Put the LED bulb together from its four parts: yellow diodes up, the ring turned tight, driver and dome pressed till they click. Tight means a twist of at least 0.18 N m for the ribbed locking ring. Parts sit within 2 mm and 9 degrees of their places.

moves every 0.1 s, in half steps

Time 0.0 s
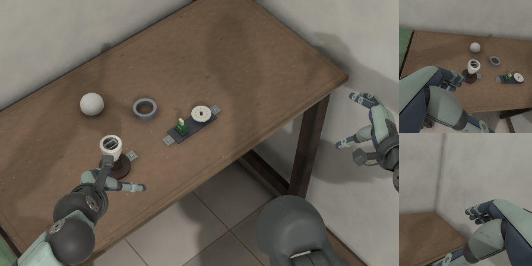C554 R568748438444565551534462586081t513490603i518589604m503590605r489590602e644740371 L462756411568557547572462442081t513510603i518411604m503411605r489410602e413740326

R500498497 L500500497
B502499504
B507497515
L500498500 B513495531
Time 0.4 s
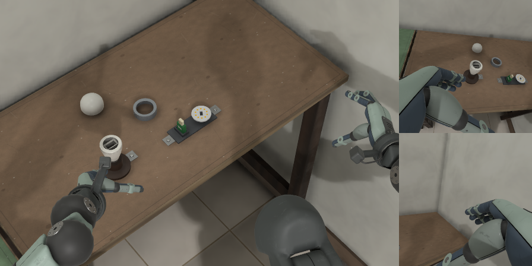C554 R565748440443565550531461587081t513490603i518589604m503590605r489590602e643740374 L460756410566557549574462444081t513510603i518411604m503411605r489410602e413740325

B520493546
R500502503 B526491558
B531489567
B533488573
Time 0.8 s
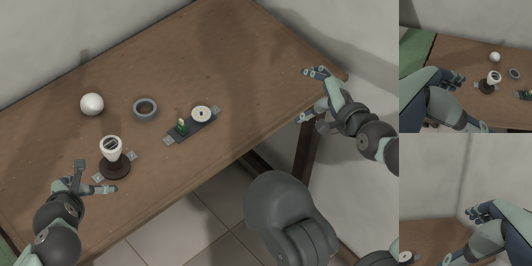C554 R545748456435565539516462591081t513490603i518589604m503590605r489590602e635740401 L447756409557557559582462458081t513510603i518411604m503411605r489410602e414740317

L501500498 B533488576
B532489574
B530490568
B526491559
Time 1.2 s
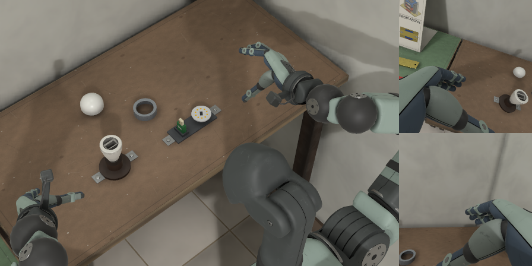C554 R518748469429565525497462592081t513490603i518589604m503590605r489590602e616740435 L431756403544557570589462476081t513510603i518411604m503411605r489410602e419740305

B521492547
B515494533
B508497518
hold
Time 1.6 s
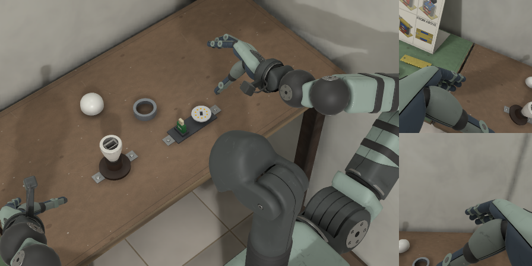C554 R506748473427566518489462592081t513490603i518589604m503590605r489590602e605740450 L425756400537557573591462483081t513510603i518411604m503411605r489410602e422740300

hold
hold
hold
hold
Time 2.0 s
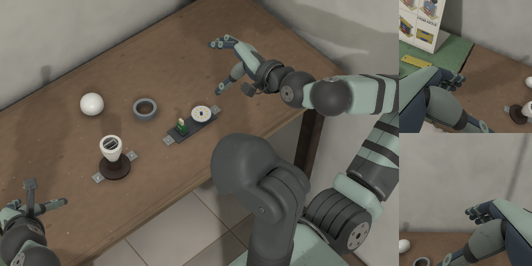C554 R506748473427565519489462592081t513490603i518589604m503590605r489590602e605740449 L426756399538557573591462483081t513510603i518411604m503411605r489410602e422740300

hold
hold
R501500498500498500500
R498504499503492497500t500503501i500497501m500496500r500496500
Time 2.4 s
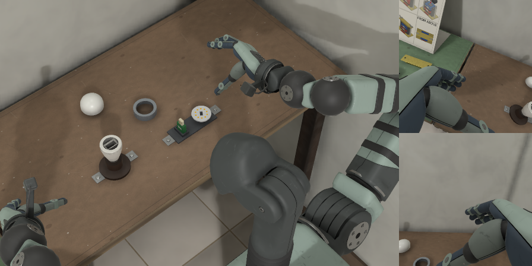C554 R506748473427566518488462592081t513490603i518589604m503589605r489590602e605740450 L425756399538557573591462483081t513510603i518411604m503411605r489410602e422740300

R493512502506482492500t500507501i500493501m500493500r500493500e506538518
R489520504510470488500t500510501i500490501m500490500r500490500e510560526
R488528508514460483500t500511500i500490500m500489500r500490500e513568521
R485532508518452481500t500511500i500490500m500489500r500489500
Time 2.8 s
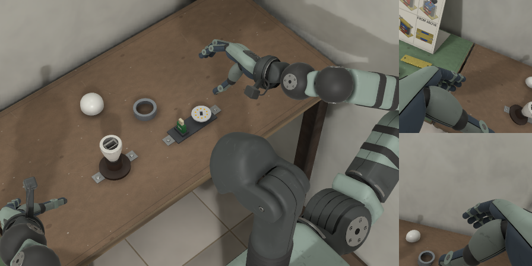C554 R504753474431572507464457583063t513501605i518577605m503578605r490578602e607750453 L425756399538557573591462483081t513510603i518411604m503411605r489410602e422740300

R482534509519448480500t500511500i500490500m500489500r500489500
R480536509521446478500t500511500i500489500m500489500r500489500
R478538508521444478500t500511500i500489500m500489500r500489500
R478538508521444478500t500511500i500489500m500489500r500489500
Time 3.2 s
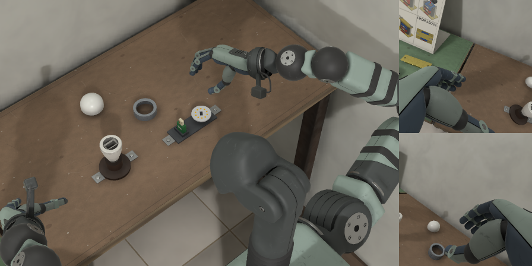C554 R499761475443582493430455555037t513514605i518564606m503564605r490564602e608757455 L425756399538557573591462483081t513510603i518411604m503411605r489410602e422740300

R478536508521444478500t500502500i500498500m500499500r500495500
R478536505521446478500t500507499i500496499m500498499r500496500
R478538505522446477500t500500499i500498500m500497500
R478538505522446477500t500501500i500499500m500498500
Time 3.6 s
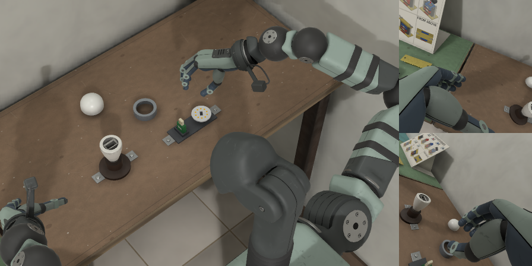C554 R495770477461591487408463516027t513519604i518559605m503560605r490559602e601753459 L426756399538557573591462483081t513510603i518411604m503411605r489410602e422740300

R478538505521446478500t500502500i500498500
R478538505521446478500t500499501i500499500m500499500
R478538505521444478500t500500501m500499500
R476538504519446477500t500504499i500497499m500498499
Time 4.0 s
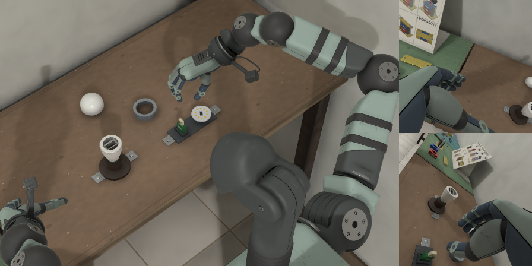C554 R491778478481597489406479475027t513519605i518558605m503559605r490558602e587744462 L425756399538557573591462483081t513510603i518411604m503411605r489410602e422740300

R477538502519448477500t500502500i501500500m500499500
R480534502519452480500i500501500
R483528502517458483500
R489520501513468487500
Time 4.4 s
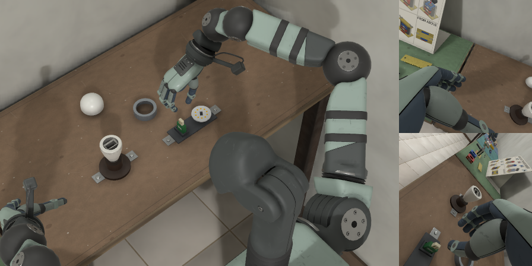C554 R487785479497600497417496444025t513521605i518558605m503558605r490558602e568735462 L425756399538557573591462483081t513510603i518411604m503411605r489410602e422740300

R494514501508478491500
R499506502
R500502500501496498500
hold
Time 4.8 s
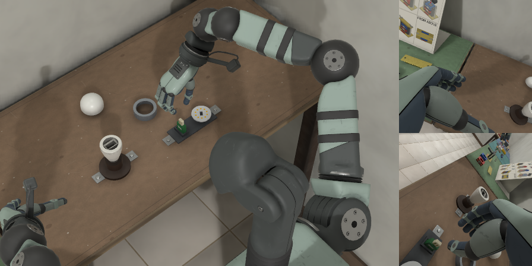C554 R487786480500600499422500438025t513521605i518558605m503558605r490558602e562733461 L425756399538557573591462483081t513510603i518411604m503411605r489410602e422740300

hold
hold
hold
R504498498
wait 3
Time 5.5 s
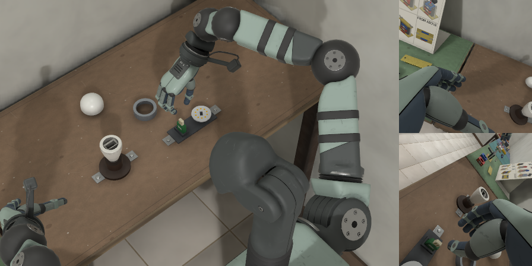C554 R487786480500600500422500438025t513521605i518558605m503558605r490558602e563733461 L425756399538557573591462483081t513510603i518411604m503411605r489410602e422740300

R504520498
R506540499
R507554501
R507554501502500501500t500502500i500499500m500498500r500498500
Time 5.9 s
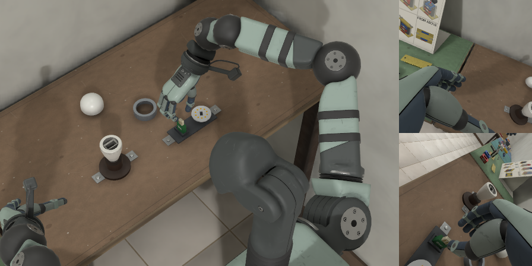C554 R488795480501600500422500438025t513521605i518558605m503558605r490558602e564736463 L425756399538557573591462483081t513510603i518411604m503411605r489410602e422740300

R506548499t500503499m500499500
R503538500t501508498i500496499m500498499r500498500
R503532500t500501500i500498500m500499500
R503528500t500504500i500498500m500499500
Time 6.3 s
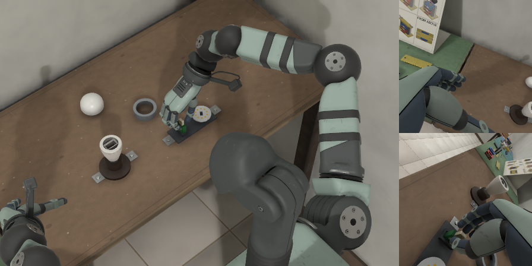C554 R488803480500600500422500438018t513525604i518556605m503556605r490556602e565740465 L425756399538557573591462483081t513510603i518411604m503411605r489410602e422740300

R501516498t500508498i500496499m500497500
R501504498t500499500i500501500m500500501
Rt500495501i500501501
Rt500496501m500499500r500498500
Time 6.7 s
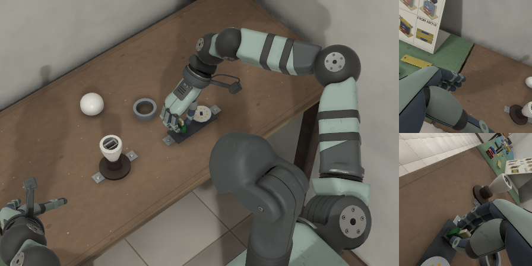C554 R488804480500600500422500438017t513525604i518556605m503555606r490556602e565741465 L425756399538557573591462483081t513510603i518411604m503411605r489410602e422740300

Rt500502501i500496501m500495500r500495500
Ri500494500m500494500r500495500
Rt500504500i500493499m500495499r500495500
Rt500505500i500493500m500494500r500495500
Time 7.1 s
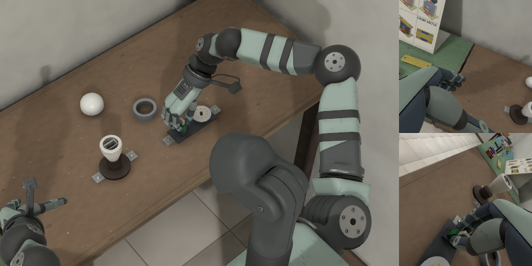C554 R488804480500600500422500438009t513528605i518550605m503550605r490550602e565741465 L425756399538557573591462483081t513510603i518411604m503411605r489410602e422740300

Rt499505500i500494500m500494500r500495500
Rt500502499i500499499m500500499r500494500
Rt501508497i500496498m500499498
Rt502515494i499493496m500498497
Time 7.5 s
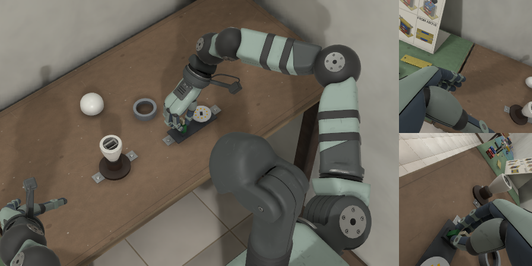C554 R488804480500600500422500438006t513530604i518548606m503549605r490544602e565741465 L425756399538557573591462483081t513510603i518411604m503411605r489410602e422740300

R501500498t502518493i499491496m500495498
Rt501516494i499490496
Rr500499500
Ri500489496m501494497
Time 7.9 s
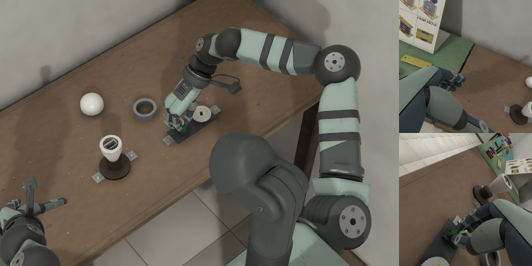C554 R488804480500600500422500438005t513531604i517549605m503549605r490543602e565741465 L425756399538557573591462483081t513510603i518411604m503411605r489410602e422740300

hold
hold
R501478498
R500458497500502500500
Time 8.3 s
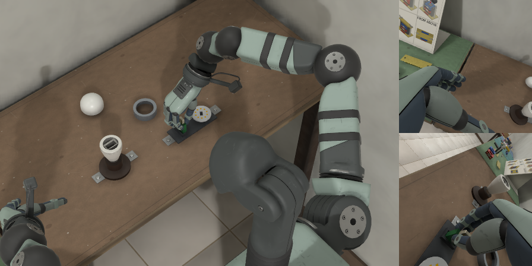C554 R488802480500600500422500438005t513531604i518548605m504549605r490543602e565740465 L425756399538557573591462483081t513510603i518411604m503411605r489410602e422740300

R492450494500512500500
R485456487500524500500
R474458481500542500500
R464460475500556500500
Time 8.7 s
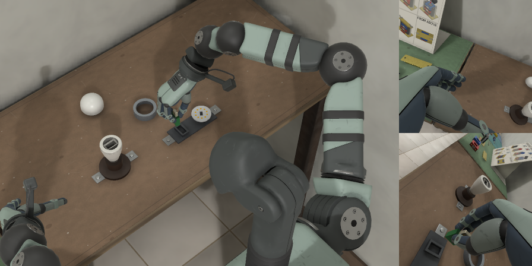C554 R484793477500600500410500456005t513531604i518548605m504549605r490543602e567737463 L425756399538557573591462483081t513510603i518411604m503411605r489410602e422740300

R459458471500564503500e507496498
R457458470500566503500e495490493
R457458470500566500500e479478488
R456458469500566500500
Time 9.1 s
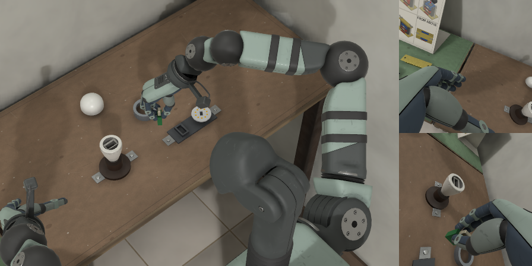C554 R475784472500600500400500502005t513531604i518548605m504549605r490543602e567734461 L425756399538557573591462483081t513510603i518411604m503411605r489410602e422740300

R453462469500566500500
R452468468499568502500t503515494m500494498
R450478466500568503500
R448488465502566501500
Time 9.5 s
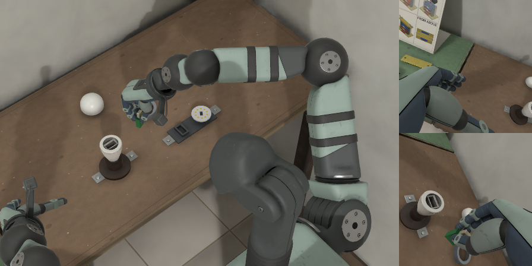C554 R466779466500600500410500543005t514531604i518548605m504549605r490543602e555726455 L425756399538557573591462483081t513510603i518411604m503411605r489410602e422740300

R450496466500560500500
R456498469500554500500
R468500476500542500500
R482500485500528500500
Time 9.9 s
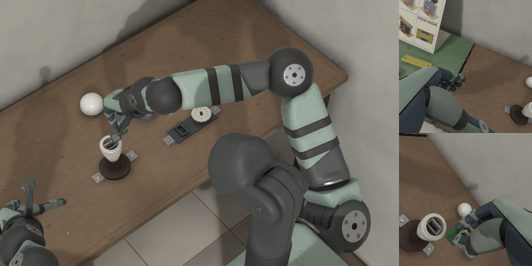C554 R455778459501600500434500575005t514531604i518548605m504548605r490543602e538720444 L425756399538557573591462483081t513510603i518411604m503411605r489410602e422740300

R494500495499514502500
hold
hold
hold
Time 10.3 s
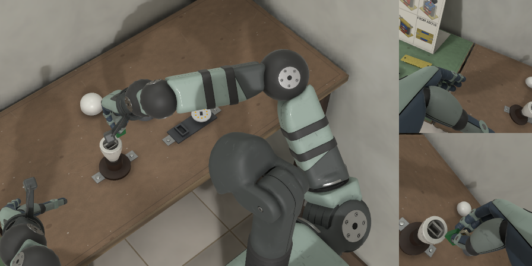C554 R455778459500600500437500577005t514531604i518548605m504548605r490543602e535720442 L425756399538557573591462483081t513510603i518411604m503411605r489410602e422740300

R489504491503496500500
R478508482503494500500
R475510480503494500500
R480510483503494500500t501514495m500494497
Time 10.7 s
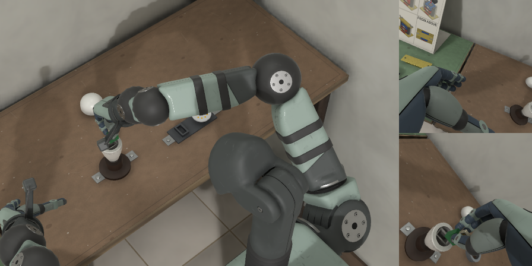C554 R450780456500600502434499575005t514531604i518548605m504548605r490543602e532720441 L425756399538557573591462483081t513510603i518411604m503411605r489410602e422740300

R489510491
R497510497
R503510500
R503512500
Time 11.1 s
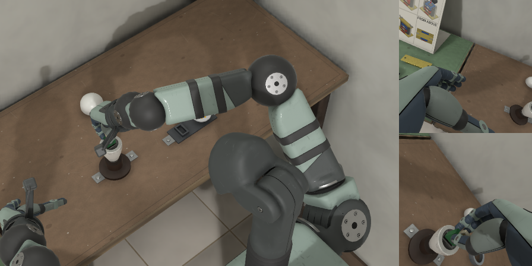C554 R449782455500600502433499574005t514531604i518548605m503548605r490543602e530721440 L425756399538557573591462483081t513510603i518411604m503411605r489410602e422740300

R504512501
R504510501
R504506498
hold
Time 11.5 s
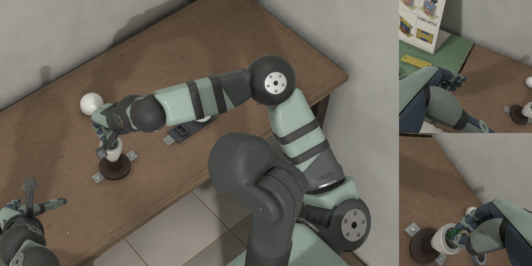C554 R449785455501600502433499574005t514530604i518548605m503548605r490543602e530722441 L425756399538557573591462483081t513510603i518411604m503411605r489410602e422740300

hold
R503498500
hold
R504504501
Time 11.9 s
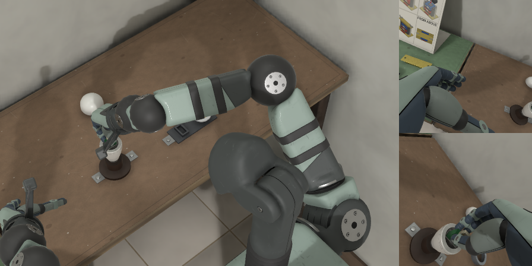C554 R449785456501600502433499574005t514530604i518548605m503548605r490543602e530722441 L425756399538557573591462483081t513510603i518411604m503411605r489410602e422740300

R504510501
R504514501
R507514501
R507514501
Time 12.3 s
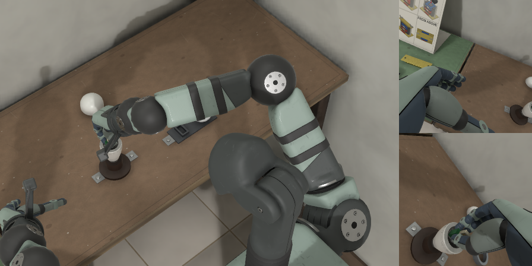C554 R449786456500600503433498574005t514531604i518548605m503548605r490543602e530723442 L425756399538557573591462483081t513510603i518411604m503411605r489410602e422740300

R507514501
R509510502
R509508502
R507504501
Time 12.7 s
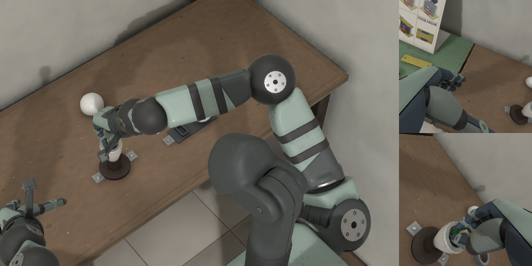C554 R450787456500600502433498574005t514531604i518548605m503548605r490543602e530723443 L425756399538557573591462483081t513510603i518411604m503411605r489410602e422740300

R506502499
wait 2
R504500498t500511496i499492497m500495498
R503494497t500504499i500497499m500498499
R504476498497500500500t500499500i500501500m500501500
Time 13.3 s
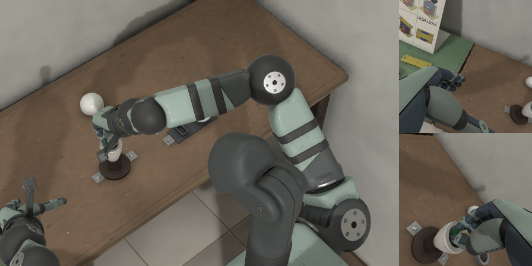C554 R449787456501600502433499574006t514530604i518550606m503549605r490543602e530723442 L425756399538557573591462483081t513510603i518411604m503411605r489410602e422740300

R504460498r500501500
R509456489t500499500r500502500
R514470477498500499500t500497500i500503500m500503500r500505500
R515490473t500493500i500506500m500506500r500511500
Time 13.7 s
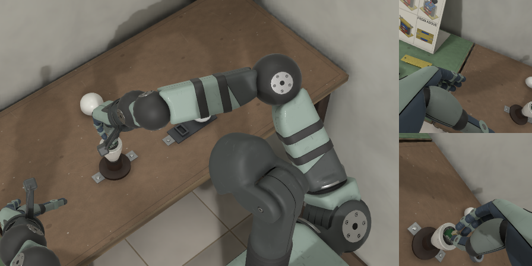C554 R451779453500600501433500574010t514529604i518551605m503551605r490546602e532720440 L425756399538557573591462483081t513510603i518411604m503411605r489410602e422740300

R514506477t499490500i500509500m500509500r500515500
R510518488t499489500i500511500m500511500
R505522497r500510500
R504526501499500502500
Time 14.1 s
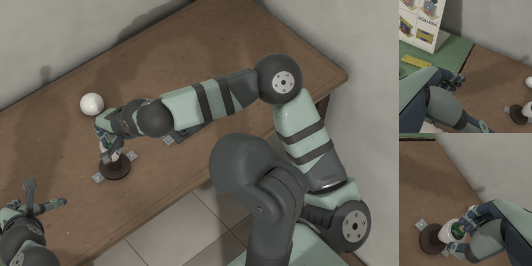C554 R452782450500600501433499574030t512518604i518562605m504559604r490561602e532720440 L425756399538557573591462483081t513510603i518411604m503411605r489410602e422740300

R504532501
R505536504m500506503
R503536503m500506503
R504530501m500508504
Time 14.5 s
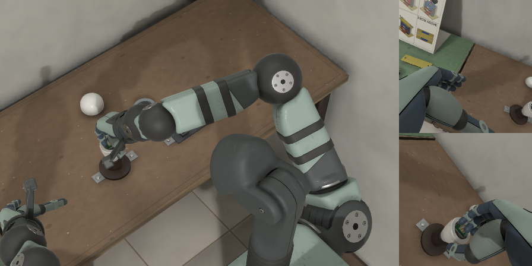C554 R452785450498600502433497574031t512517604i518563605m504557602r490563602e532721441 L426756399538557573591462483081t513510603i518411604m503411605r489410602e422740301

Rm500510505
Rm499510505
Rm499511506
R505524504m499513506
R505506504m499514507
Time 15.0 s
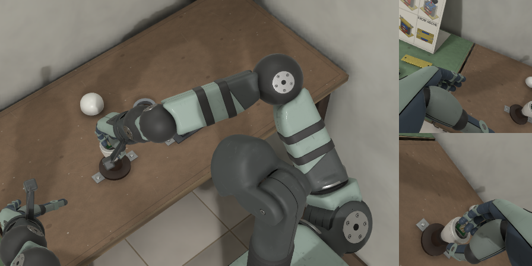C554 R452785450498600502433497574032t512517604i518563605m503559603r490563602e532721441 L426756399538557573591462483081t513510603i518411604m503411605r489410602e422740301

R508490509493498496500t500498500i499502500m499517506r500502500
R525486529487494503500t500494501i499505500m499521504r500505500
R549492551480490512500t500491501i500508500m500525501r500509500
R572508570470486517500t500489500i500510500m500523498r500510500e618548593
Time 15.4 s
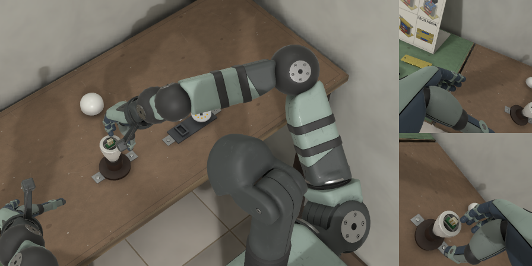C554 R458783456494599492429502571053t512510605i518569605m503581608r489570602e541722447 L425756399538557573591462483081t513510603i518411604m503411605r489410602e422740301

R583520579466482522500m500501497
R586526582465480523500m500492498
R583528582465478523500m500490499
R583530582465478523500r500501500
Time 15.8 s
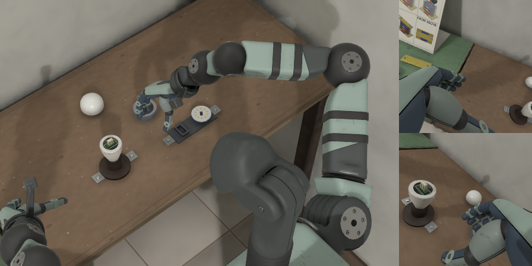C554 R475789473482592466419506558059t512504604i517575605m503576605r489575602e568737463 L425756399538557573591462483081t513510603i518411604m503411605r489410602e422740300

R583530585465480523500
R584532583465480523500
R583532582465480523500
R580532579465480523500
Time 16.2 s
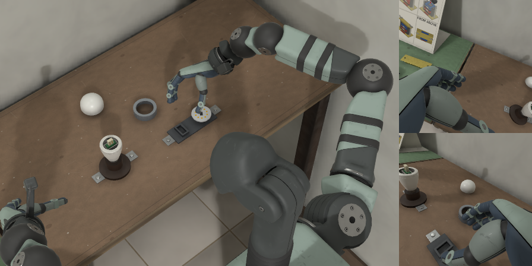C554 R492795489474577441411504545059t512504604i517575605m503575605r489575602e583752467 L426756399538557573591462483081t513510603i518411604m503411605r489410602e422740300

R574528574468482523500
R558524559475484518500
R542516540481488513500
R522508518
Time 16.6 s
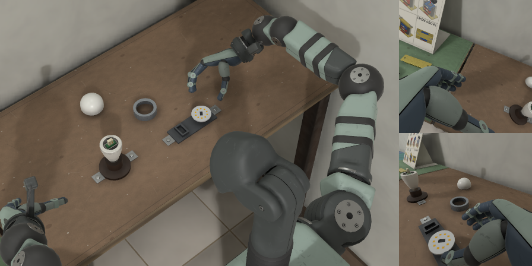C554 R503800500472562427407500535059t512504604i517575605m503575605r489575602e581759469 L425756399538557573591462483081t513510603i518411604m503411605r489410602e422740300

R507500504496498502500
hold
R500498497
hold
Rt500498500i499503500m500495499r500499500
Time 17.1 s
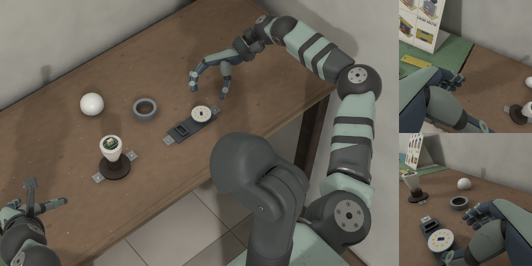C554 R503799500472561426406500535059t512504604i517575605m503575605r489575602e580759469 L426756399538557573591462483081t513510603i518411604m503411605r489410602e422740300

Rt500494500i498507500m500481492r500486497
Rt500489500i496511499m501465474r501466482
Rt500488499i496511498m502468463r502461462
Rm502482467r502475459
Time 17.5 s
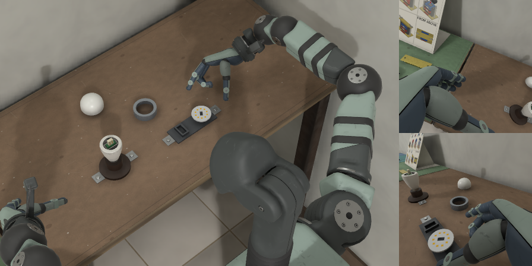C554 R503800500472561426406500535058t512492604i513587604m504539574r491536575e580759469 L426756399538557573591462483081t513510603i518411604m503411605r489410602e422740300

Rm501495482r501491475
Rm500499493
Rm500500498r500500495
hold
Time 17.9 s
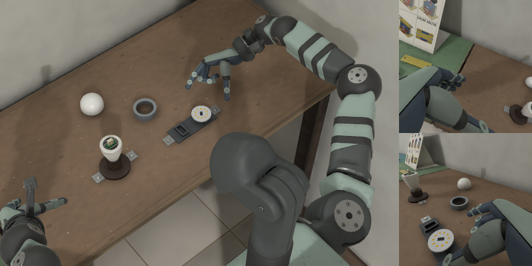C554 R503799500472561426406500535060t512490603i513589604m505537563r491533557e580759469 L426756399538557573591462483081t513510603i518411604m503411605r489410602e422740300

hold
hold
R496512483t500502501i500492502
R490524468t500505501i500489502
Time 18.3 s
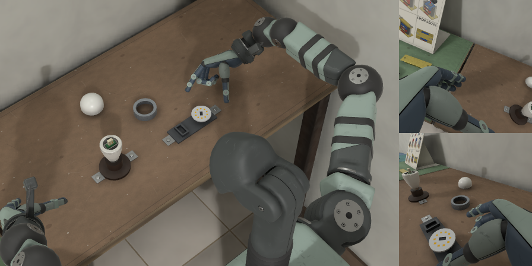C554 R502801498473562426406500535057t512491604i513585605m505537563r491533555e581760469 L425756399538557573591462483081t513510603i518411604m503411605r489410602e422740300

R491528464t500509501
R493524468t500511501i500495500
R492522472i500496500
R492518475t501506499i500496500
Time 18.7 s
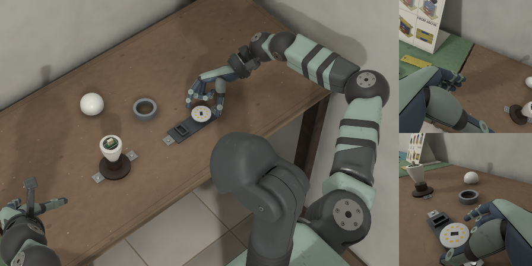C554 R500806492472562426406500535041t512503606i513576605m505537563r491533555e584763469 L426756399538557573591462483081t513510603i518411604m503411605r489410602e422740300

R494510485t500495499
Rt500501500i500491500m500500498r500501499
Rt500500499i500499500m500500499r500501500
Rm500500501
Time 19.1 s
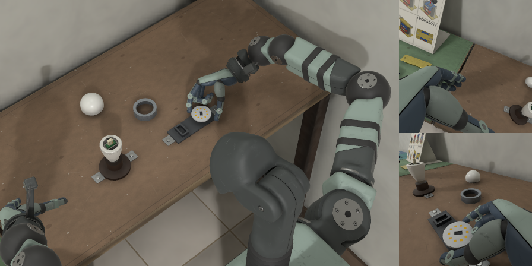C554 R500808491472562426406500535038t513503605i513571606m505537561r491534555e585764469 L425756399538557573591462483081t513510603i518411604m503411605r489410602e422740300

Rt500502500i500504500m500500501r500500501
Rt500502500
Ri500499500
Rt500505500i500495500
Rt500507500i500492500
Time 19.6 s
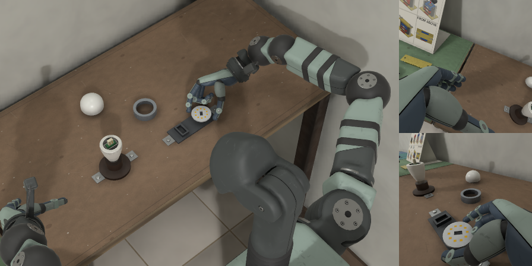C554 R500807491472562426406500535034t513506605i513570606m505537562r491534556e585764469 L426756399538557573591462483081t513510603i518411604m503411605r489410602e422740300

Rt500509500i500496500
Rt500503500i500496500
Rt500499500i500498500
Rt500501500i500494500m500500498r500500498
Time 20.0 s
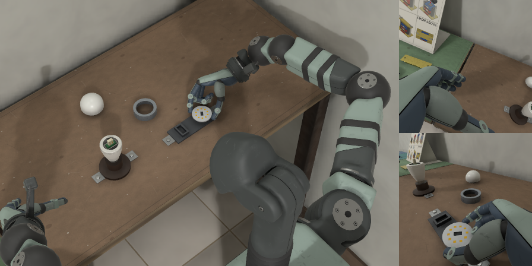C554 R500807491472562426406500535030t513509605i513567606m505537562r491534556e585764469 L426756399538557573591462483081t513510603i518411604m503411605r489410602e422740300

Rt500503500m500500497
Rt500505499r500500497
Rt500506499i500496499m500500497
Rr500500498
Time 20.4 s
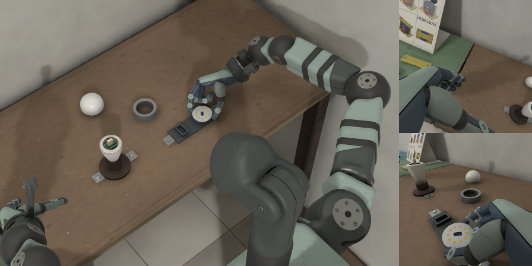C554 R500807491472562426406500535029t513510604i512566606m505537559r491534552e585764469 L426756399538557573591462483081t513510603i518411604m503411605r489410602e422740300

Rt500505500i501495499
hold
R501494496
R499484494
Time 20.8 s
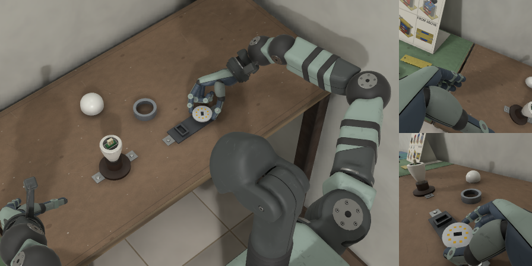C554 R500807491472561426406500535029t513510604i513566605m505537558r491534552e585764468 L425756399538557573591462483081t513510603i518411604m503411605r489410602e422740300

R495472493500504500500
R483468483500514500500e519506495
R470468467502528501500
R456466450500540500500
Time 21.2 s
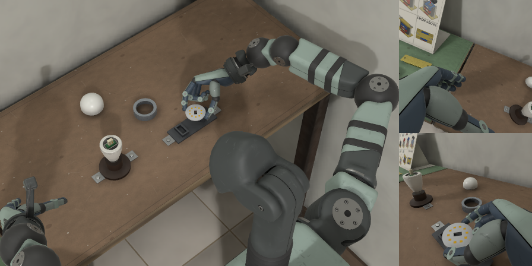C554 R495801487463562431412500547029t513510604i513566605m505537558r491534552e590764467 L425756399538557573591462483081t513510603i518411604m503411605r489410602e422740300

R442458439500550500500
R434452432500554500500
R431452430500558500500
R429454428500558500500
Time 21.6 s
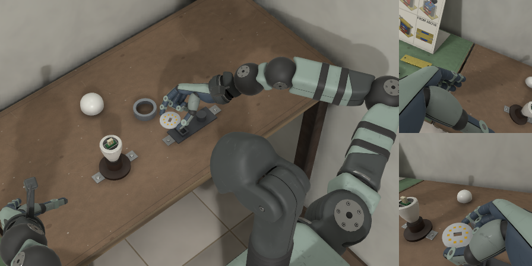C554 R480792474440562450437501577029t513510604i513566605m505537558r491534552e594763465 L426756399538557573591462483081t513510603i518411604m503411605r489410602e422740300

R431456430500558500500
R437458435502552501500
R445462444502546501500
R459470458502536501500
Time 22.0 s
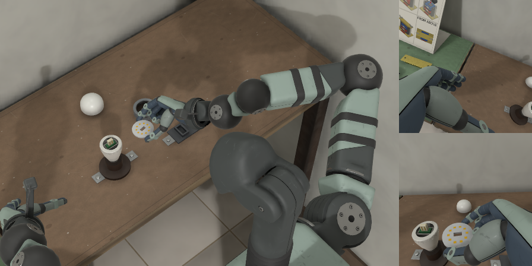C554 R467784462426562474467500594029t513510604i513566605m505537558r491534552e578749467 L425756399538557573591462483081t513510603i518411604m503411605r489410602e422740300

R473478473500524503500
R489488485499514502500
R498496496
hold
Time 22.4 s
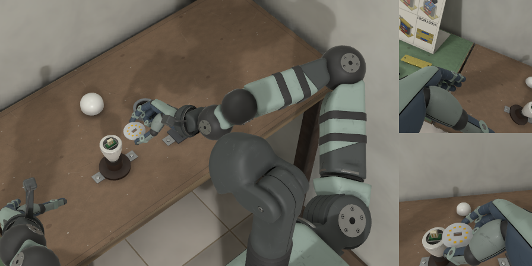C554 R464782460424562480475500597029t513510604i513566605m505537558r491534552e568741465 L425756399538557573591462483081t513510603i518411604m503411605r489410602e422740300

hold
hold
hold
R484502494e477504502
R466504490500502500500e455498501
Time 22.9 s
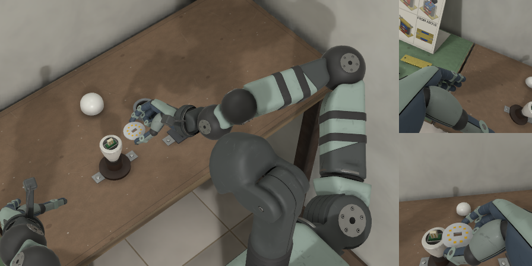C554 R463782459424562480475500597029t513510604i513566605m505537558r491534552e566742466 L426756399538557573591462483081t513510603i518411604m503411605r489410602e422740300

R453506487500504500500
R452506486503504500500
R458506488503504500500
R468504492
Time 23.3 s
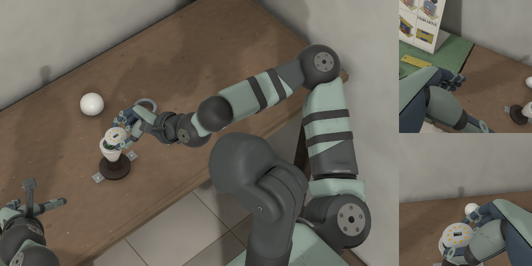C554 R453784457424562483478499597029t513510604i513566605m505537558r491534552e554739464 L425756399538557573591462483081t513510603i518411604m503411605r489410602e422740300

R483506496
R496506499
R503506500t502505500i500495500r500501499
R504506498
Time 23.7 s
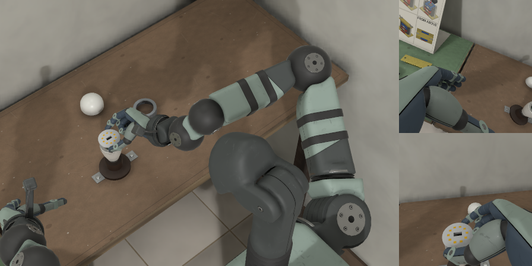C554 R451785457423562483478499598029t513510604i513566605m505537558r491534551e551740464 L425756399538557573591462483081t513510603i518411604m503411605r489410602e422740300

R504506498
R501506498
R503504500
R503504500t499505500
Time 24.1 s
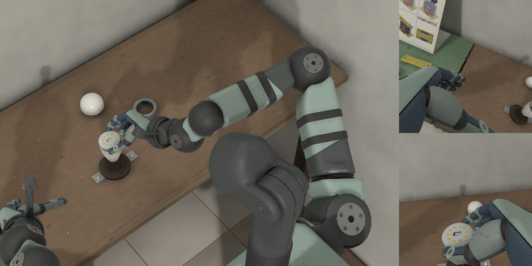C554 R451786457423562483478499598029t514510605i513566606m505537558r491535551e551740464 L425756399538557573591462483081t513510603i518411604m503411605r489410602e422740300

hold
hold
Rt499505499i500496499
Ri500498500
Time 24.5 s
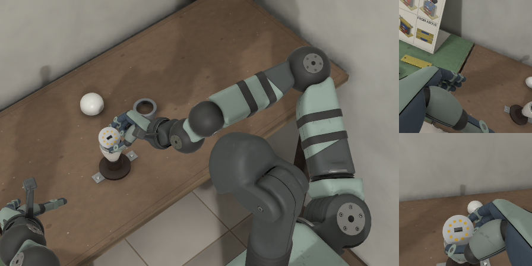C554 R451787457424562483478499598021t513515604i513561605m505537558r491535551e551740464 L425756399538557573591462483081t513510603i518411604m503411605r489410602e422740300

Ri500499500
Rt500498501i500504501m500500501r500499501
Rt500491501i500511501m500500503r500499503
Rt500487500i500515500m500500504r500499504
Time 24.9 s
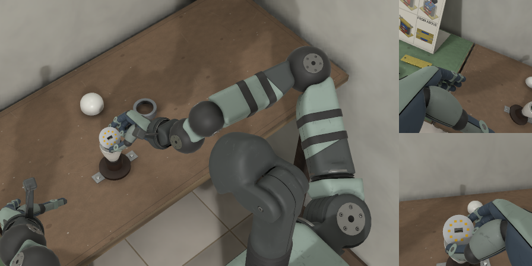C554 R451787457424562483478499598024t513514605i513564606m505537559r491534552e551740464 L425756399538557573591462483081t513510603i518411604m503411605r489410602e422740300

Rt500489500r500499504
Rm500500502r500500502
hold
hold
hold
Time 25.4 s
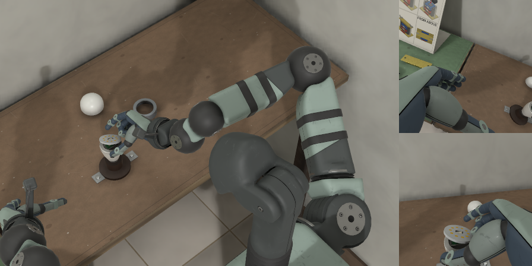C554 R451787457424562483478499598041t513503605i513575605m505537562r491534555e551740464 L425756399538557573591462483081t513510603i518411604m503411605r489410602e422740300

hold
R501498498
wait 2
R503498500
R504496501
R519486503
R532474506
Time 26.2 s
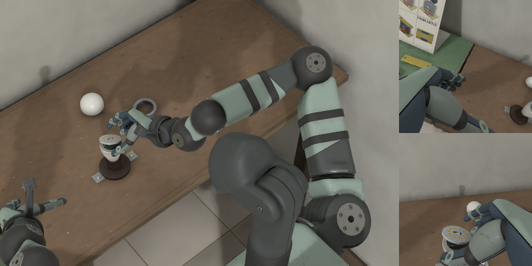C554 R453785457424562483478499598041t513503605i513575605m505537562r491534555e552740464 L425756399538557573591462483081t513510603i518411604m503411605r489410602e422740300

R540468508
R539472506
R525482505
hold
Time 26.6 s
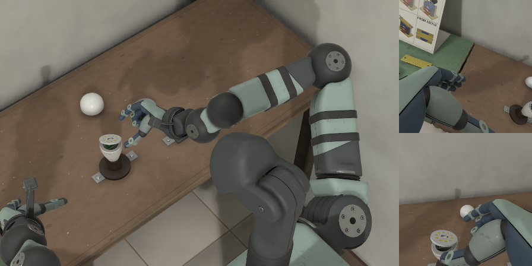C554 R459780459423562483478499598041t513503605i513575605m505537562r491534555e560738464 L426756399538557573591462483081t513510603i518411604m503411605r489410602e422740300

hold
hold
R500484500500494500500t500501500
R500470503500484500500
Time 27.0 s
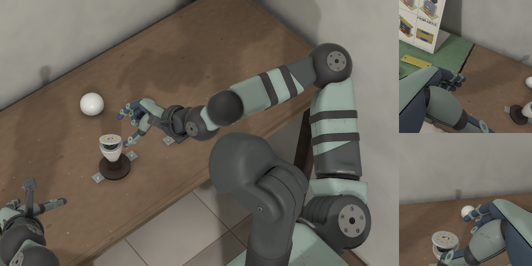C554 R458779458424562481475499597040t513503605i513575605m505537562r491534555e560738464 L425756399538557573591462483081t513510603i518411604m503411605r489410602e422740300

R497466510497468500500
R493470515497452500500e549548520
R489472519497442500500e537552521
R488478521497436500500
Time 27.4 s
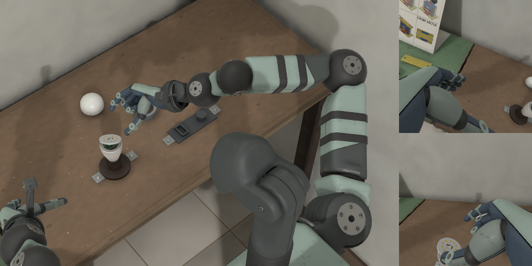C554 R457773461435562455444501583040t513503605i513575605m505537562r491534555e569746467 L425756399538557573591462483081t513510603i518411604m503411605r489410602e422740300

R485490518497432503500
R483504520497432503500
R482518519497432500500
R482524519497434500500
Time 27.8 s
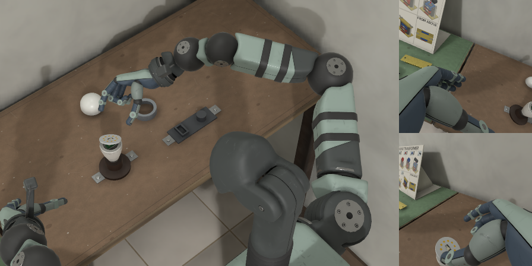C554 R454774465463560429412502547040t513503605i513575605m505537562r491534555e564751469 L425756399538557573591462483081t513510603i518411604m503411605r489410602e422740300

R482526516497438500500
R484522513497446500500
R490514509499460502500
R495508506499474502500
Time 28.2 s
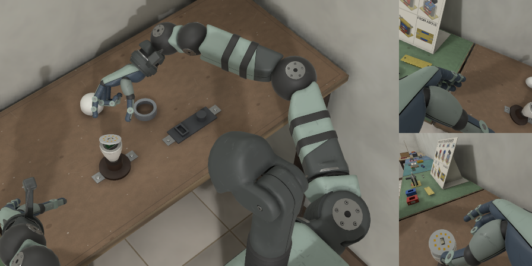C554 R451779467489559420401502515040t513504605i513575605m505537562r491534555e546751468 L425756399538557573591462483081t513510603i518411604m503411605r489410602e422740300

R500502503500486500500
R503500500
R504500498500500500500
hold
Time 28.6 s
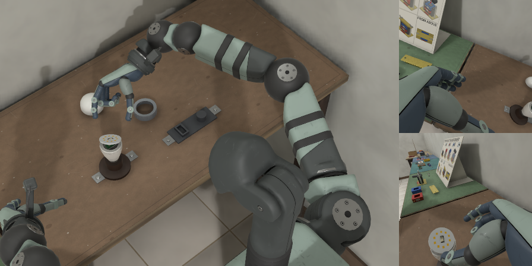C554 R451779467493559419401502511040t513504605i513575605m505537562r491534555e542752467 L425756399538557573591462483081t513510603i518411604m503411605r489410602e422740300

hold
R500512482499500502500
R500524466i500498500
R501526464499502502500t500502500i500497500
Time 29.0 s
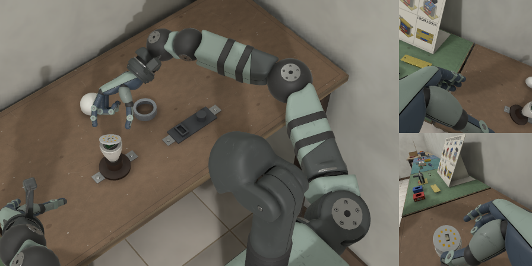C554 R451783463492558419401502510039t513504605i513574605m505537562r491534555e544753468 L425756399538557573591462483081t513510603i518411604m503411605r489410602e422740300

R501520470t500506500i500493500m500500499r500500499
R499518473499500502500t500501500i500499500m500500501r500500501
R499516476i500501500m500500501r500500501
R500508484
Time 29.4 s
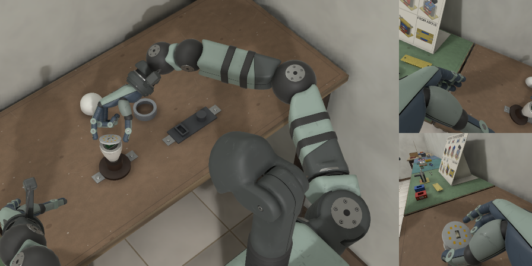C554 R450786458492558419401501511036t513506605i513572605m505537563r491534556e546756469 L425756399538557573591462483081t513510603i518411604m503411605r489410602e422740300

Rt500499500
Ri500501500m500500499
R503500500
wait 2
Rt500503500i500496500
R503498500501500498500t500506500i500495500
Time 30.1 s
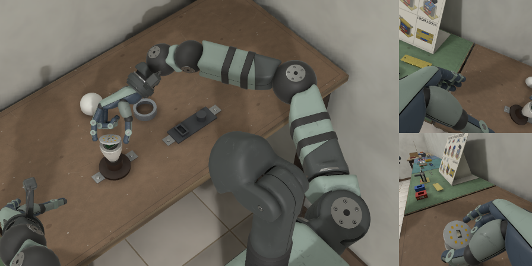C554 R450786458492558419401501511035t513506605i513571605m505537562r491534556e546756469 L425756399538557573591462483081t513510603i518411604m503411605r489410602e422740300

Rt500509500i500495500
Rt500503500i500495500
Rt500503500i500495500
Rt500501500i500497500r500500499
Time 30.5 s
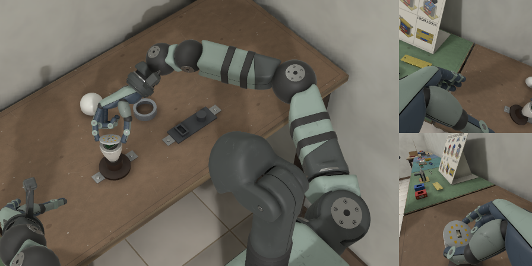C554 R450786458492558419401502511029t513511605i513568605m505537562r491534556e546756469 L425756399538557573591462483081t513510603i518411604m503411605r489410602e422740300

R503496500t500503500i500497500m500500498r500500497
R503486500t500505500i500496500m500500497
R503476503503498500500
R502478510514498499500t500505499m500500497r500500498
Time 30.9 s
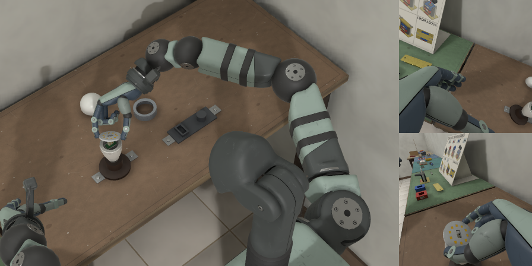C554 R450783459493559420401502510028t513511605i512567606m505537559r491534553e546754469 L425756399538557573591462483081t513510603i518411604m503411605r489410602e422740300

R500486518527496499500i500495499
R501490527540494499500r500501498
R503492534548492498500
R503492534548492498500
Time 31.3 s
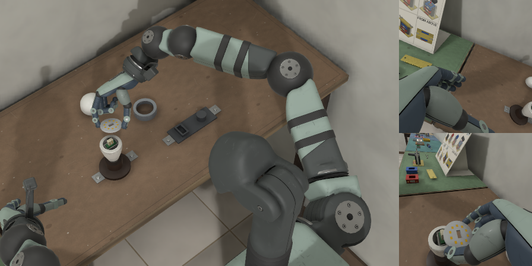C554 R450782466497580440400500506028t513511604i512567605m505537558r491535551e543744464 L425756399538557573591462483081t513510603i518411604m503411605r489410602e422740300

R501492530543494499500
R502494523531496500500
R503496515521498499500
R504498508511498499500
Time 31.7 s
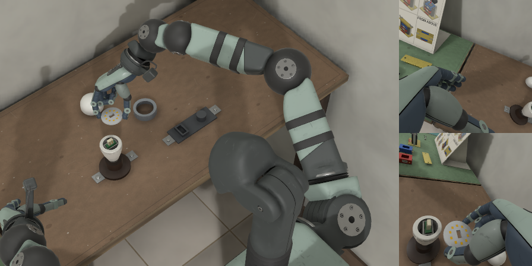C554 R450782470499590457400500503028t513511604i512567605m505537558r491535551e540737460 L425756399538557573591462483081t513510603i518411604m503411605r489410602e422740300

hold
R503500500
hold
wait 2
R503500481
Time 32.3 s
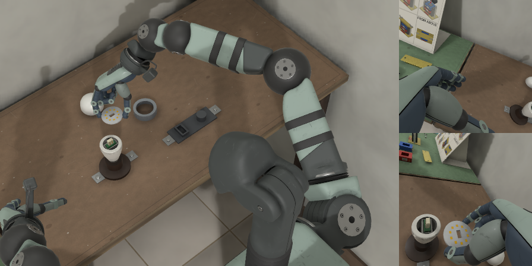C554 R450782470499591458400500503028t513511604i512567605m505537558r491535551e540737459 L425756399538557573591462483081t513510603i518411604m503411605r489410602e422740300

R502502463
R500502450500502503500e516502506
R499502448e513504506
R501504452
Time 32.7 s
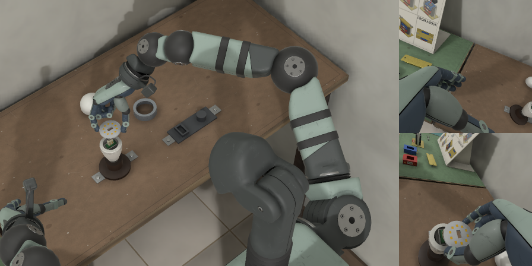C554 R450783461498591458400499504028t513511604i512567605m505537558r491535551e543737460 L425756399538557573591462483081t513510603i518411604m503411605r489410602e422740300

R502502463
R502504478
R501506493
R503508500
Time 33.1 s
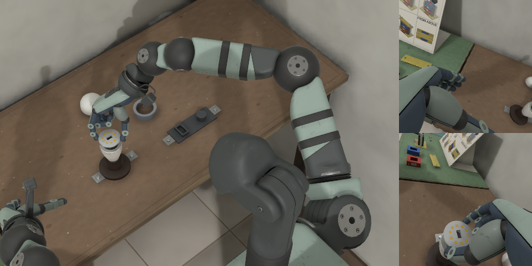C554 R450784457498591458400499504028t513511604i512567605m505537558r491535551e545737461 L425756399538557573591462483081t513510603i518411604m503411605r489410602e422740300

R503506500
R503506500
R503506500
R503506500
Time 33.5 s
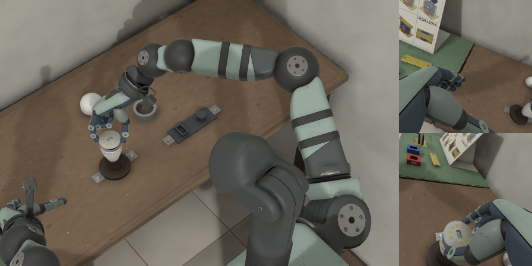C554 R450786457498591458400499504028t513511604i512567605m505537558r491535551e545737461 L425756399538557573591462483081t513510603i518411604m503411605r489410602e422740300

hold
R503502500
Rt499504500i501496500
hold
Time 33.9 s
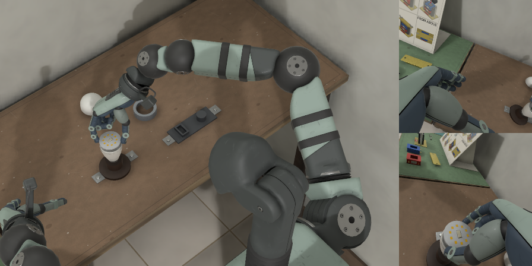C554 R450786457498591458400499504028t512511604i512567605m505537558r491535551e545738461 L425756399538557573591462483081t513510603i518411604m503411605r489410602e422740300

hold
hold
R501500498
R501504498
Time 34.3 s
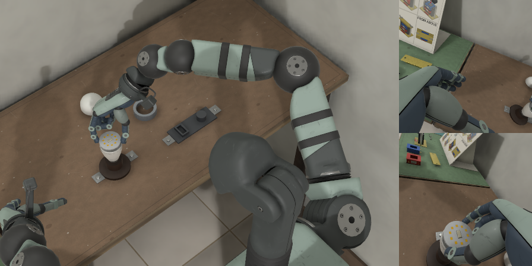C554 R450786457498591458400499504028t512511604i513567605m505537558r491535551e545738461 L425756399538557573591462483081t513510603i518411604m503411605r489410602e422740300

R504508498
R504512498
R503512500
R503508500
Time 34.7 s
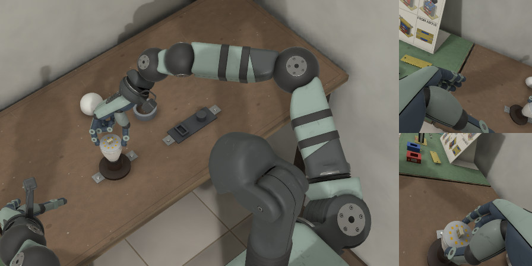C554 R450789457498591458400499504028t511511604i513567605m505537558r491535551e545739462 L425756399538557573591462483081t513510603i518411604m503411605r489410602e422740300

Rt501505500
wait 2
Rt500502500i500498500
Rt499500500i500499500
Rt500499500i500501500
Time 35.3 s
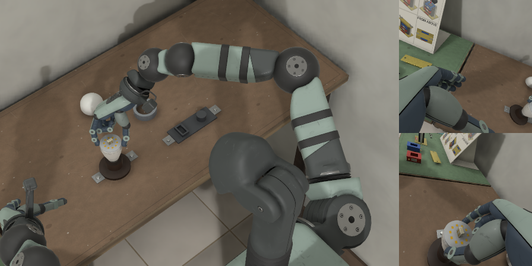C554 R450789457498591458400499504029t512511605i513568605m505537558r491535551e545739462 L425756399538557573591462483081t513510603i518411604m503411605r489410602e422740300

R501500498t500499500
Rt500499500i500501500
Rt500498500i500501500
Rt500495500i500505500
Rt500493500i500507500m500500502r500499502
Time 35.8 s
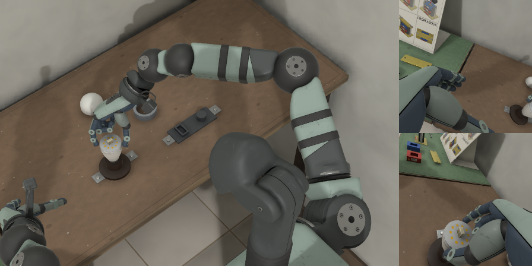C554 R450789457498591458400499504035t512507605i513571605m505537558r491535551e545739462 L425756399538557573591462483081t513510603i518411604m503411605r489410602e422740300

Rt501495500m500500504r500499503
Rr500499504
Rm500500503
hold
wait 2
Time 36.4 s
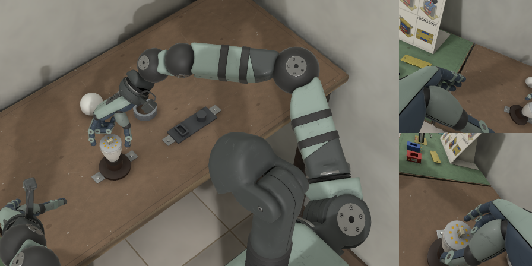C554 R450789457498591458400499504040t513503605i513576605m505536562r491534555e545739462 L425756399538557573591462483081t513510603i518411604m503411605r489410602e422740300

R503490505
R504474514
R508470528497504500500t500496500i500504500
R517484545490508502500t500494500i500506500
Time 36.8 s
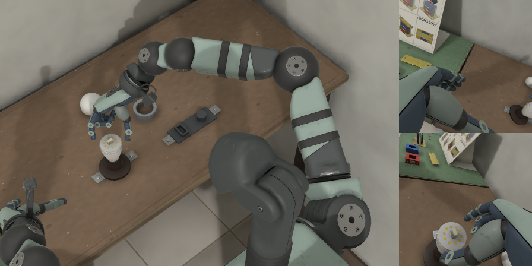C554 R450785460497590457400499505042t513502605i513577605m505536562r491534555e545738461 L425756399538557573591462483081t513510603i518411604m503411605r489410602e422740300

R529504566483514504500
R538522583478518505500
R542532590474520507500
R544536591474522507500
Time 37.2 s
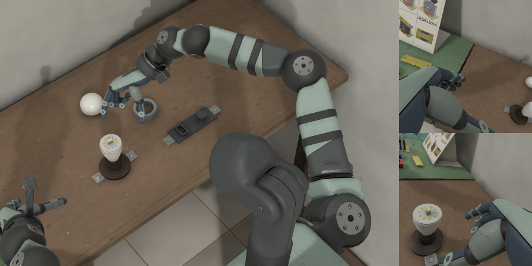C554 R457789475489583445401498517049t513497605i513582605m505536562r491534555e550745466 L425756399538557573591462483081t513510603i518411604m503411605r489410602e422740300

R542536590474522507500
R541536589475522505500
R541536589475522505500
R539534587475520508500
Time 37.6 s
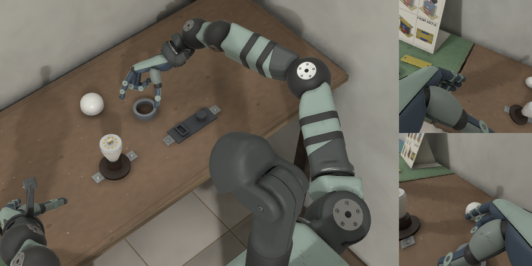C554 R465796494476571434405498532050t513497605i513582605m505536562r491534555e554756470 L425756399538557573591462483081t513510603i518411604m503411605r489410602e422740300

R535530576476518506500
R530524558483514504500
R517514535490510502500
hold
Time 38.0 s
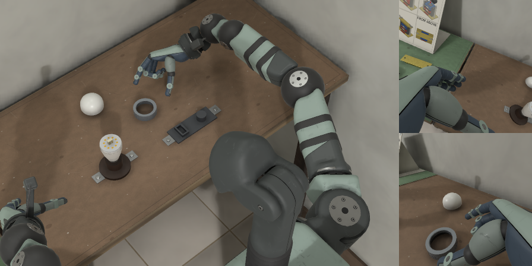C554 R470801507466561428409500542050t513497605i513582605m505536562r491534555e551764472 L425756399538557573591462483081t513510603i518411604m503411605r489410602e422740300

R503500500
hold
R501498498
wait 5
R500498497
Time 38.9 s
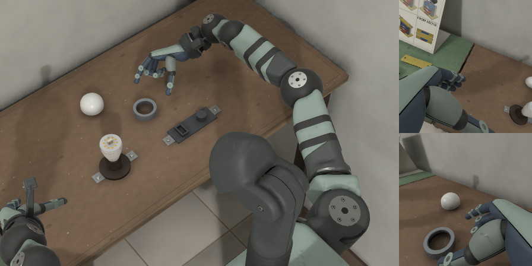C554 R470801507466561428410500543050t513497605i513582605m505536562r491534555e551765472 L425756399538557573591462483081t513510603i518411604m503411605r489410602e422740300

hold
hold
hold
R497514482
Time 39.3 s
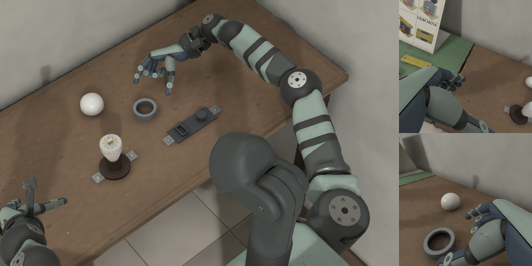C554 R470801507466561428410500543050t513497605i513582605m505536562r491534555e551765472 L425756399538557573591462483081t513510603i518411604m503411605r489410602e422740300

R491526467t500501500i500498500
R488530461
R488524467t500506501i500494501m500500499r500500499
R490522471t500501500i500498500m500500501r500500501
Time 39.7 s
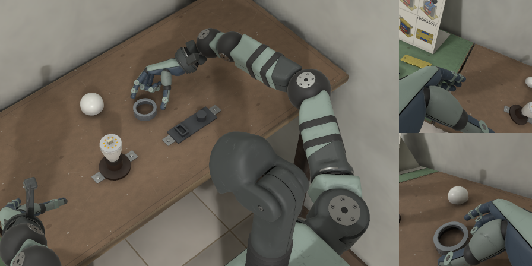C554 R467807500466561428410500543045t513500605i513578606m505537562r491534555e555766472 L425756399538557573591462483081t513510603i518411604m503411605r489410602e422740300

R490520474m500500501
R496512483t500504500i500495500m500500499r500500499
Rt500501500i500501500m500500499r501500500
R501500498r501500500
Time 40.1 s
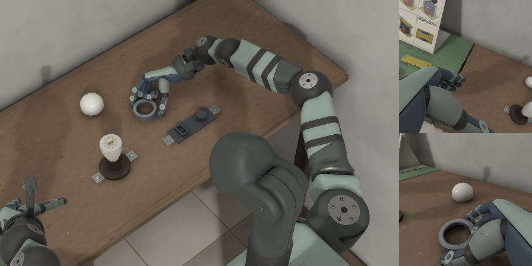C554 R466809497466561428410500543042t513501605i513576606m505536561r492534555e557767472 L425756399538557573591462483081t513510603i518411604m503411605r489410602e422740300

Ri500499500m500500501r500500501
Rt500503500i500496500
hold
Ri500496500
Rt500502500i500496500
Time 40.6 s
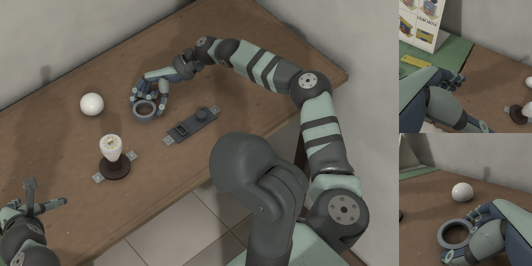C554 R466810497466561428410500543038t513504605i513572606m505536562r492534556e557767472 L425756399538557573591462483081t513510603i518411604m503411605r489410602e422740300

Rt500502500i500496500
Rt500502500i500496500
Rt500498500i500500499
Rt500502500i500496500m500500499r500500499
Rt500508500i500492500m500500498r500500497
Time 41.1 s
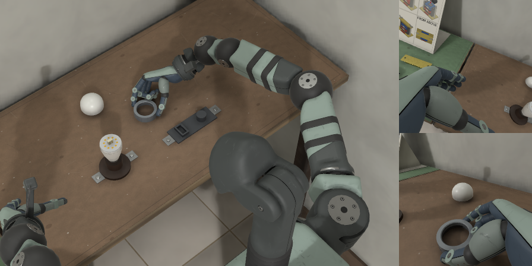C554 R466810497466561428410500543036t513504605i513569605m505536562r492534555e557767472 L425756399538557573591462483081t513510603i518411604m503411605r489410602e422740300

Rt500511500i501489500m500500497
Ri501490499
Rt500512499i501489498m500500497r500500498
Rr500500498
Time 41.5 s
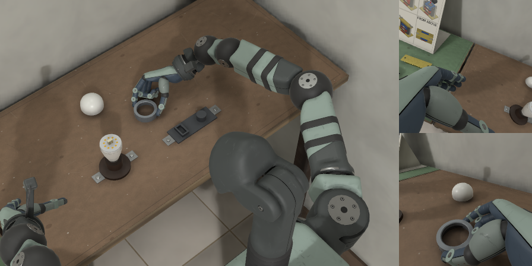C554 R466810497466561428410500543034t512505605i513568605m505537558r492534552e557767472 L425756399538557573591462483081t513510603i518411604m503411605r489410602e422740300

Rt501512499i501489499m500500497r500500498
R501494496r500500498
R499478494500498500500
R495458488500496500500t501511500m500500498r500500498
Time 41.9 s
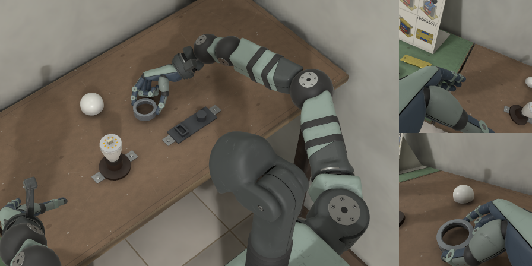C554 R466807497467561428409500542034t513506604i513568605m505537556r492534550e557766472 L425756399538557573591462483081t513510603i518411604m503411605r489410602e422740300

R483442468500488500500
R471434444500480500500
R464432434500476500500m500501498r500501498
R461432431500476500500
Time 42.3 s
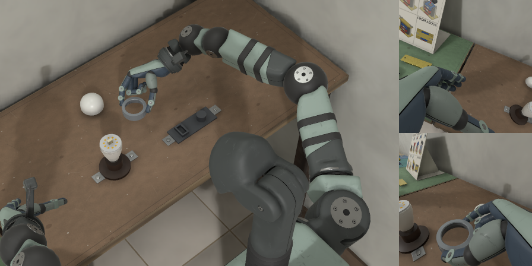C554 R460794486477561424404500529035t513505605i513568605m505537554r492534548e553760471 L425756399538557573591462483081t513510603i518411604m503411605r489410602e422740300

R462432432500476500500
R466434435500478500500
R471446447500482500500r500501500
R479460462499486502500
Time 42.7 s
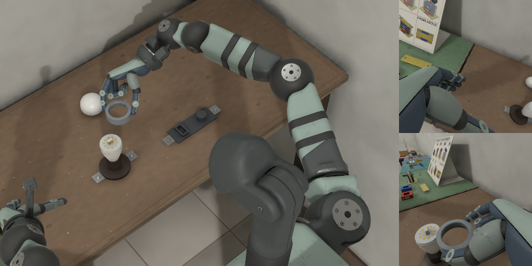C554 R453782474488561421401500515035t513505605i513568605m505538553r492535547e545753468 L425756399538557573591462483081t513510603i518411604m503411605r489410602e422740300

R491480480
R499492492
R504498498500500500500
hold
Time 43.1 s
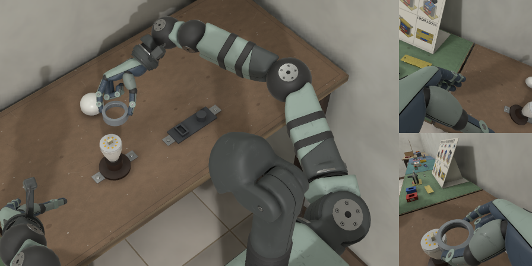C554 R452780472490560421401500513035t513505605i513568605m505538553r492536547e543752467 L425756399538557573591462483081t513510603i518411604m503411605r489410602e422740300

R503500500
R501500498
hold
R503500500
hold
R503500500
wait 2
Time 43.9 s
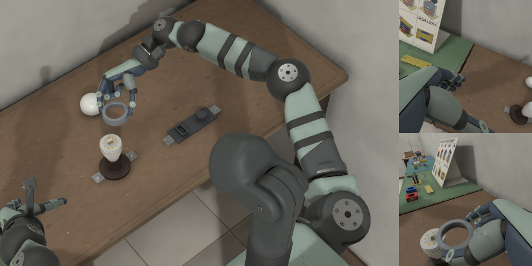C554 R452780473490560421401500513035t513505605i513568605m505538553r492536547e543752467 L425756399538557573591462483081t513510603i518411604m503411605r489410602e422740300

R498502475
R494506451e509510505
R493506437e513510506
R494510438e513510506
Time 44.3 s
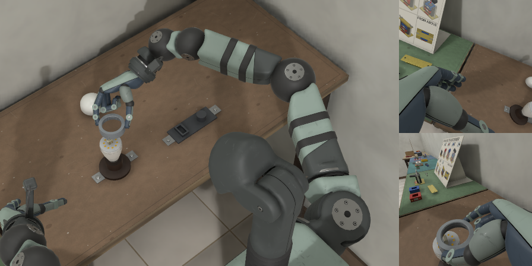C554 R451782463490560421401500513035t513505605i513568605m505538553r492536547e545753468 L425756399538557573591462483081t513510603i518411604m503411605r489410602e422740300

R497518456e509512505
R501524480
R501522496
R501516498
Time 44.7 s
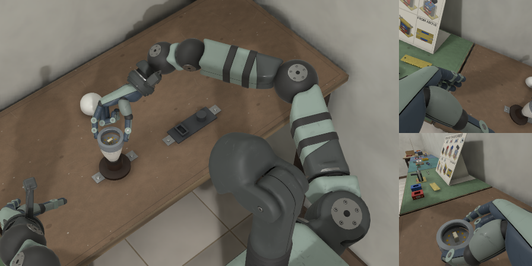C554 R450786459490560421401500513035t513505605i513568605m505538553r492536547e547755469 L425756399538557573591462483081t513510603i518411604m503411605r489410602e422740300

R501510498
R504506498500504500500
R506502499500512500500
R507500498500520500500
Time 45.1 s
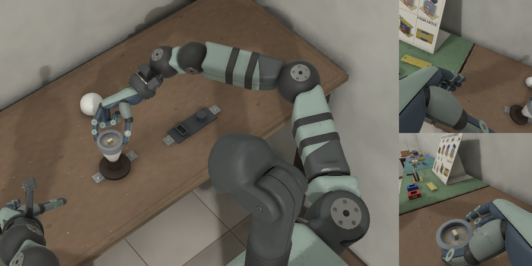C554 R450787459485560422402500518035t513506605i513569605m505538553r492536547e549756470 L425756399538557573591462483081t513510603i518411604m503411605r489410602e422740300

R508500499500530500500
R508500499500534500500
R508498499500536500500
R508498499500536500500
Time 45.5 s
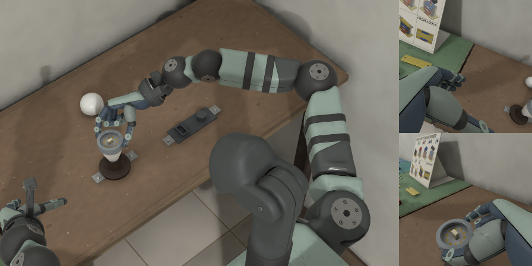C554 R451788459467561427409500541035t513506605i513569605m505538553r492536547e558758471 L425756399538557573591462483081t513510603i518411604m503411605r489410602e422740300

R507498498500530500500
R506498499500522500500
R504498498500512500500
hold
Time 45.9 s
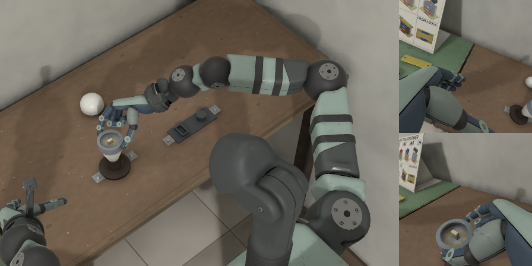C554 R451788459458561433415501553035t513506605i513569605m505538553r492536547e562758471 L425756399538557573591462483081t513510603i518411604m503411605r489410602e422740300

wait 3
R503498500
R504498501
hold
hold
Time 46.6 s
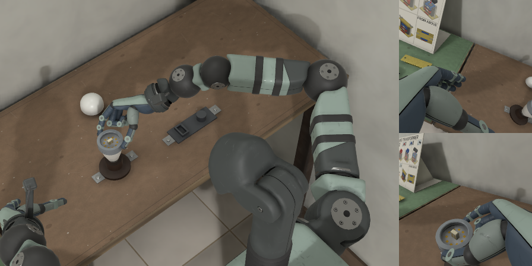C554 R451788459458561432415500553036t513505605i513569606m505538553r492536547e563758471 L425756399538557573591462483081t513510603i518411604m503411605r489410602e422740300

hold
Rt500505500i500494500
Rt500499500i500499500
Ri500501500
Rt500499500
Rt500499500i500501500
Rt500499500i500501500
R501498498t500495500i500505500
Rt500494500i500508500m500499504r500499504
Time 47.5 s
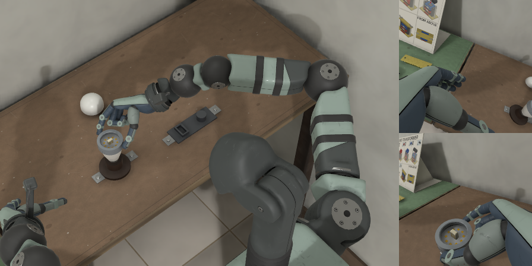C554 R451787459458561433415500553039t513503605i513572606m505538553r492536547e563757471 L425756399538557573591462483081t513510603i518411604m503411605r489410602e422740300

Rt500496500m500500505
Rt499500500m500500505r500499505
Rm500500505r500499504
Rt500501500m500499504r500499504
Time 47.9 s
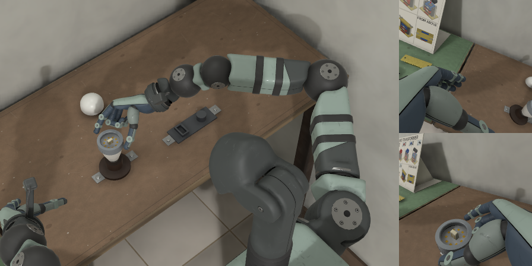C554 R451787459458561433415500553046t512500605i513579606m505537559r492534553e563757471 L425756399538557573591462483081t513510603i518411604m503411605r489410602e422740300

R501492498504498501500
R501482498511494496500m500500502
R501478498518488494500
R500480500525484492500t500506501i500494501m500501500
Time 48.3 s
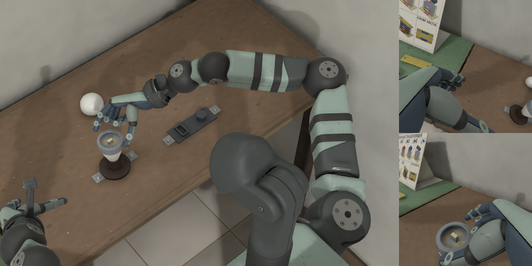C554 R451785459462566435413499550045t513500605i513579606m505536562r492534555e561754470 L425756399538557573591462483081t513510603i518411604m503411605r489410602e422740300

R500484500529482490500t500500499i499500500m500500501
R500486500530480489500t500504500i500496500m500500499e467464486
R500488500530480489500t500511500i500489500m500500498r500500498e466466485
R500488500530480489500t500498500i500502499m499500500r500500501
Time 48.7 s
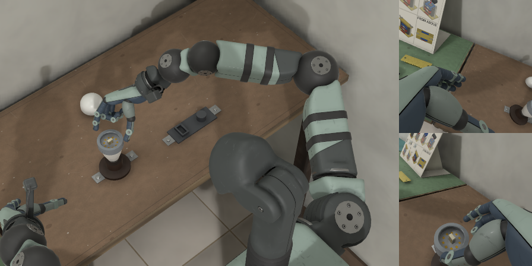C554 R451783460476581446407496536037t513505605i513573606m505537561r492534555e555746467 L425756399538557573591462483081t513510603i518411604m503411605r489410602e422740300

R500488500529482490500i500505499m500500501r500500501
R498488499529482490500
R501490498530482489500
R501488498530480489500t500499500
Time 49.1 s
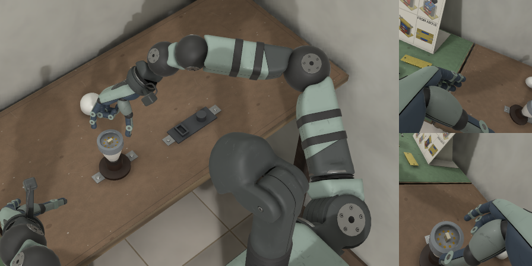C554 R451781460489592462403498523044t513501605i513577605m505537562r492534556e549738463 L425756399538557573591462483081t513510603i518411604m503411605r489410602e422740300

R500490500526482490500
R501492498519486493500
R503496500514492496500
R503496500
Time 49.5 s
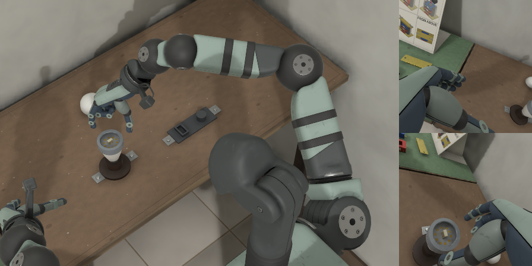C554 R451779461497597475401500513044t513500605i513578605m505537562r492534556e545733458 L425756399538557573591462483081t513510603i518411604m503411605r489410602e422740300

hold
hold
R523502498
R544506497
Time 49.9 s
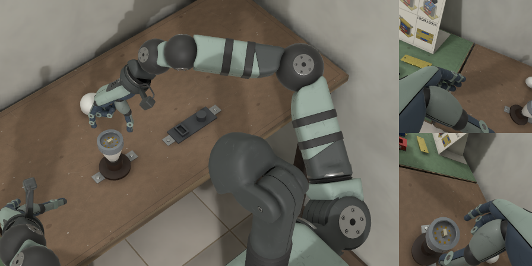C554 R452780461497597476401500512044t513500605i513578605m505537562r492534556e546733458 L425756399538557573591462483081t513510603i518411604m503411605r489410602e422740300

R562506500
R568508499
R562512494
R550516490
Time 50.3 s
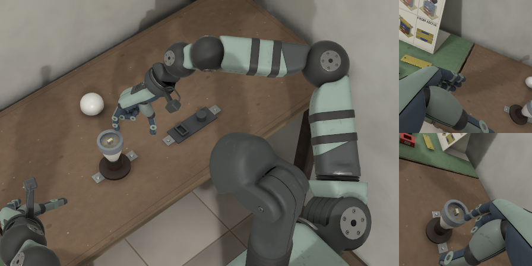C554 R465782460497597476401500513044t513500605i513578605m505537562r492534556e559734461 L426756399538557573591462483081t513510603i518411604m503411605r489410602e422740300

R530522486
R509524476
R485516459e482508506
R468504442
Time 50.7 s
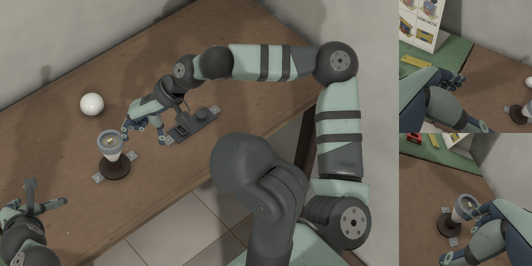C554 R467786455497597476401500513043t513500605i512575605m505537562r492534556e562736462 L425756399538557573591462483081t513510603i518411604m503411605r489410602e422740300

R457500449
R452500470i500508500
R453500500i500509500
R458500522i499509499
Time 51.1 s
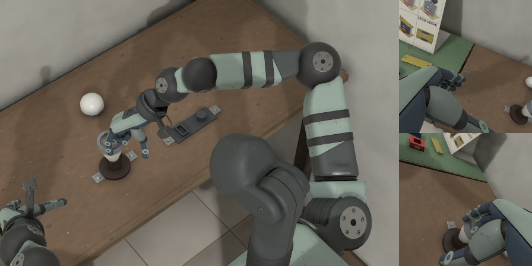C554 R458786448497597476401500512043t513501605i514576606m505537562r492534556e553734461 L425756399538557573591462483081t513510603i518411604m503411605r489410602e422740300

R470500540i498507499
R486500551i498504499
R506498555i497499500
R523498548i497495500
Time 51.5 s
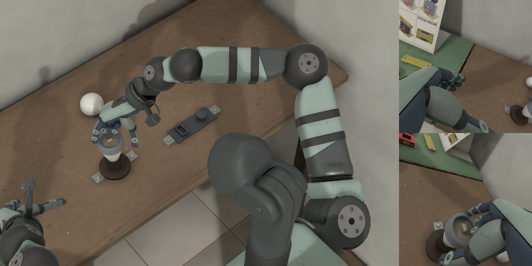C554 R454787457497597476401500512049t513500605i514587604m505537562r492534556e549735461 L425756399538557573591462483081t513510603i518411604m503411605r489410602e422740300

R539498535i497492501
R546498520i499490501
R548498498i501488502
R545498480i502488502
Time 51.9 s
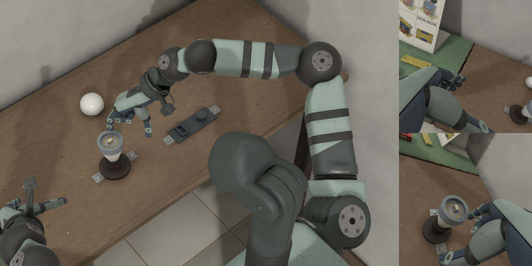C554 R462787462497597476401500513046t513501605i509582604m505537562r492534556e556736462 L425756399538557573591462483081t513510603i518411604m503411605r489410602e422740300

R533498460i503490502
R518498447e514504502
R498500446
R481500453i502502500
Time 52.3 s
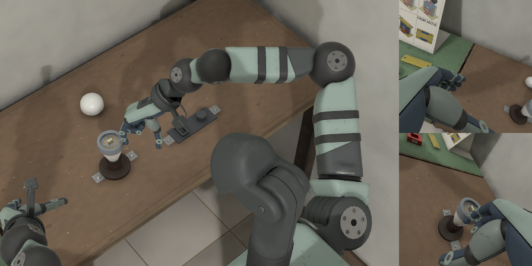C554 R466787453497597476401500513041t513500605i512571606m505537562r492534556e560736462 L426756399538557573591462483081t513510603i518411604m503411605r489410602e422740300

R467500465i502504500
R460500480i502507500
R456500500i501509500
R461500519i499510499
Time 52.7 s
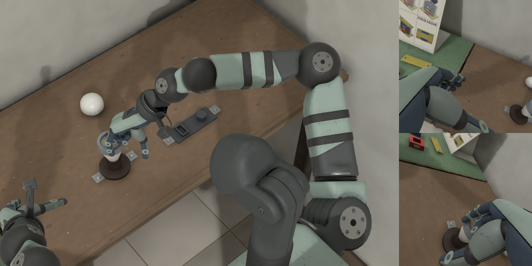C554 R458787448497597476401500512041t513501605i515572606m505537562r492534556e553734461 L425756399538557573591462483081t513510603i518411604m503411605r489410602e422740300

R471500538i499509499
R486500551i497506499
R506498555i496502499
R523498550i496497500
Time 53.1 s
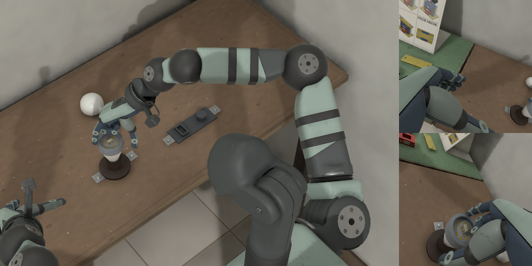C554 R454787457497597476401500512048t513500605i514586604m505537562r492534556e549735461 L425756399538557573591462483081t513510603i518411604m503411605r489410602e422740300

R539498538i497493501
R548496524i499490502
R551496501i500489502
R549498481i502489502
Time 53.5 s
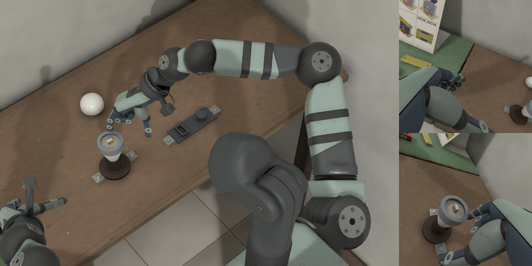C554 R462787462497597476401500513046t513501605i509582604m505537562r492534556e556736462 L425756399538557573591462483081t513510603i518411604m503411605r489410602e422740300

R538498461i503491501
R521500447e517504504
R499500442i503498500
R481500448i502502500
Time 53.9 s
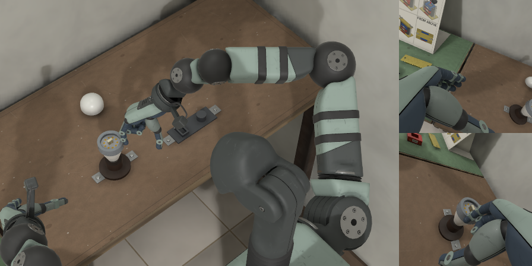C554 R466787453497597476401500513041t513500605i512571605m505537562r492534556e561736462 L426756399538557573591462483081t513510603i518411604m503411605r489410602e422740300

R467500462i501505500
R458500478i501506500
R456498500i500507500
R459498521i499507500
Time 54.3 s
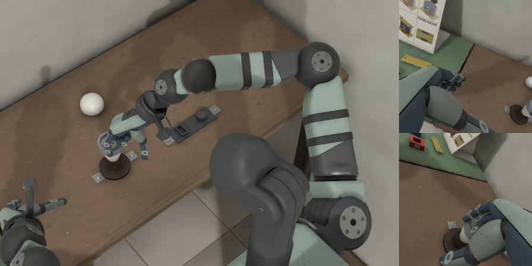C554 R458787448497597476401500512043t513501605i514575606m505537562r492534556e552734461 L425756399538557573591462483081t513510603i518411604m503411605r489410602e422740300

R470500540
R481500552i497506499
R479504550t500501500i496505499
R475506542t500508501i494500499m500500499r500500498
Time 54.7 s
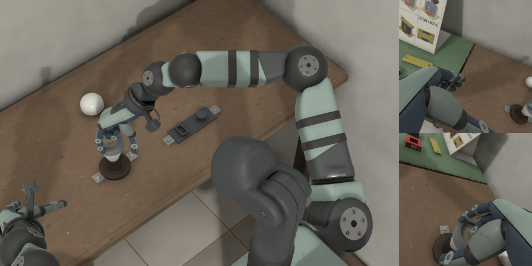C554 R453787452498597476400500508036t513501605i520563607m505537562r492534556e547735460 L426756398537557573591462483081t513510603i518411604m503411605r489410602e422740300

R481506539t500501500i493515499m500499500r500500499
Ri493523498m500500501r500501500
Ri492529497m500500501r500500501
Ri490532496
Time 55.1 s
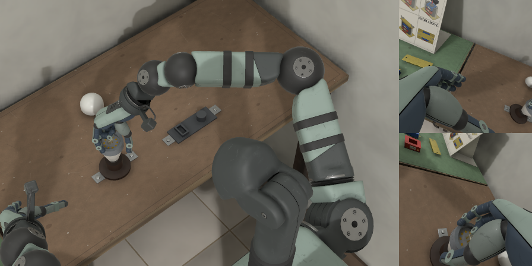C554 R451787452498597475400500508033t513502605i519559605m505537563r492534555e545735460 L426756398537557573591462483081t513510603i518411604m503411605r489410602e422740301

Ri488533495
Ri487535494
Rt500501500i491509500
Rt500504500i493501500
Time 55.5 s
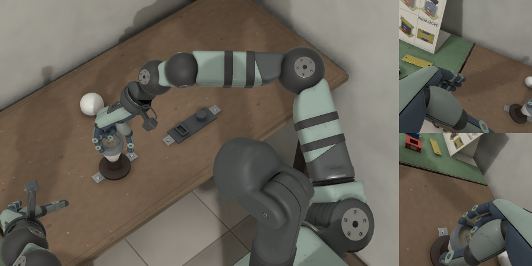C554 R452787452498597475400500507034t513502605i518562606m505537563r492534556e545735460 L426756398537557573591462483081t513510603i518411604m503411605r489410602e422740301

Ri494498500
Rt500504500i495499500
Rt500504499i495500500
Rt500504500i495500501
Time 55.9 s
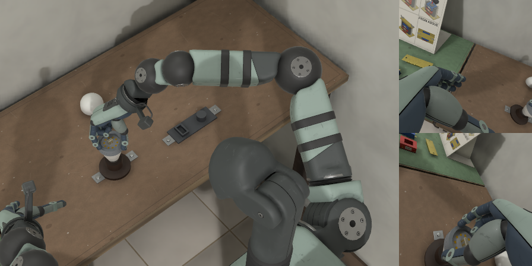C554 R449785454496597476400499509028t513507605i517559606m505537563r492534556e545735460 L425756398538557573591462483081t513510603i518411604m503411605r489410602e422740301

Rt500505500i496501500
Rt500503500i496499499
Rt500510499i497491497m500500498r500500499
Rt500518497i498481494m500500497r500500497
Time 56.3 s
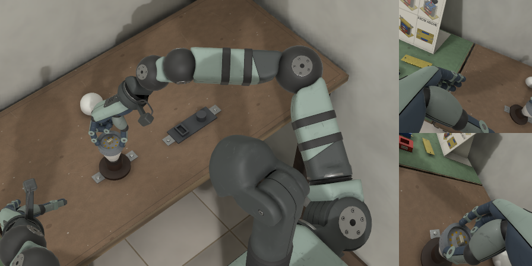C554 R449785455496597476401498510026t514511604i517562606m505537562r492534555e545735460 L425756399538557573591462483081t513510603i518411604m503411605r489410602e422740301

R510518513501510496500t500522496i499475492
R510518513501524496500m500500497
R511518515501538496500i500476492m500500497r500500498
R513518516500546497500r500500498
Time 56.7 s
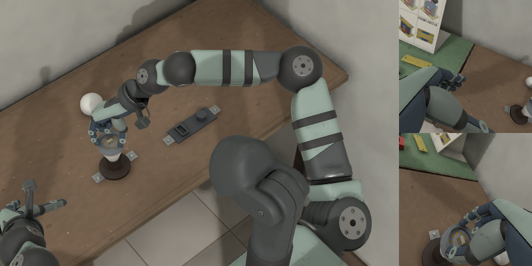C554 R449785454494597476402499522024t510513604i516561606m505537558r492534552e545734459 L425756398538557573591462483081t513510603i518411604m503411605r489410602e422740301

R513518519500548497500m500500497r500500498e503498500
R513518519501548498500
R514518517501548498500t506519497m500500497r500500498
R514518517501550498500
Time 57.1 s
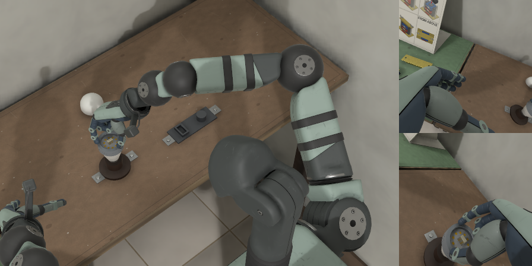C554 R449785454488597478412500548022t505515603i519561606m505537555r492534550e545732458 L425756398538557573591462483081t513510603i518411604m503411605r489410602e422740301

R514518517501550498500
R516520518503550500500m500501498r500501498
R519520521503546500500
R519520524503532500500
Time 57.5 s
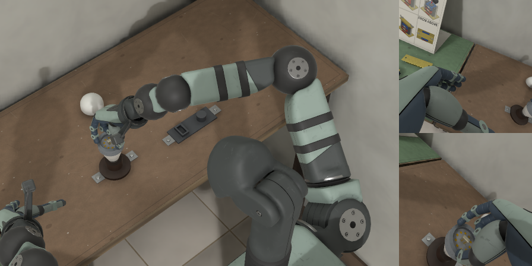C554 R448785453482597481429501570018t497518601i520560606m505538553r492535548e541728454 L425756398538557573591462483081t513510603i518411604m503411605r489410602e422739301

hold
Rt516515499r500501499
hold
R518516523
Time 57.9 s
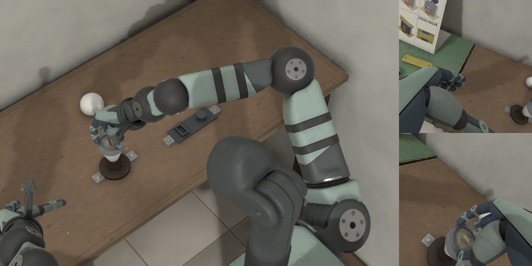C554 R448785453482597482431501572018t497518601i520559606m505538553r492536547e540728453 L425756398538557573591462483081t513510603i518411604m503411605r489410602e422739301

R514510514501508498500
R509504508500504500500t516513500i496479493
R508498506502502501500t516504503i495489497m500499503r500500503
R509492505502500501500t514491504i494508500m500500505r500499504
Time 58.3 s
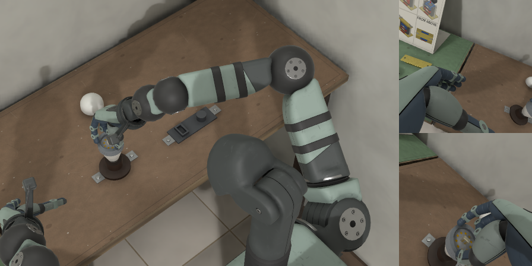C554 R448785453483597481430501571019t498517602i519559606m505537553r492536547e540728453 L425756399538557573591462483081t513510603i518411604m503411605r489410602e422739301

R509484505502494501500t512484503i496518500m500498507r500497506
R512480510502488501500t506482501i497521499m500499507r500498506
R512484510502478501500t503489500i497513499m500500505
R510492513503476500500
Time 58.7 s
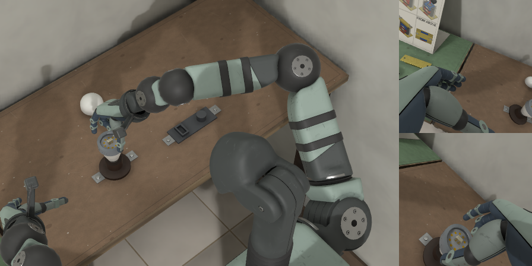C554 R449782454484597480425501566042t512502605i515577606m505536561r492533554e543728454 L426756399538557573591462483081t513510603i518411604m503411605r489410602e422740301

R508496512503478500500i498500500
R508496509502484501500
hold
R504498501500498500500
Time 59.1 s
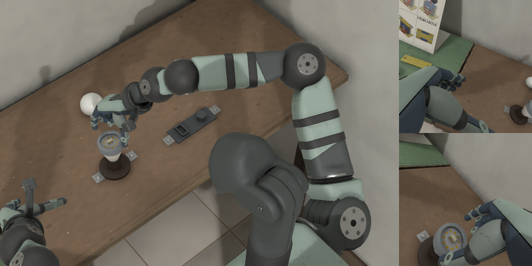C554 R450781457486597479416500555045t513500605i512578606m505537562r492533555e546729456 L425756399538557573591462483081t513510603i518411604m503411605r489410602e422740300

hold
hold
R501512498
R501526498t500501500i501499500e495518512
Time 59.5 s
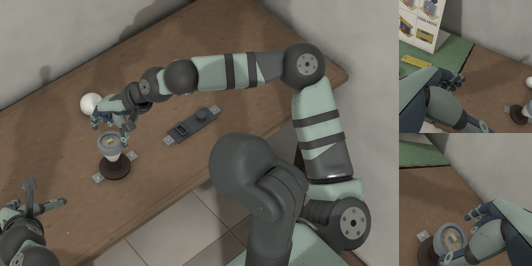C554 R450782457487597480416500555045t513500605i512578606m505537562r492533555e545729456 L425756399538557573591462483081t513510603i518411604m503411605r489410602e422740300

R503532500t500508501i501492501m500500498r500501499
R503526500t500501500i500499500m499500500r500500501
R503516500t500504500i500496500m499500500r500501500
Rt500511500i500490500m500500498r500500498
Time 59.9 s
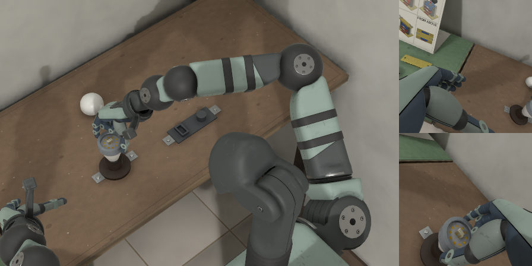C554 R450788457487597480416500555040t513503605i513575606m505537562r492534555e545732458 L425756399538557573591462483081t513510603i518411604m503411605r489410602e422740300

Rt500498499i500503499m501500501r500500501
Rt500501500i500498500m501500500r500499500
Rt500508500i500489500m500500499r500500499
Rt501521498i502478498m500500497
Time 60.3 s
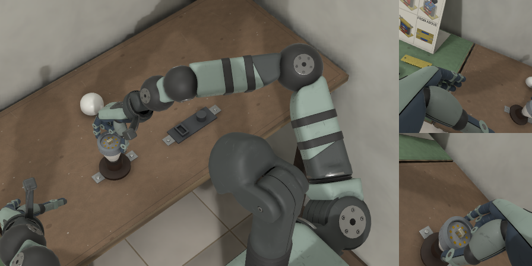C554 R450788457487597480416500555035t513507605i513572606m505537561r492533554e545732458 L425756399538557573591462483081t513510603i518411604m503411605r489410602e422740300

Rr500500497
R504498498500502500500t501519497i502480497m500500497
R504498498500516500500r500500498
R504498498500530500500m500500497r500500498
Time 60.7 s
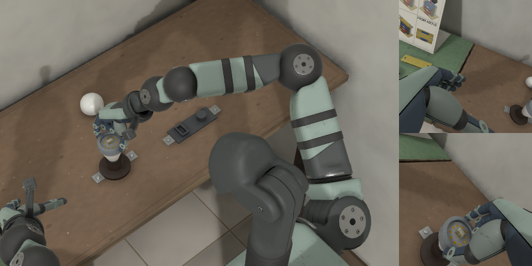C554 R450788457486597480419500558032t512509605i514571606m505537558r492534551e544732457 L425756399538557573591462483081t513510603i518411604m503411605r489410602e422740300

R504498498500540500500i501479497r500500498
R504498498500542500500t505518498m500500498r500500498
R506498499502542501500t508518498m500500498r500501498
R506498499502540501500t511518498i498480496m500500498
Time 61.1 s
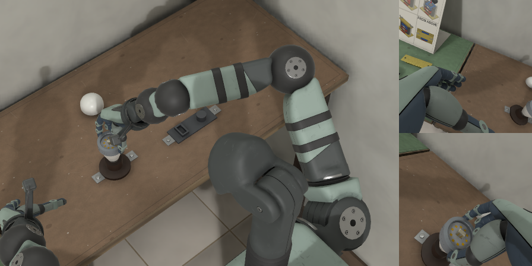C554 R450788456481597485438500578032t505509604i516571606m505537555r492534549e540728453 L425756399538557573591462483081t513510603i518411604m503411605r489410602e422740300

R506500499500526500500t514518498r500501499
hold
R500500497500504500500t515518498m500501499r500501499
hold
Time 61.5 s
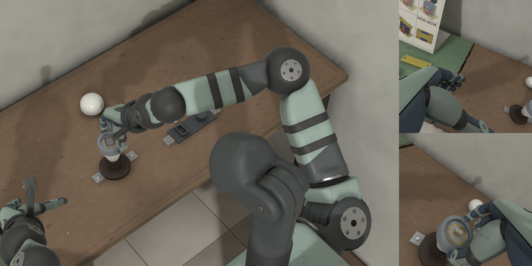C554 R451788457480597487447500585032t507509604i514570605m505537553r492535548e537727451 L425756399538557573591462483081t513510603i518411604m503411605r489410602e422740300

hold
Rt509515499i500485499
R501498496t499505500i500495500
Rt495500499i501500500
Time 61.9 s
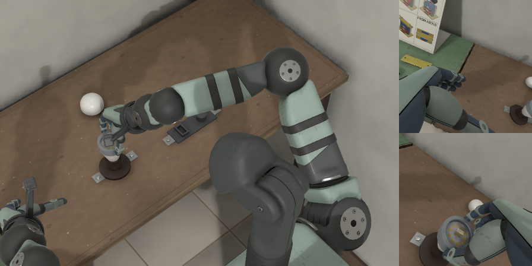C554 R450788457479597487447500585034t512508605i514571606m505538553r492536547e537727450 L425756399538557573591462483081t513510603i518411604m503411605r489410602e422740300

Ri501500500
Rt498499500i501500500
Rt499499500
Rt499497500i500502500
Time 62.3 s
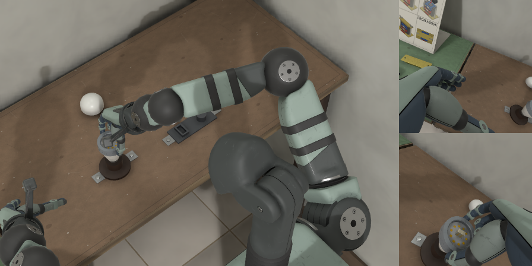C554 R450788456479597487448500585036t507506604i514573605m505538553r492536547e537727450 L425756399538557573591462483081t513510603i518411604m503411605r489410602e422740300

Rt501494500i499506500m500499503r500499503
Rt503492500i499509499m500499506r500499504
Rt504494501i499505500m500499506r500498505
Rm500500505r500499505
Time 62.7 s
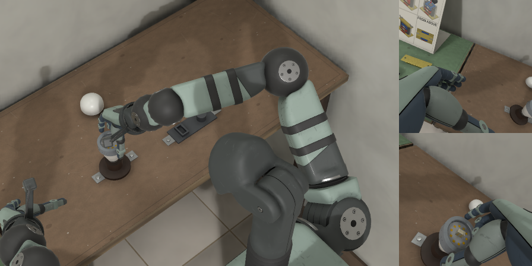C554 R450788456479597487448500585047t510499605i513581605m505536559r492534552e537727450 L425756399538557573591462483081t513510603i518411604m503411605r489410602e422740300

Rt502500500m500500504
Rt502501500
Rr500500501
R503496500r500500501
R503480503
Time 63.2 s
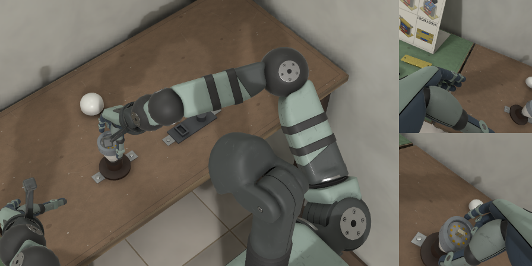C554 R450788456479597487448500585046t512499605i513580606m505536562r492534555e537727450 L425756399538557573591462483081t513510603i518411604m503411605r489410602e422740300

R502462510497500503500t500497500i499502500
R500452531494500511500i499503500
R498456558489498519500t500497500i500502500e537520533
R497468586484500526500e546538548
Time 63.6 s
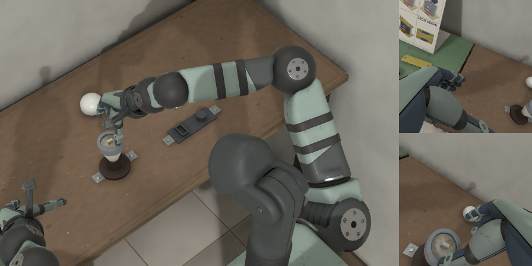C554 R449779462473595483447500585051t512496605i512583605m505536562r492534555e542727452 L425756399538557573591462483081t513510603i518411604m503411605r489410602e422740300

R497484601480500530500
R495510603480500533500
R496534598480500533500
R496552593480500533500
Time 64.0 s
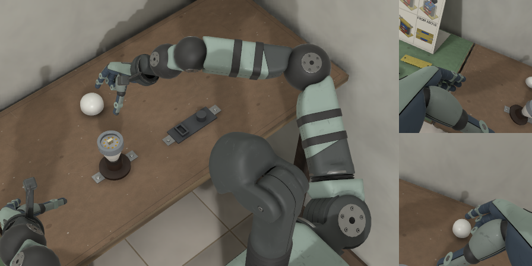C554 R447780483453583470447501585051t512495605i513583606m505536562r492534555e551739463 L425756399538557573591462483081t513510603i518411604m503411605r489410602e422740300

R496558590480500533500
R495560587482500532500
R495558584483500530500
R495548569484500526500
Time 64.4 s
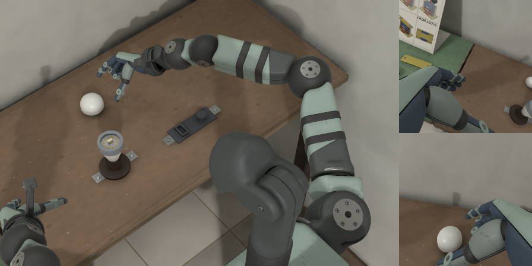C554 R446792501437567460447500585051t512495605i513583606m505536562r492534555e553755470 L425756399538557573591462483081t513510603i518411604m503411605r489410602e422740300

R498534550489500519500
R499516523
R501506506499500504500
R501498498
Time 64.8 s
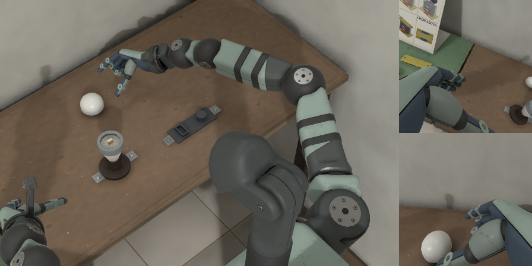C554 R445797508432559457447500585051t512495605i513583606m505536562r492534555e552762471 L425756399538557573591462483081t513510603i518411604m503411605r489410602e422740300

hold
hold
Ri501501500m500500504
Rt500498499i503503499m499504519
Rt500496499i505505499m499521536
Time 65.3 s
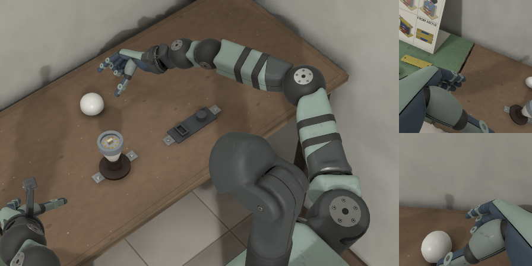C554 R445797508431559457447500585052t512495605i514584605m505536568r492534555e552762471 L425756399538557573591462483081t513510603i518411604m503411605r489410602e422740300

Rt500494499i506505499m500541537
Ri504504499m501544524
Rm501532507
Rm501518500
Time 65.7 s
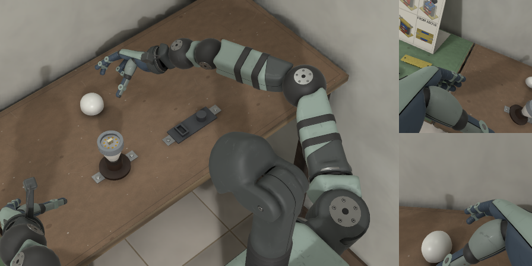C554 R445797508431559457447500585081t512490603i520589604m505581606r492534555e552762471 L425756399538557573591462483081t513510603i518411604m503411605r489410602e422740300

hold
hold
hold
hold
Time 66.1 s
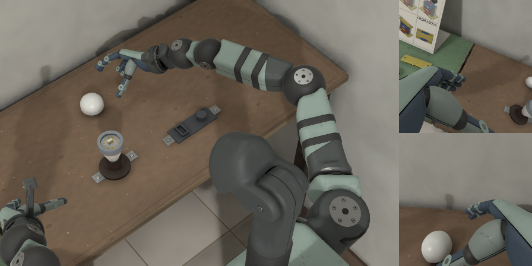C554 R445797508431559457447500585081t512489603i520589604m506589605r492534555e552762471 L425756399538557573591462483081t513510603i518411604m503411605r489410602e422740300

R485514487t500506501i500494501m500497500
R469530474m500495500
R462536471m500495500
R465530473t500505501i500497501m500498500
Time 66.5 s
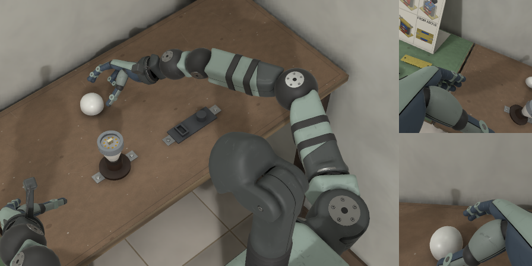C554 R439803503431559457447500585076t512495604i520583605m506585605r492534555e548764471 L425756399538557573591462483081t513510603i518411604m503411605r489410602e422740300

R469526477t500510501i500495501m500497500r500500498
R477520481t500503500i500496500m500497500r499500500
R486512489i501500500m500499500r500500501
Rt500503500i500498500m500496500r500501500
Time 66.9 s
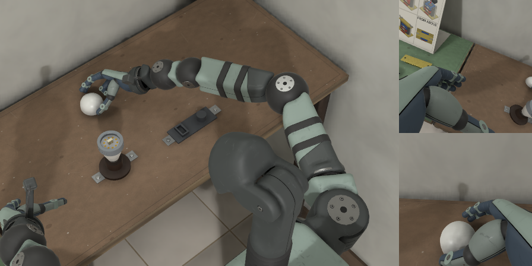C554 R434807500431559457447500585069t513500605i520580606m505582605r491534555e544767470 L425756399538557573591462483081t513510603i518411604m503411605r489410602e422740300

Rt500499500i501500500m500497500r500500501
Rt500501500i500499500m500498500
Rt500503500i500497500m500497501
Rt500508500i500494500m500493500
Rt500510500i500491500m500490500
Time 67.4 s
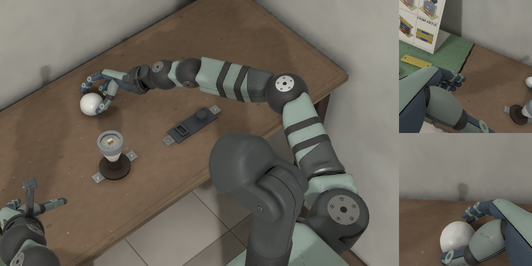C554 R434807501431559457447500585060t513504605i520576606m505577606r491534556e544767470 L425756399538557573591462483081t513510603i518411604m503411605r489410602e422740300

Rt500510500i500490500m500489500
Rt500510500i500489500m500489500
Rt500499500i500501500m500499500
Rt500504499i500502499m500498499r500500499
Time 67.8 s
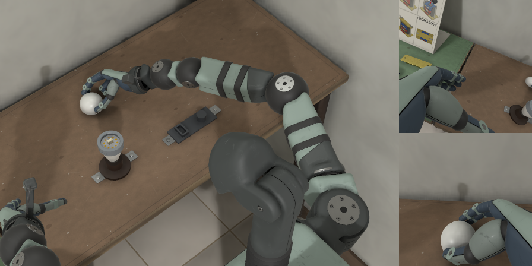C554 R434807501431559457447500585047t513508605i520567606m506570606r491534556e544767470 L425756399538557573591462483081t513510603i518411604m503411605r489410602e422740300

Rt501510499i499501500m500497499r500500497
Rt501512499i499497500m500495499
Rt500512499i499494500m500492499
Rr500500498
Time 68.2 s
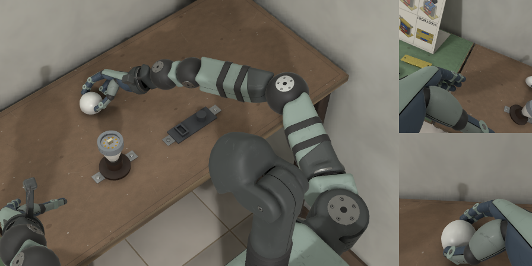C554 R434807500431559457447500585046t513511605i520568606m506571605r491534553e544767470 L425756399538557573591462483081t513510603i518411604m503411605r489410602e422740300

Rm499491499r500500498
Rr500500498
Rt500512499r500500498
R504496498
R507480495500498500500i500496499r500501498
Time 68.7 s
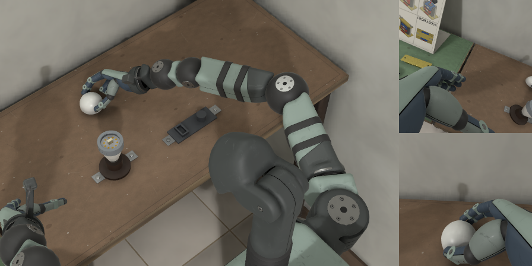C554 R434806500431559457447500585046t513511605i519568606m505570606r491534550e544766470 L425756399538557573591462483081t513510603i518411604m503411605r489410602e422740300

R510460491500494500500e510488500
R525444474500484500500
R543440458500476500500t499512499r500501498
R553436448500470500500
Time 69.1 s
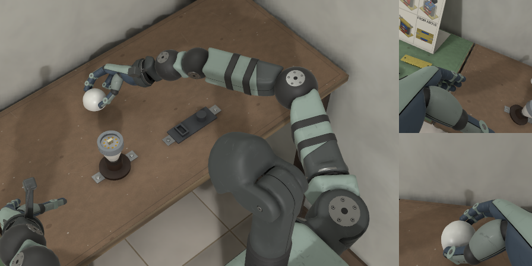C554 R439797495436559451439500579046t513510605i520567605m505570606r491535549e550762471 L425756399538557573591462483081t513510603i518411604m503411605r489410602e422740300

R553436445500466500500
R552436444500466500500
R552438444500466500500
R553440445498466499500
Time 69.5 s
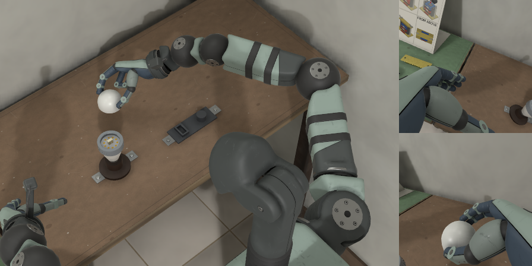C554 R450784484449559437422500563046t512510605i520567605m505570606r491535547e560755471 L425756399538557573591462483081t513510603i518411604m503411605r489410602e422740300

R551442448498468499500
R541452456500474500500
R530464467500482500500
R517482483500490500500
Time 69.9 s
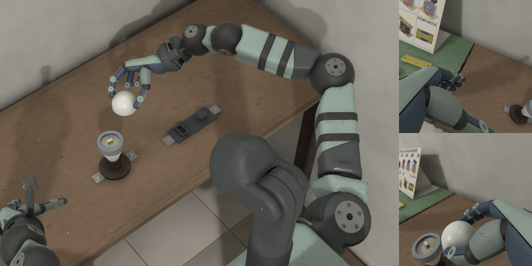C554 R459774474462559429412500547046t512510605i520567605m505570606r491535547e565750469 L425756399538557573591462483081t513510603i518411604m503411605r489410602e422740300

hold
hold
R500498500
R499498494
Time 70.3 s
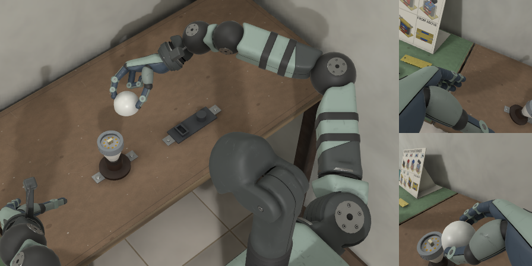C554 R459774474463559428411500546046t512510605i520567605m505570606r491535547e565750469 L425756399538557573591462483081t513510603i518411604m503411605r489410602e422740300

R491504480
R481510461
R472514446
R472514440e483512504
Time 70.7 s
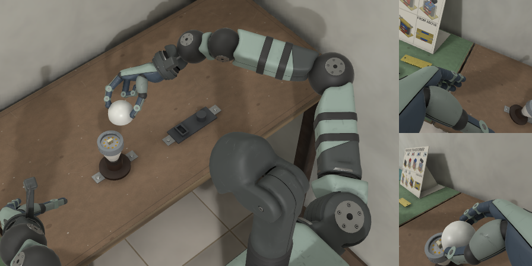C554 R456775467463559428411500546046t512510605i520567605m505570606r491535547e564750469 L425756399538557573591462483081t513510603i518411604m503411605r489410602e422740300

R472516443
R476518451
R486518470
R496518486
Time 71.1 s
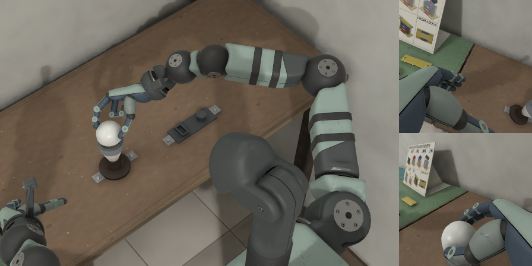C554 R450779458463559428411500546046t512510605i520567605m505570606r491535547e561752470 L425756399538557573591462483081t513510603i518411604m503411605r489410602e422740300

R503518497
R503516500
hold
hold
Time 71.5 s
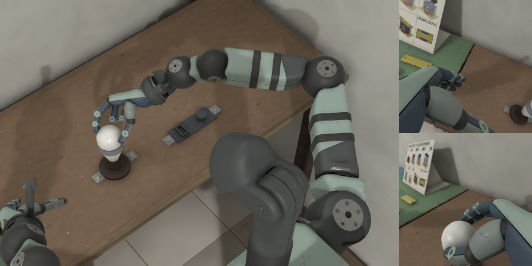C554 R450782457463559428411500546046t512510605i520567605m505570606r491535547e561754470 L425756399538557573591462483081t513510603i518411604m503411605r489410602e422740300

hold
Rt500506499i500498500m500496499
Rt500501500i499500500m500499500
Rt500499500i500501500m500501500
Ri500501500
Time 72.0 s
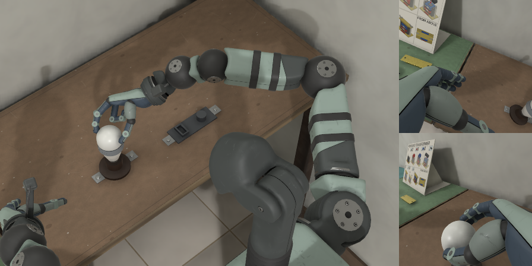C554 R450782457463559428411500546049t513508605i520568605m505572606r491535547e561754470 L425756399538557573591462483081t513510603i518411604m503411605r489410602e422740300

Rt500499500i500501500m500501500
Ri500502500m500501500
Rt500495500i500505500m500505500
Rt500492500i500508500m500507500r500499504
Rt500494500m500505500r500498505
Rt500498500m500501500r500498505
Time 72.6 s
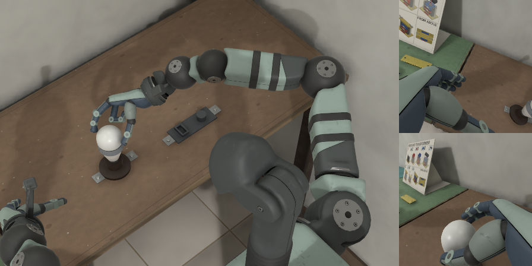C554 R450782457463559428411500546063t513502605i520576605m505578606r491534550e561754470 L425756399538557573591462483081t513510603i518411604m503411605r489410602e422740300

R503498500505500497500r500500504
R501496498514500493500r500500503
R498494496526500488500
R498492493538500482500
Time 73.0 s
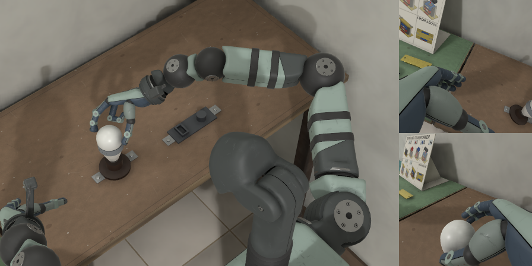C554 R450782457466567434411500546063t512502605i520577605m505577606r491534555e559749469 L425756399538557573591462483081t513510603i518411604m503411605r489410602e422740300

R498492493549500476500r500500501
R498492493554500472500
R498492493554500472500
R498494493550500474500
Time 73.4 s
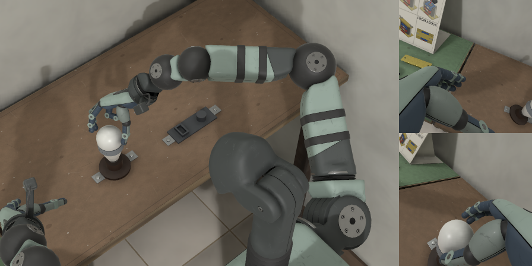C554 R450782457481591462411500546063t512502605i520577605m505577606r491534555e551734460 L425756399538557573591462483081t513510603i518411604m503411605r489410602e422740300

R498496493541500479500t500502500i500495501m500497500
R498498496530500486500t500505500i500492501m500493500e466472469
R501498498518500491500t500509500i500489500m500490500
Rt500510500i500490500m500489500
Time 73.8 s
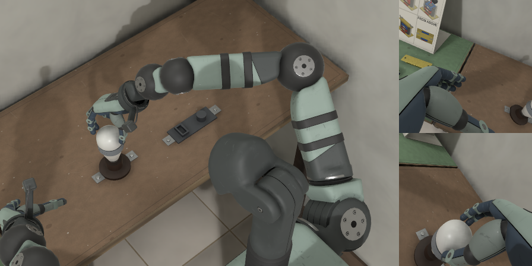C554 R449781457492598484411500546051t513506605i520569606m505571606r491534555e544727453 L425756399538557573591462483081t513510603i518411604m503411605r489410602e422740300

Rt500501500i500491500m500489500
Rt500505500i500498500m500498499
Rt501518498i499494499m500495498r500500498
Rt502530494i499490497m500491496
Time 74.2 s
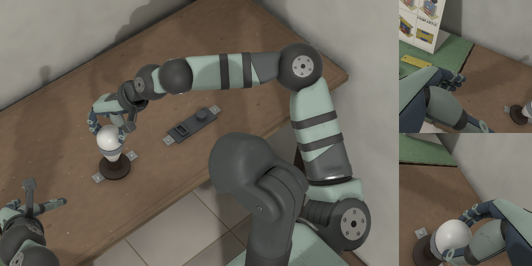C554 R449781457492599485411500546046t513507605i520566606m505567605r491534555e544726453 L425756399538557573591462483081t513510603i518411604m503411605r489410602e422740300

R501504498500502500500i499488497m500489496r500500497
R501510498500504500500t502530493i498484497m500484496
R501516498500506500500i498484497r500500498
R501524498500506500500r500500498
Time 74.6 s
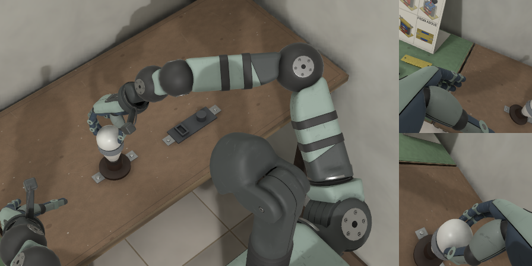C554 R450782457491598485412500548043t512510604i520565605m505566605r491534552e543726453 L426756399538557573591462483081t513510603i518411604m503411605r489410602e422740300

R501530498500506500500r500500498
R501536498498506499500
R503538500r500501498
hold
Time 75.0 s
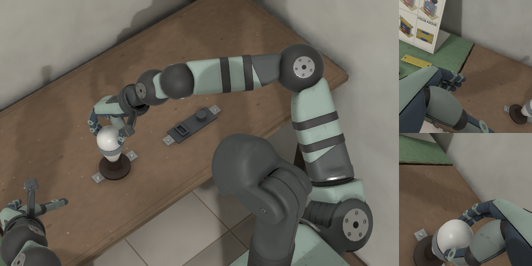C554 R449782457489598485414498551043t511509604i520564605m505566605r491534550e543727453 L426756399538557573591462483081t513510603i518411604m503411605r489410602e422740301

hold
R501536498r500501498
R501536498500502497500
hold
hold
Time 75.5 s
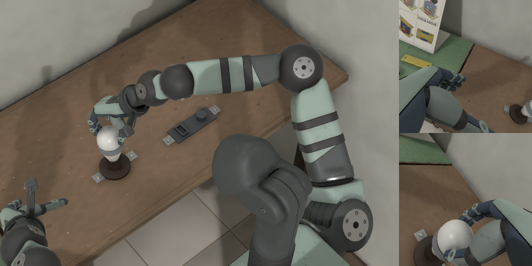C554 R449782457489598485415498552044t511508604i520564605m505565604r491535547e543727453 L426756399538557573591462483081t513510603i518411604m503411605r489410602e422740301

R503522500
R503508500
R503498500
R504488501
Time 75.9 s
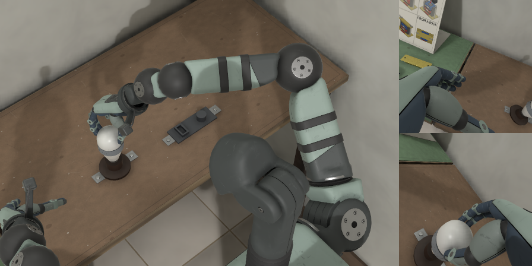C554 R449782457491598485414500552043t511508604i520563605m505565605r491535547e543726452 L425756399538557573591462483081t513510603i518411604m503411605r489410602e422740301

R506488499
hold
R503490500
R503490500500500500500
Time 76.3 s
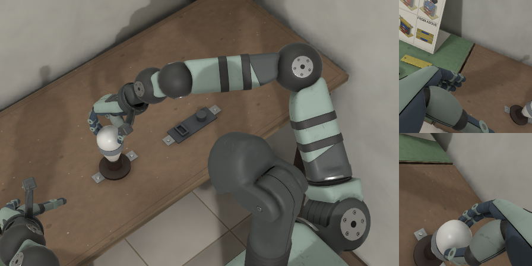C554 R449781457491598485414500552043t511509604i520563605m505565605r491535547e543725452 L425756399538557573591462483081t513510603i518411604m503411605r489410602e422740300

hold
hold
Rt502523496i499489498m500489497r500501500
Rt501508499i500496499m500496499r500501500
Rt500499500i500501500m500501500r500499500
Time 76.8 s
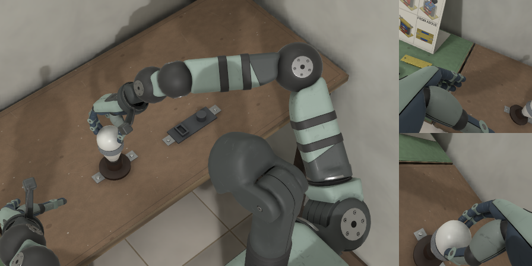C554 R449781457491598485414500552042t511509604i521563605m505565605r491536547e543725452 L425756399538557573591462483081t513510603i518411604m503411605r489410602e422740300

Rr500499500
R503500500t500499500i500502500m500502500
Rt500499500i500502500
Rt500497500i500503500m500503500
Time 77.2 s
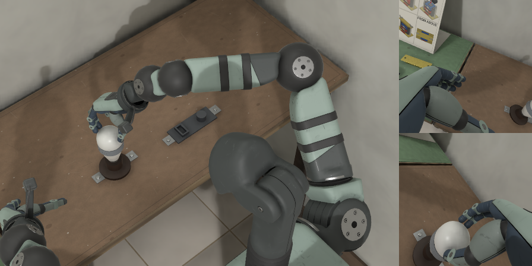C554 R449780457491598485414500552046t511507604i521565605m505567605r491535547e543725452 L425756399538557573591462483081t513510603i518411604m503411605r489410602e422740300

Rt501494500i500507500m500506500r500500502
Rt501494500i499510500m500509500r500499505
Ri499509500m500508500r500499506
hold
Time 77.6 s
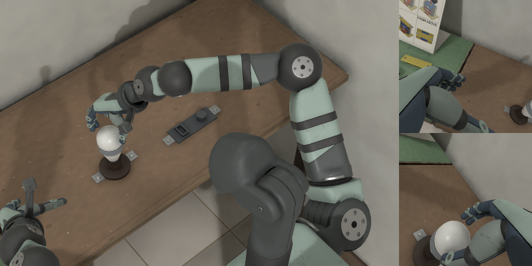C554 R449780457491598485414500552061t512502604i520575605m505575605r491534552e543725452 L425756399538557573591462483081t513510603i518411604m503411605r489410602e422740300

Rt501500500i500502500r500500503
Rr500500502
hold
R503496500r500500501
R503480500
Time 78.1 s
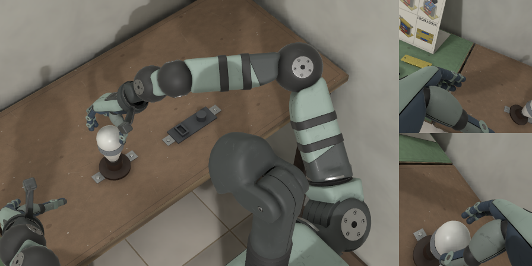C554 R449780457491598485414500552063t513501604i520577605m505577605r491534555e543725452 L425756399538557573591462483081t513510603i518411604m503411605r489410602e422740300

R503464503499500502500
R509458510489498507500
R516462524480498512500
R525468542466496519500
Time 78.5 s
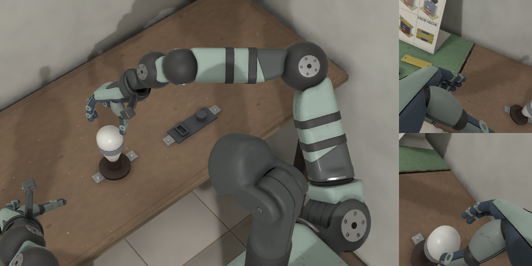C554 R450773459487597478414500551063t513501604i520577605m505577605r491534555e547725453 L425756399538557573591462483081t513510603i518411604m503411605r489410602e422740300

R529472553458496522500
R532474558453496526500
R531472557451496527500
R529474550458494525500
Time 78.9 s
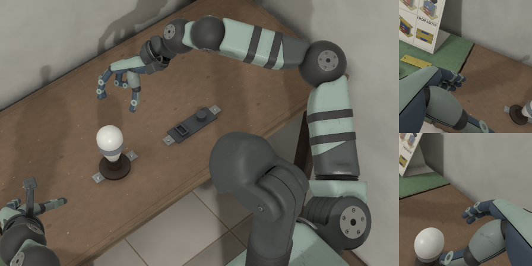C554 R456767469473581448412501548063t513501604i520577605m505577605r491534555e558735462 L425756399538557573591462483081t513510603i518411604m503411605r489410602e422740300

R524480540465496520500
R517486530474496515500
R512490520481498510500
hold
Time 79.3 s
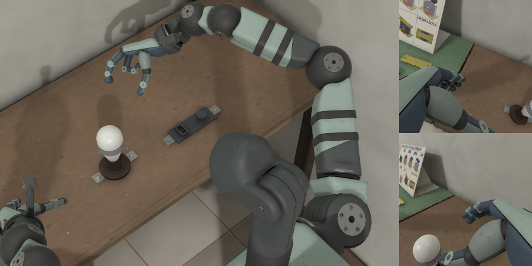C554 R459763476466566433411500546063t513501604i520577605m505577605r491534555e561743466 L425756399538557573591462483081t513510603i518411604m503411605r489410602e422740300

R503498500496500502500
hold
hold
hold
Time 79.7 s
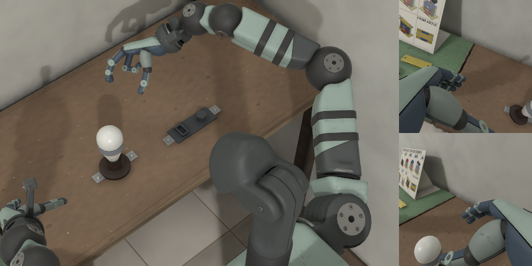C554 R459763476465564432411500546063t513501604i520577605m505577605r491534555e561743466 L425756399538557573591462483081t513510603i518411604m503411605r489410602e422740300

R503498500
hold
hold
hold
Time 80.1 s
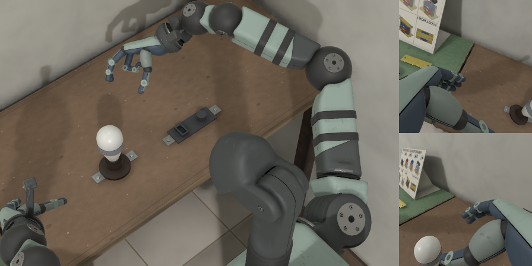C554 R459763476465564432411500546063t513501604i520577605m505577605r491534555e561743466 L425756399538557573591462483081t513510603i518411604m503411605r489410602e422740300

hold
hold
hold
hold
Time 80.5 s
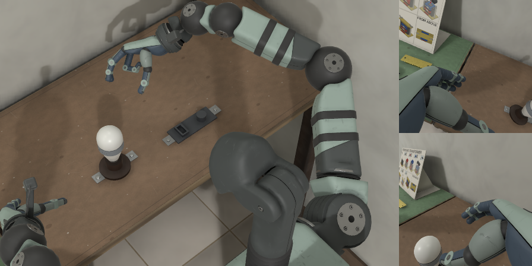C554 R459763476465564432411500546063t513501604i520577605m505577605r491534555e561743466 L425756399538557573591462483081t513510603i518411604m503411605r489410602e422740300

done
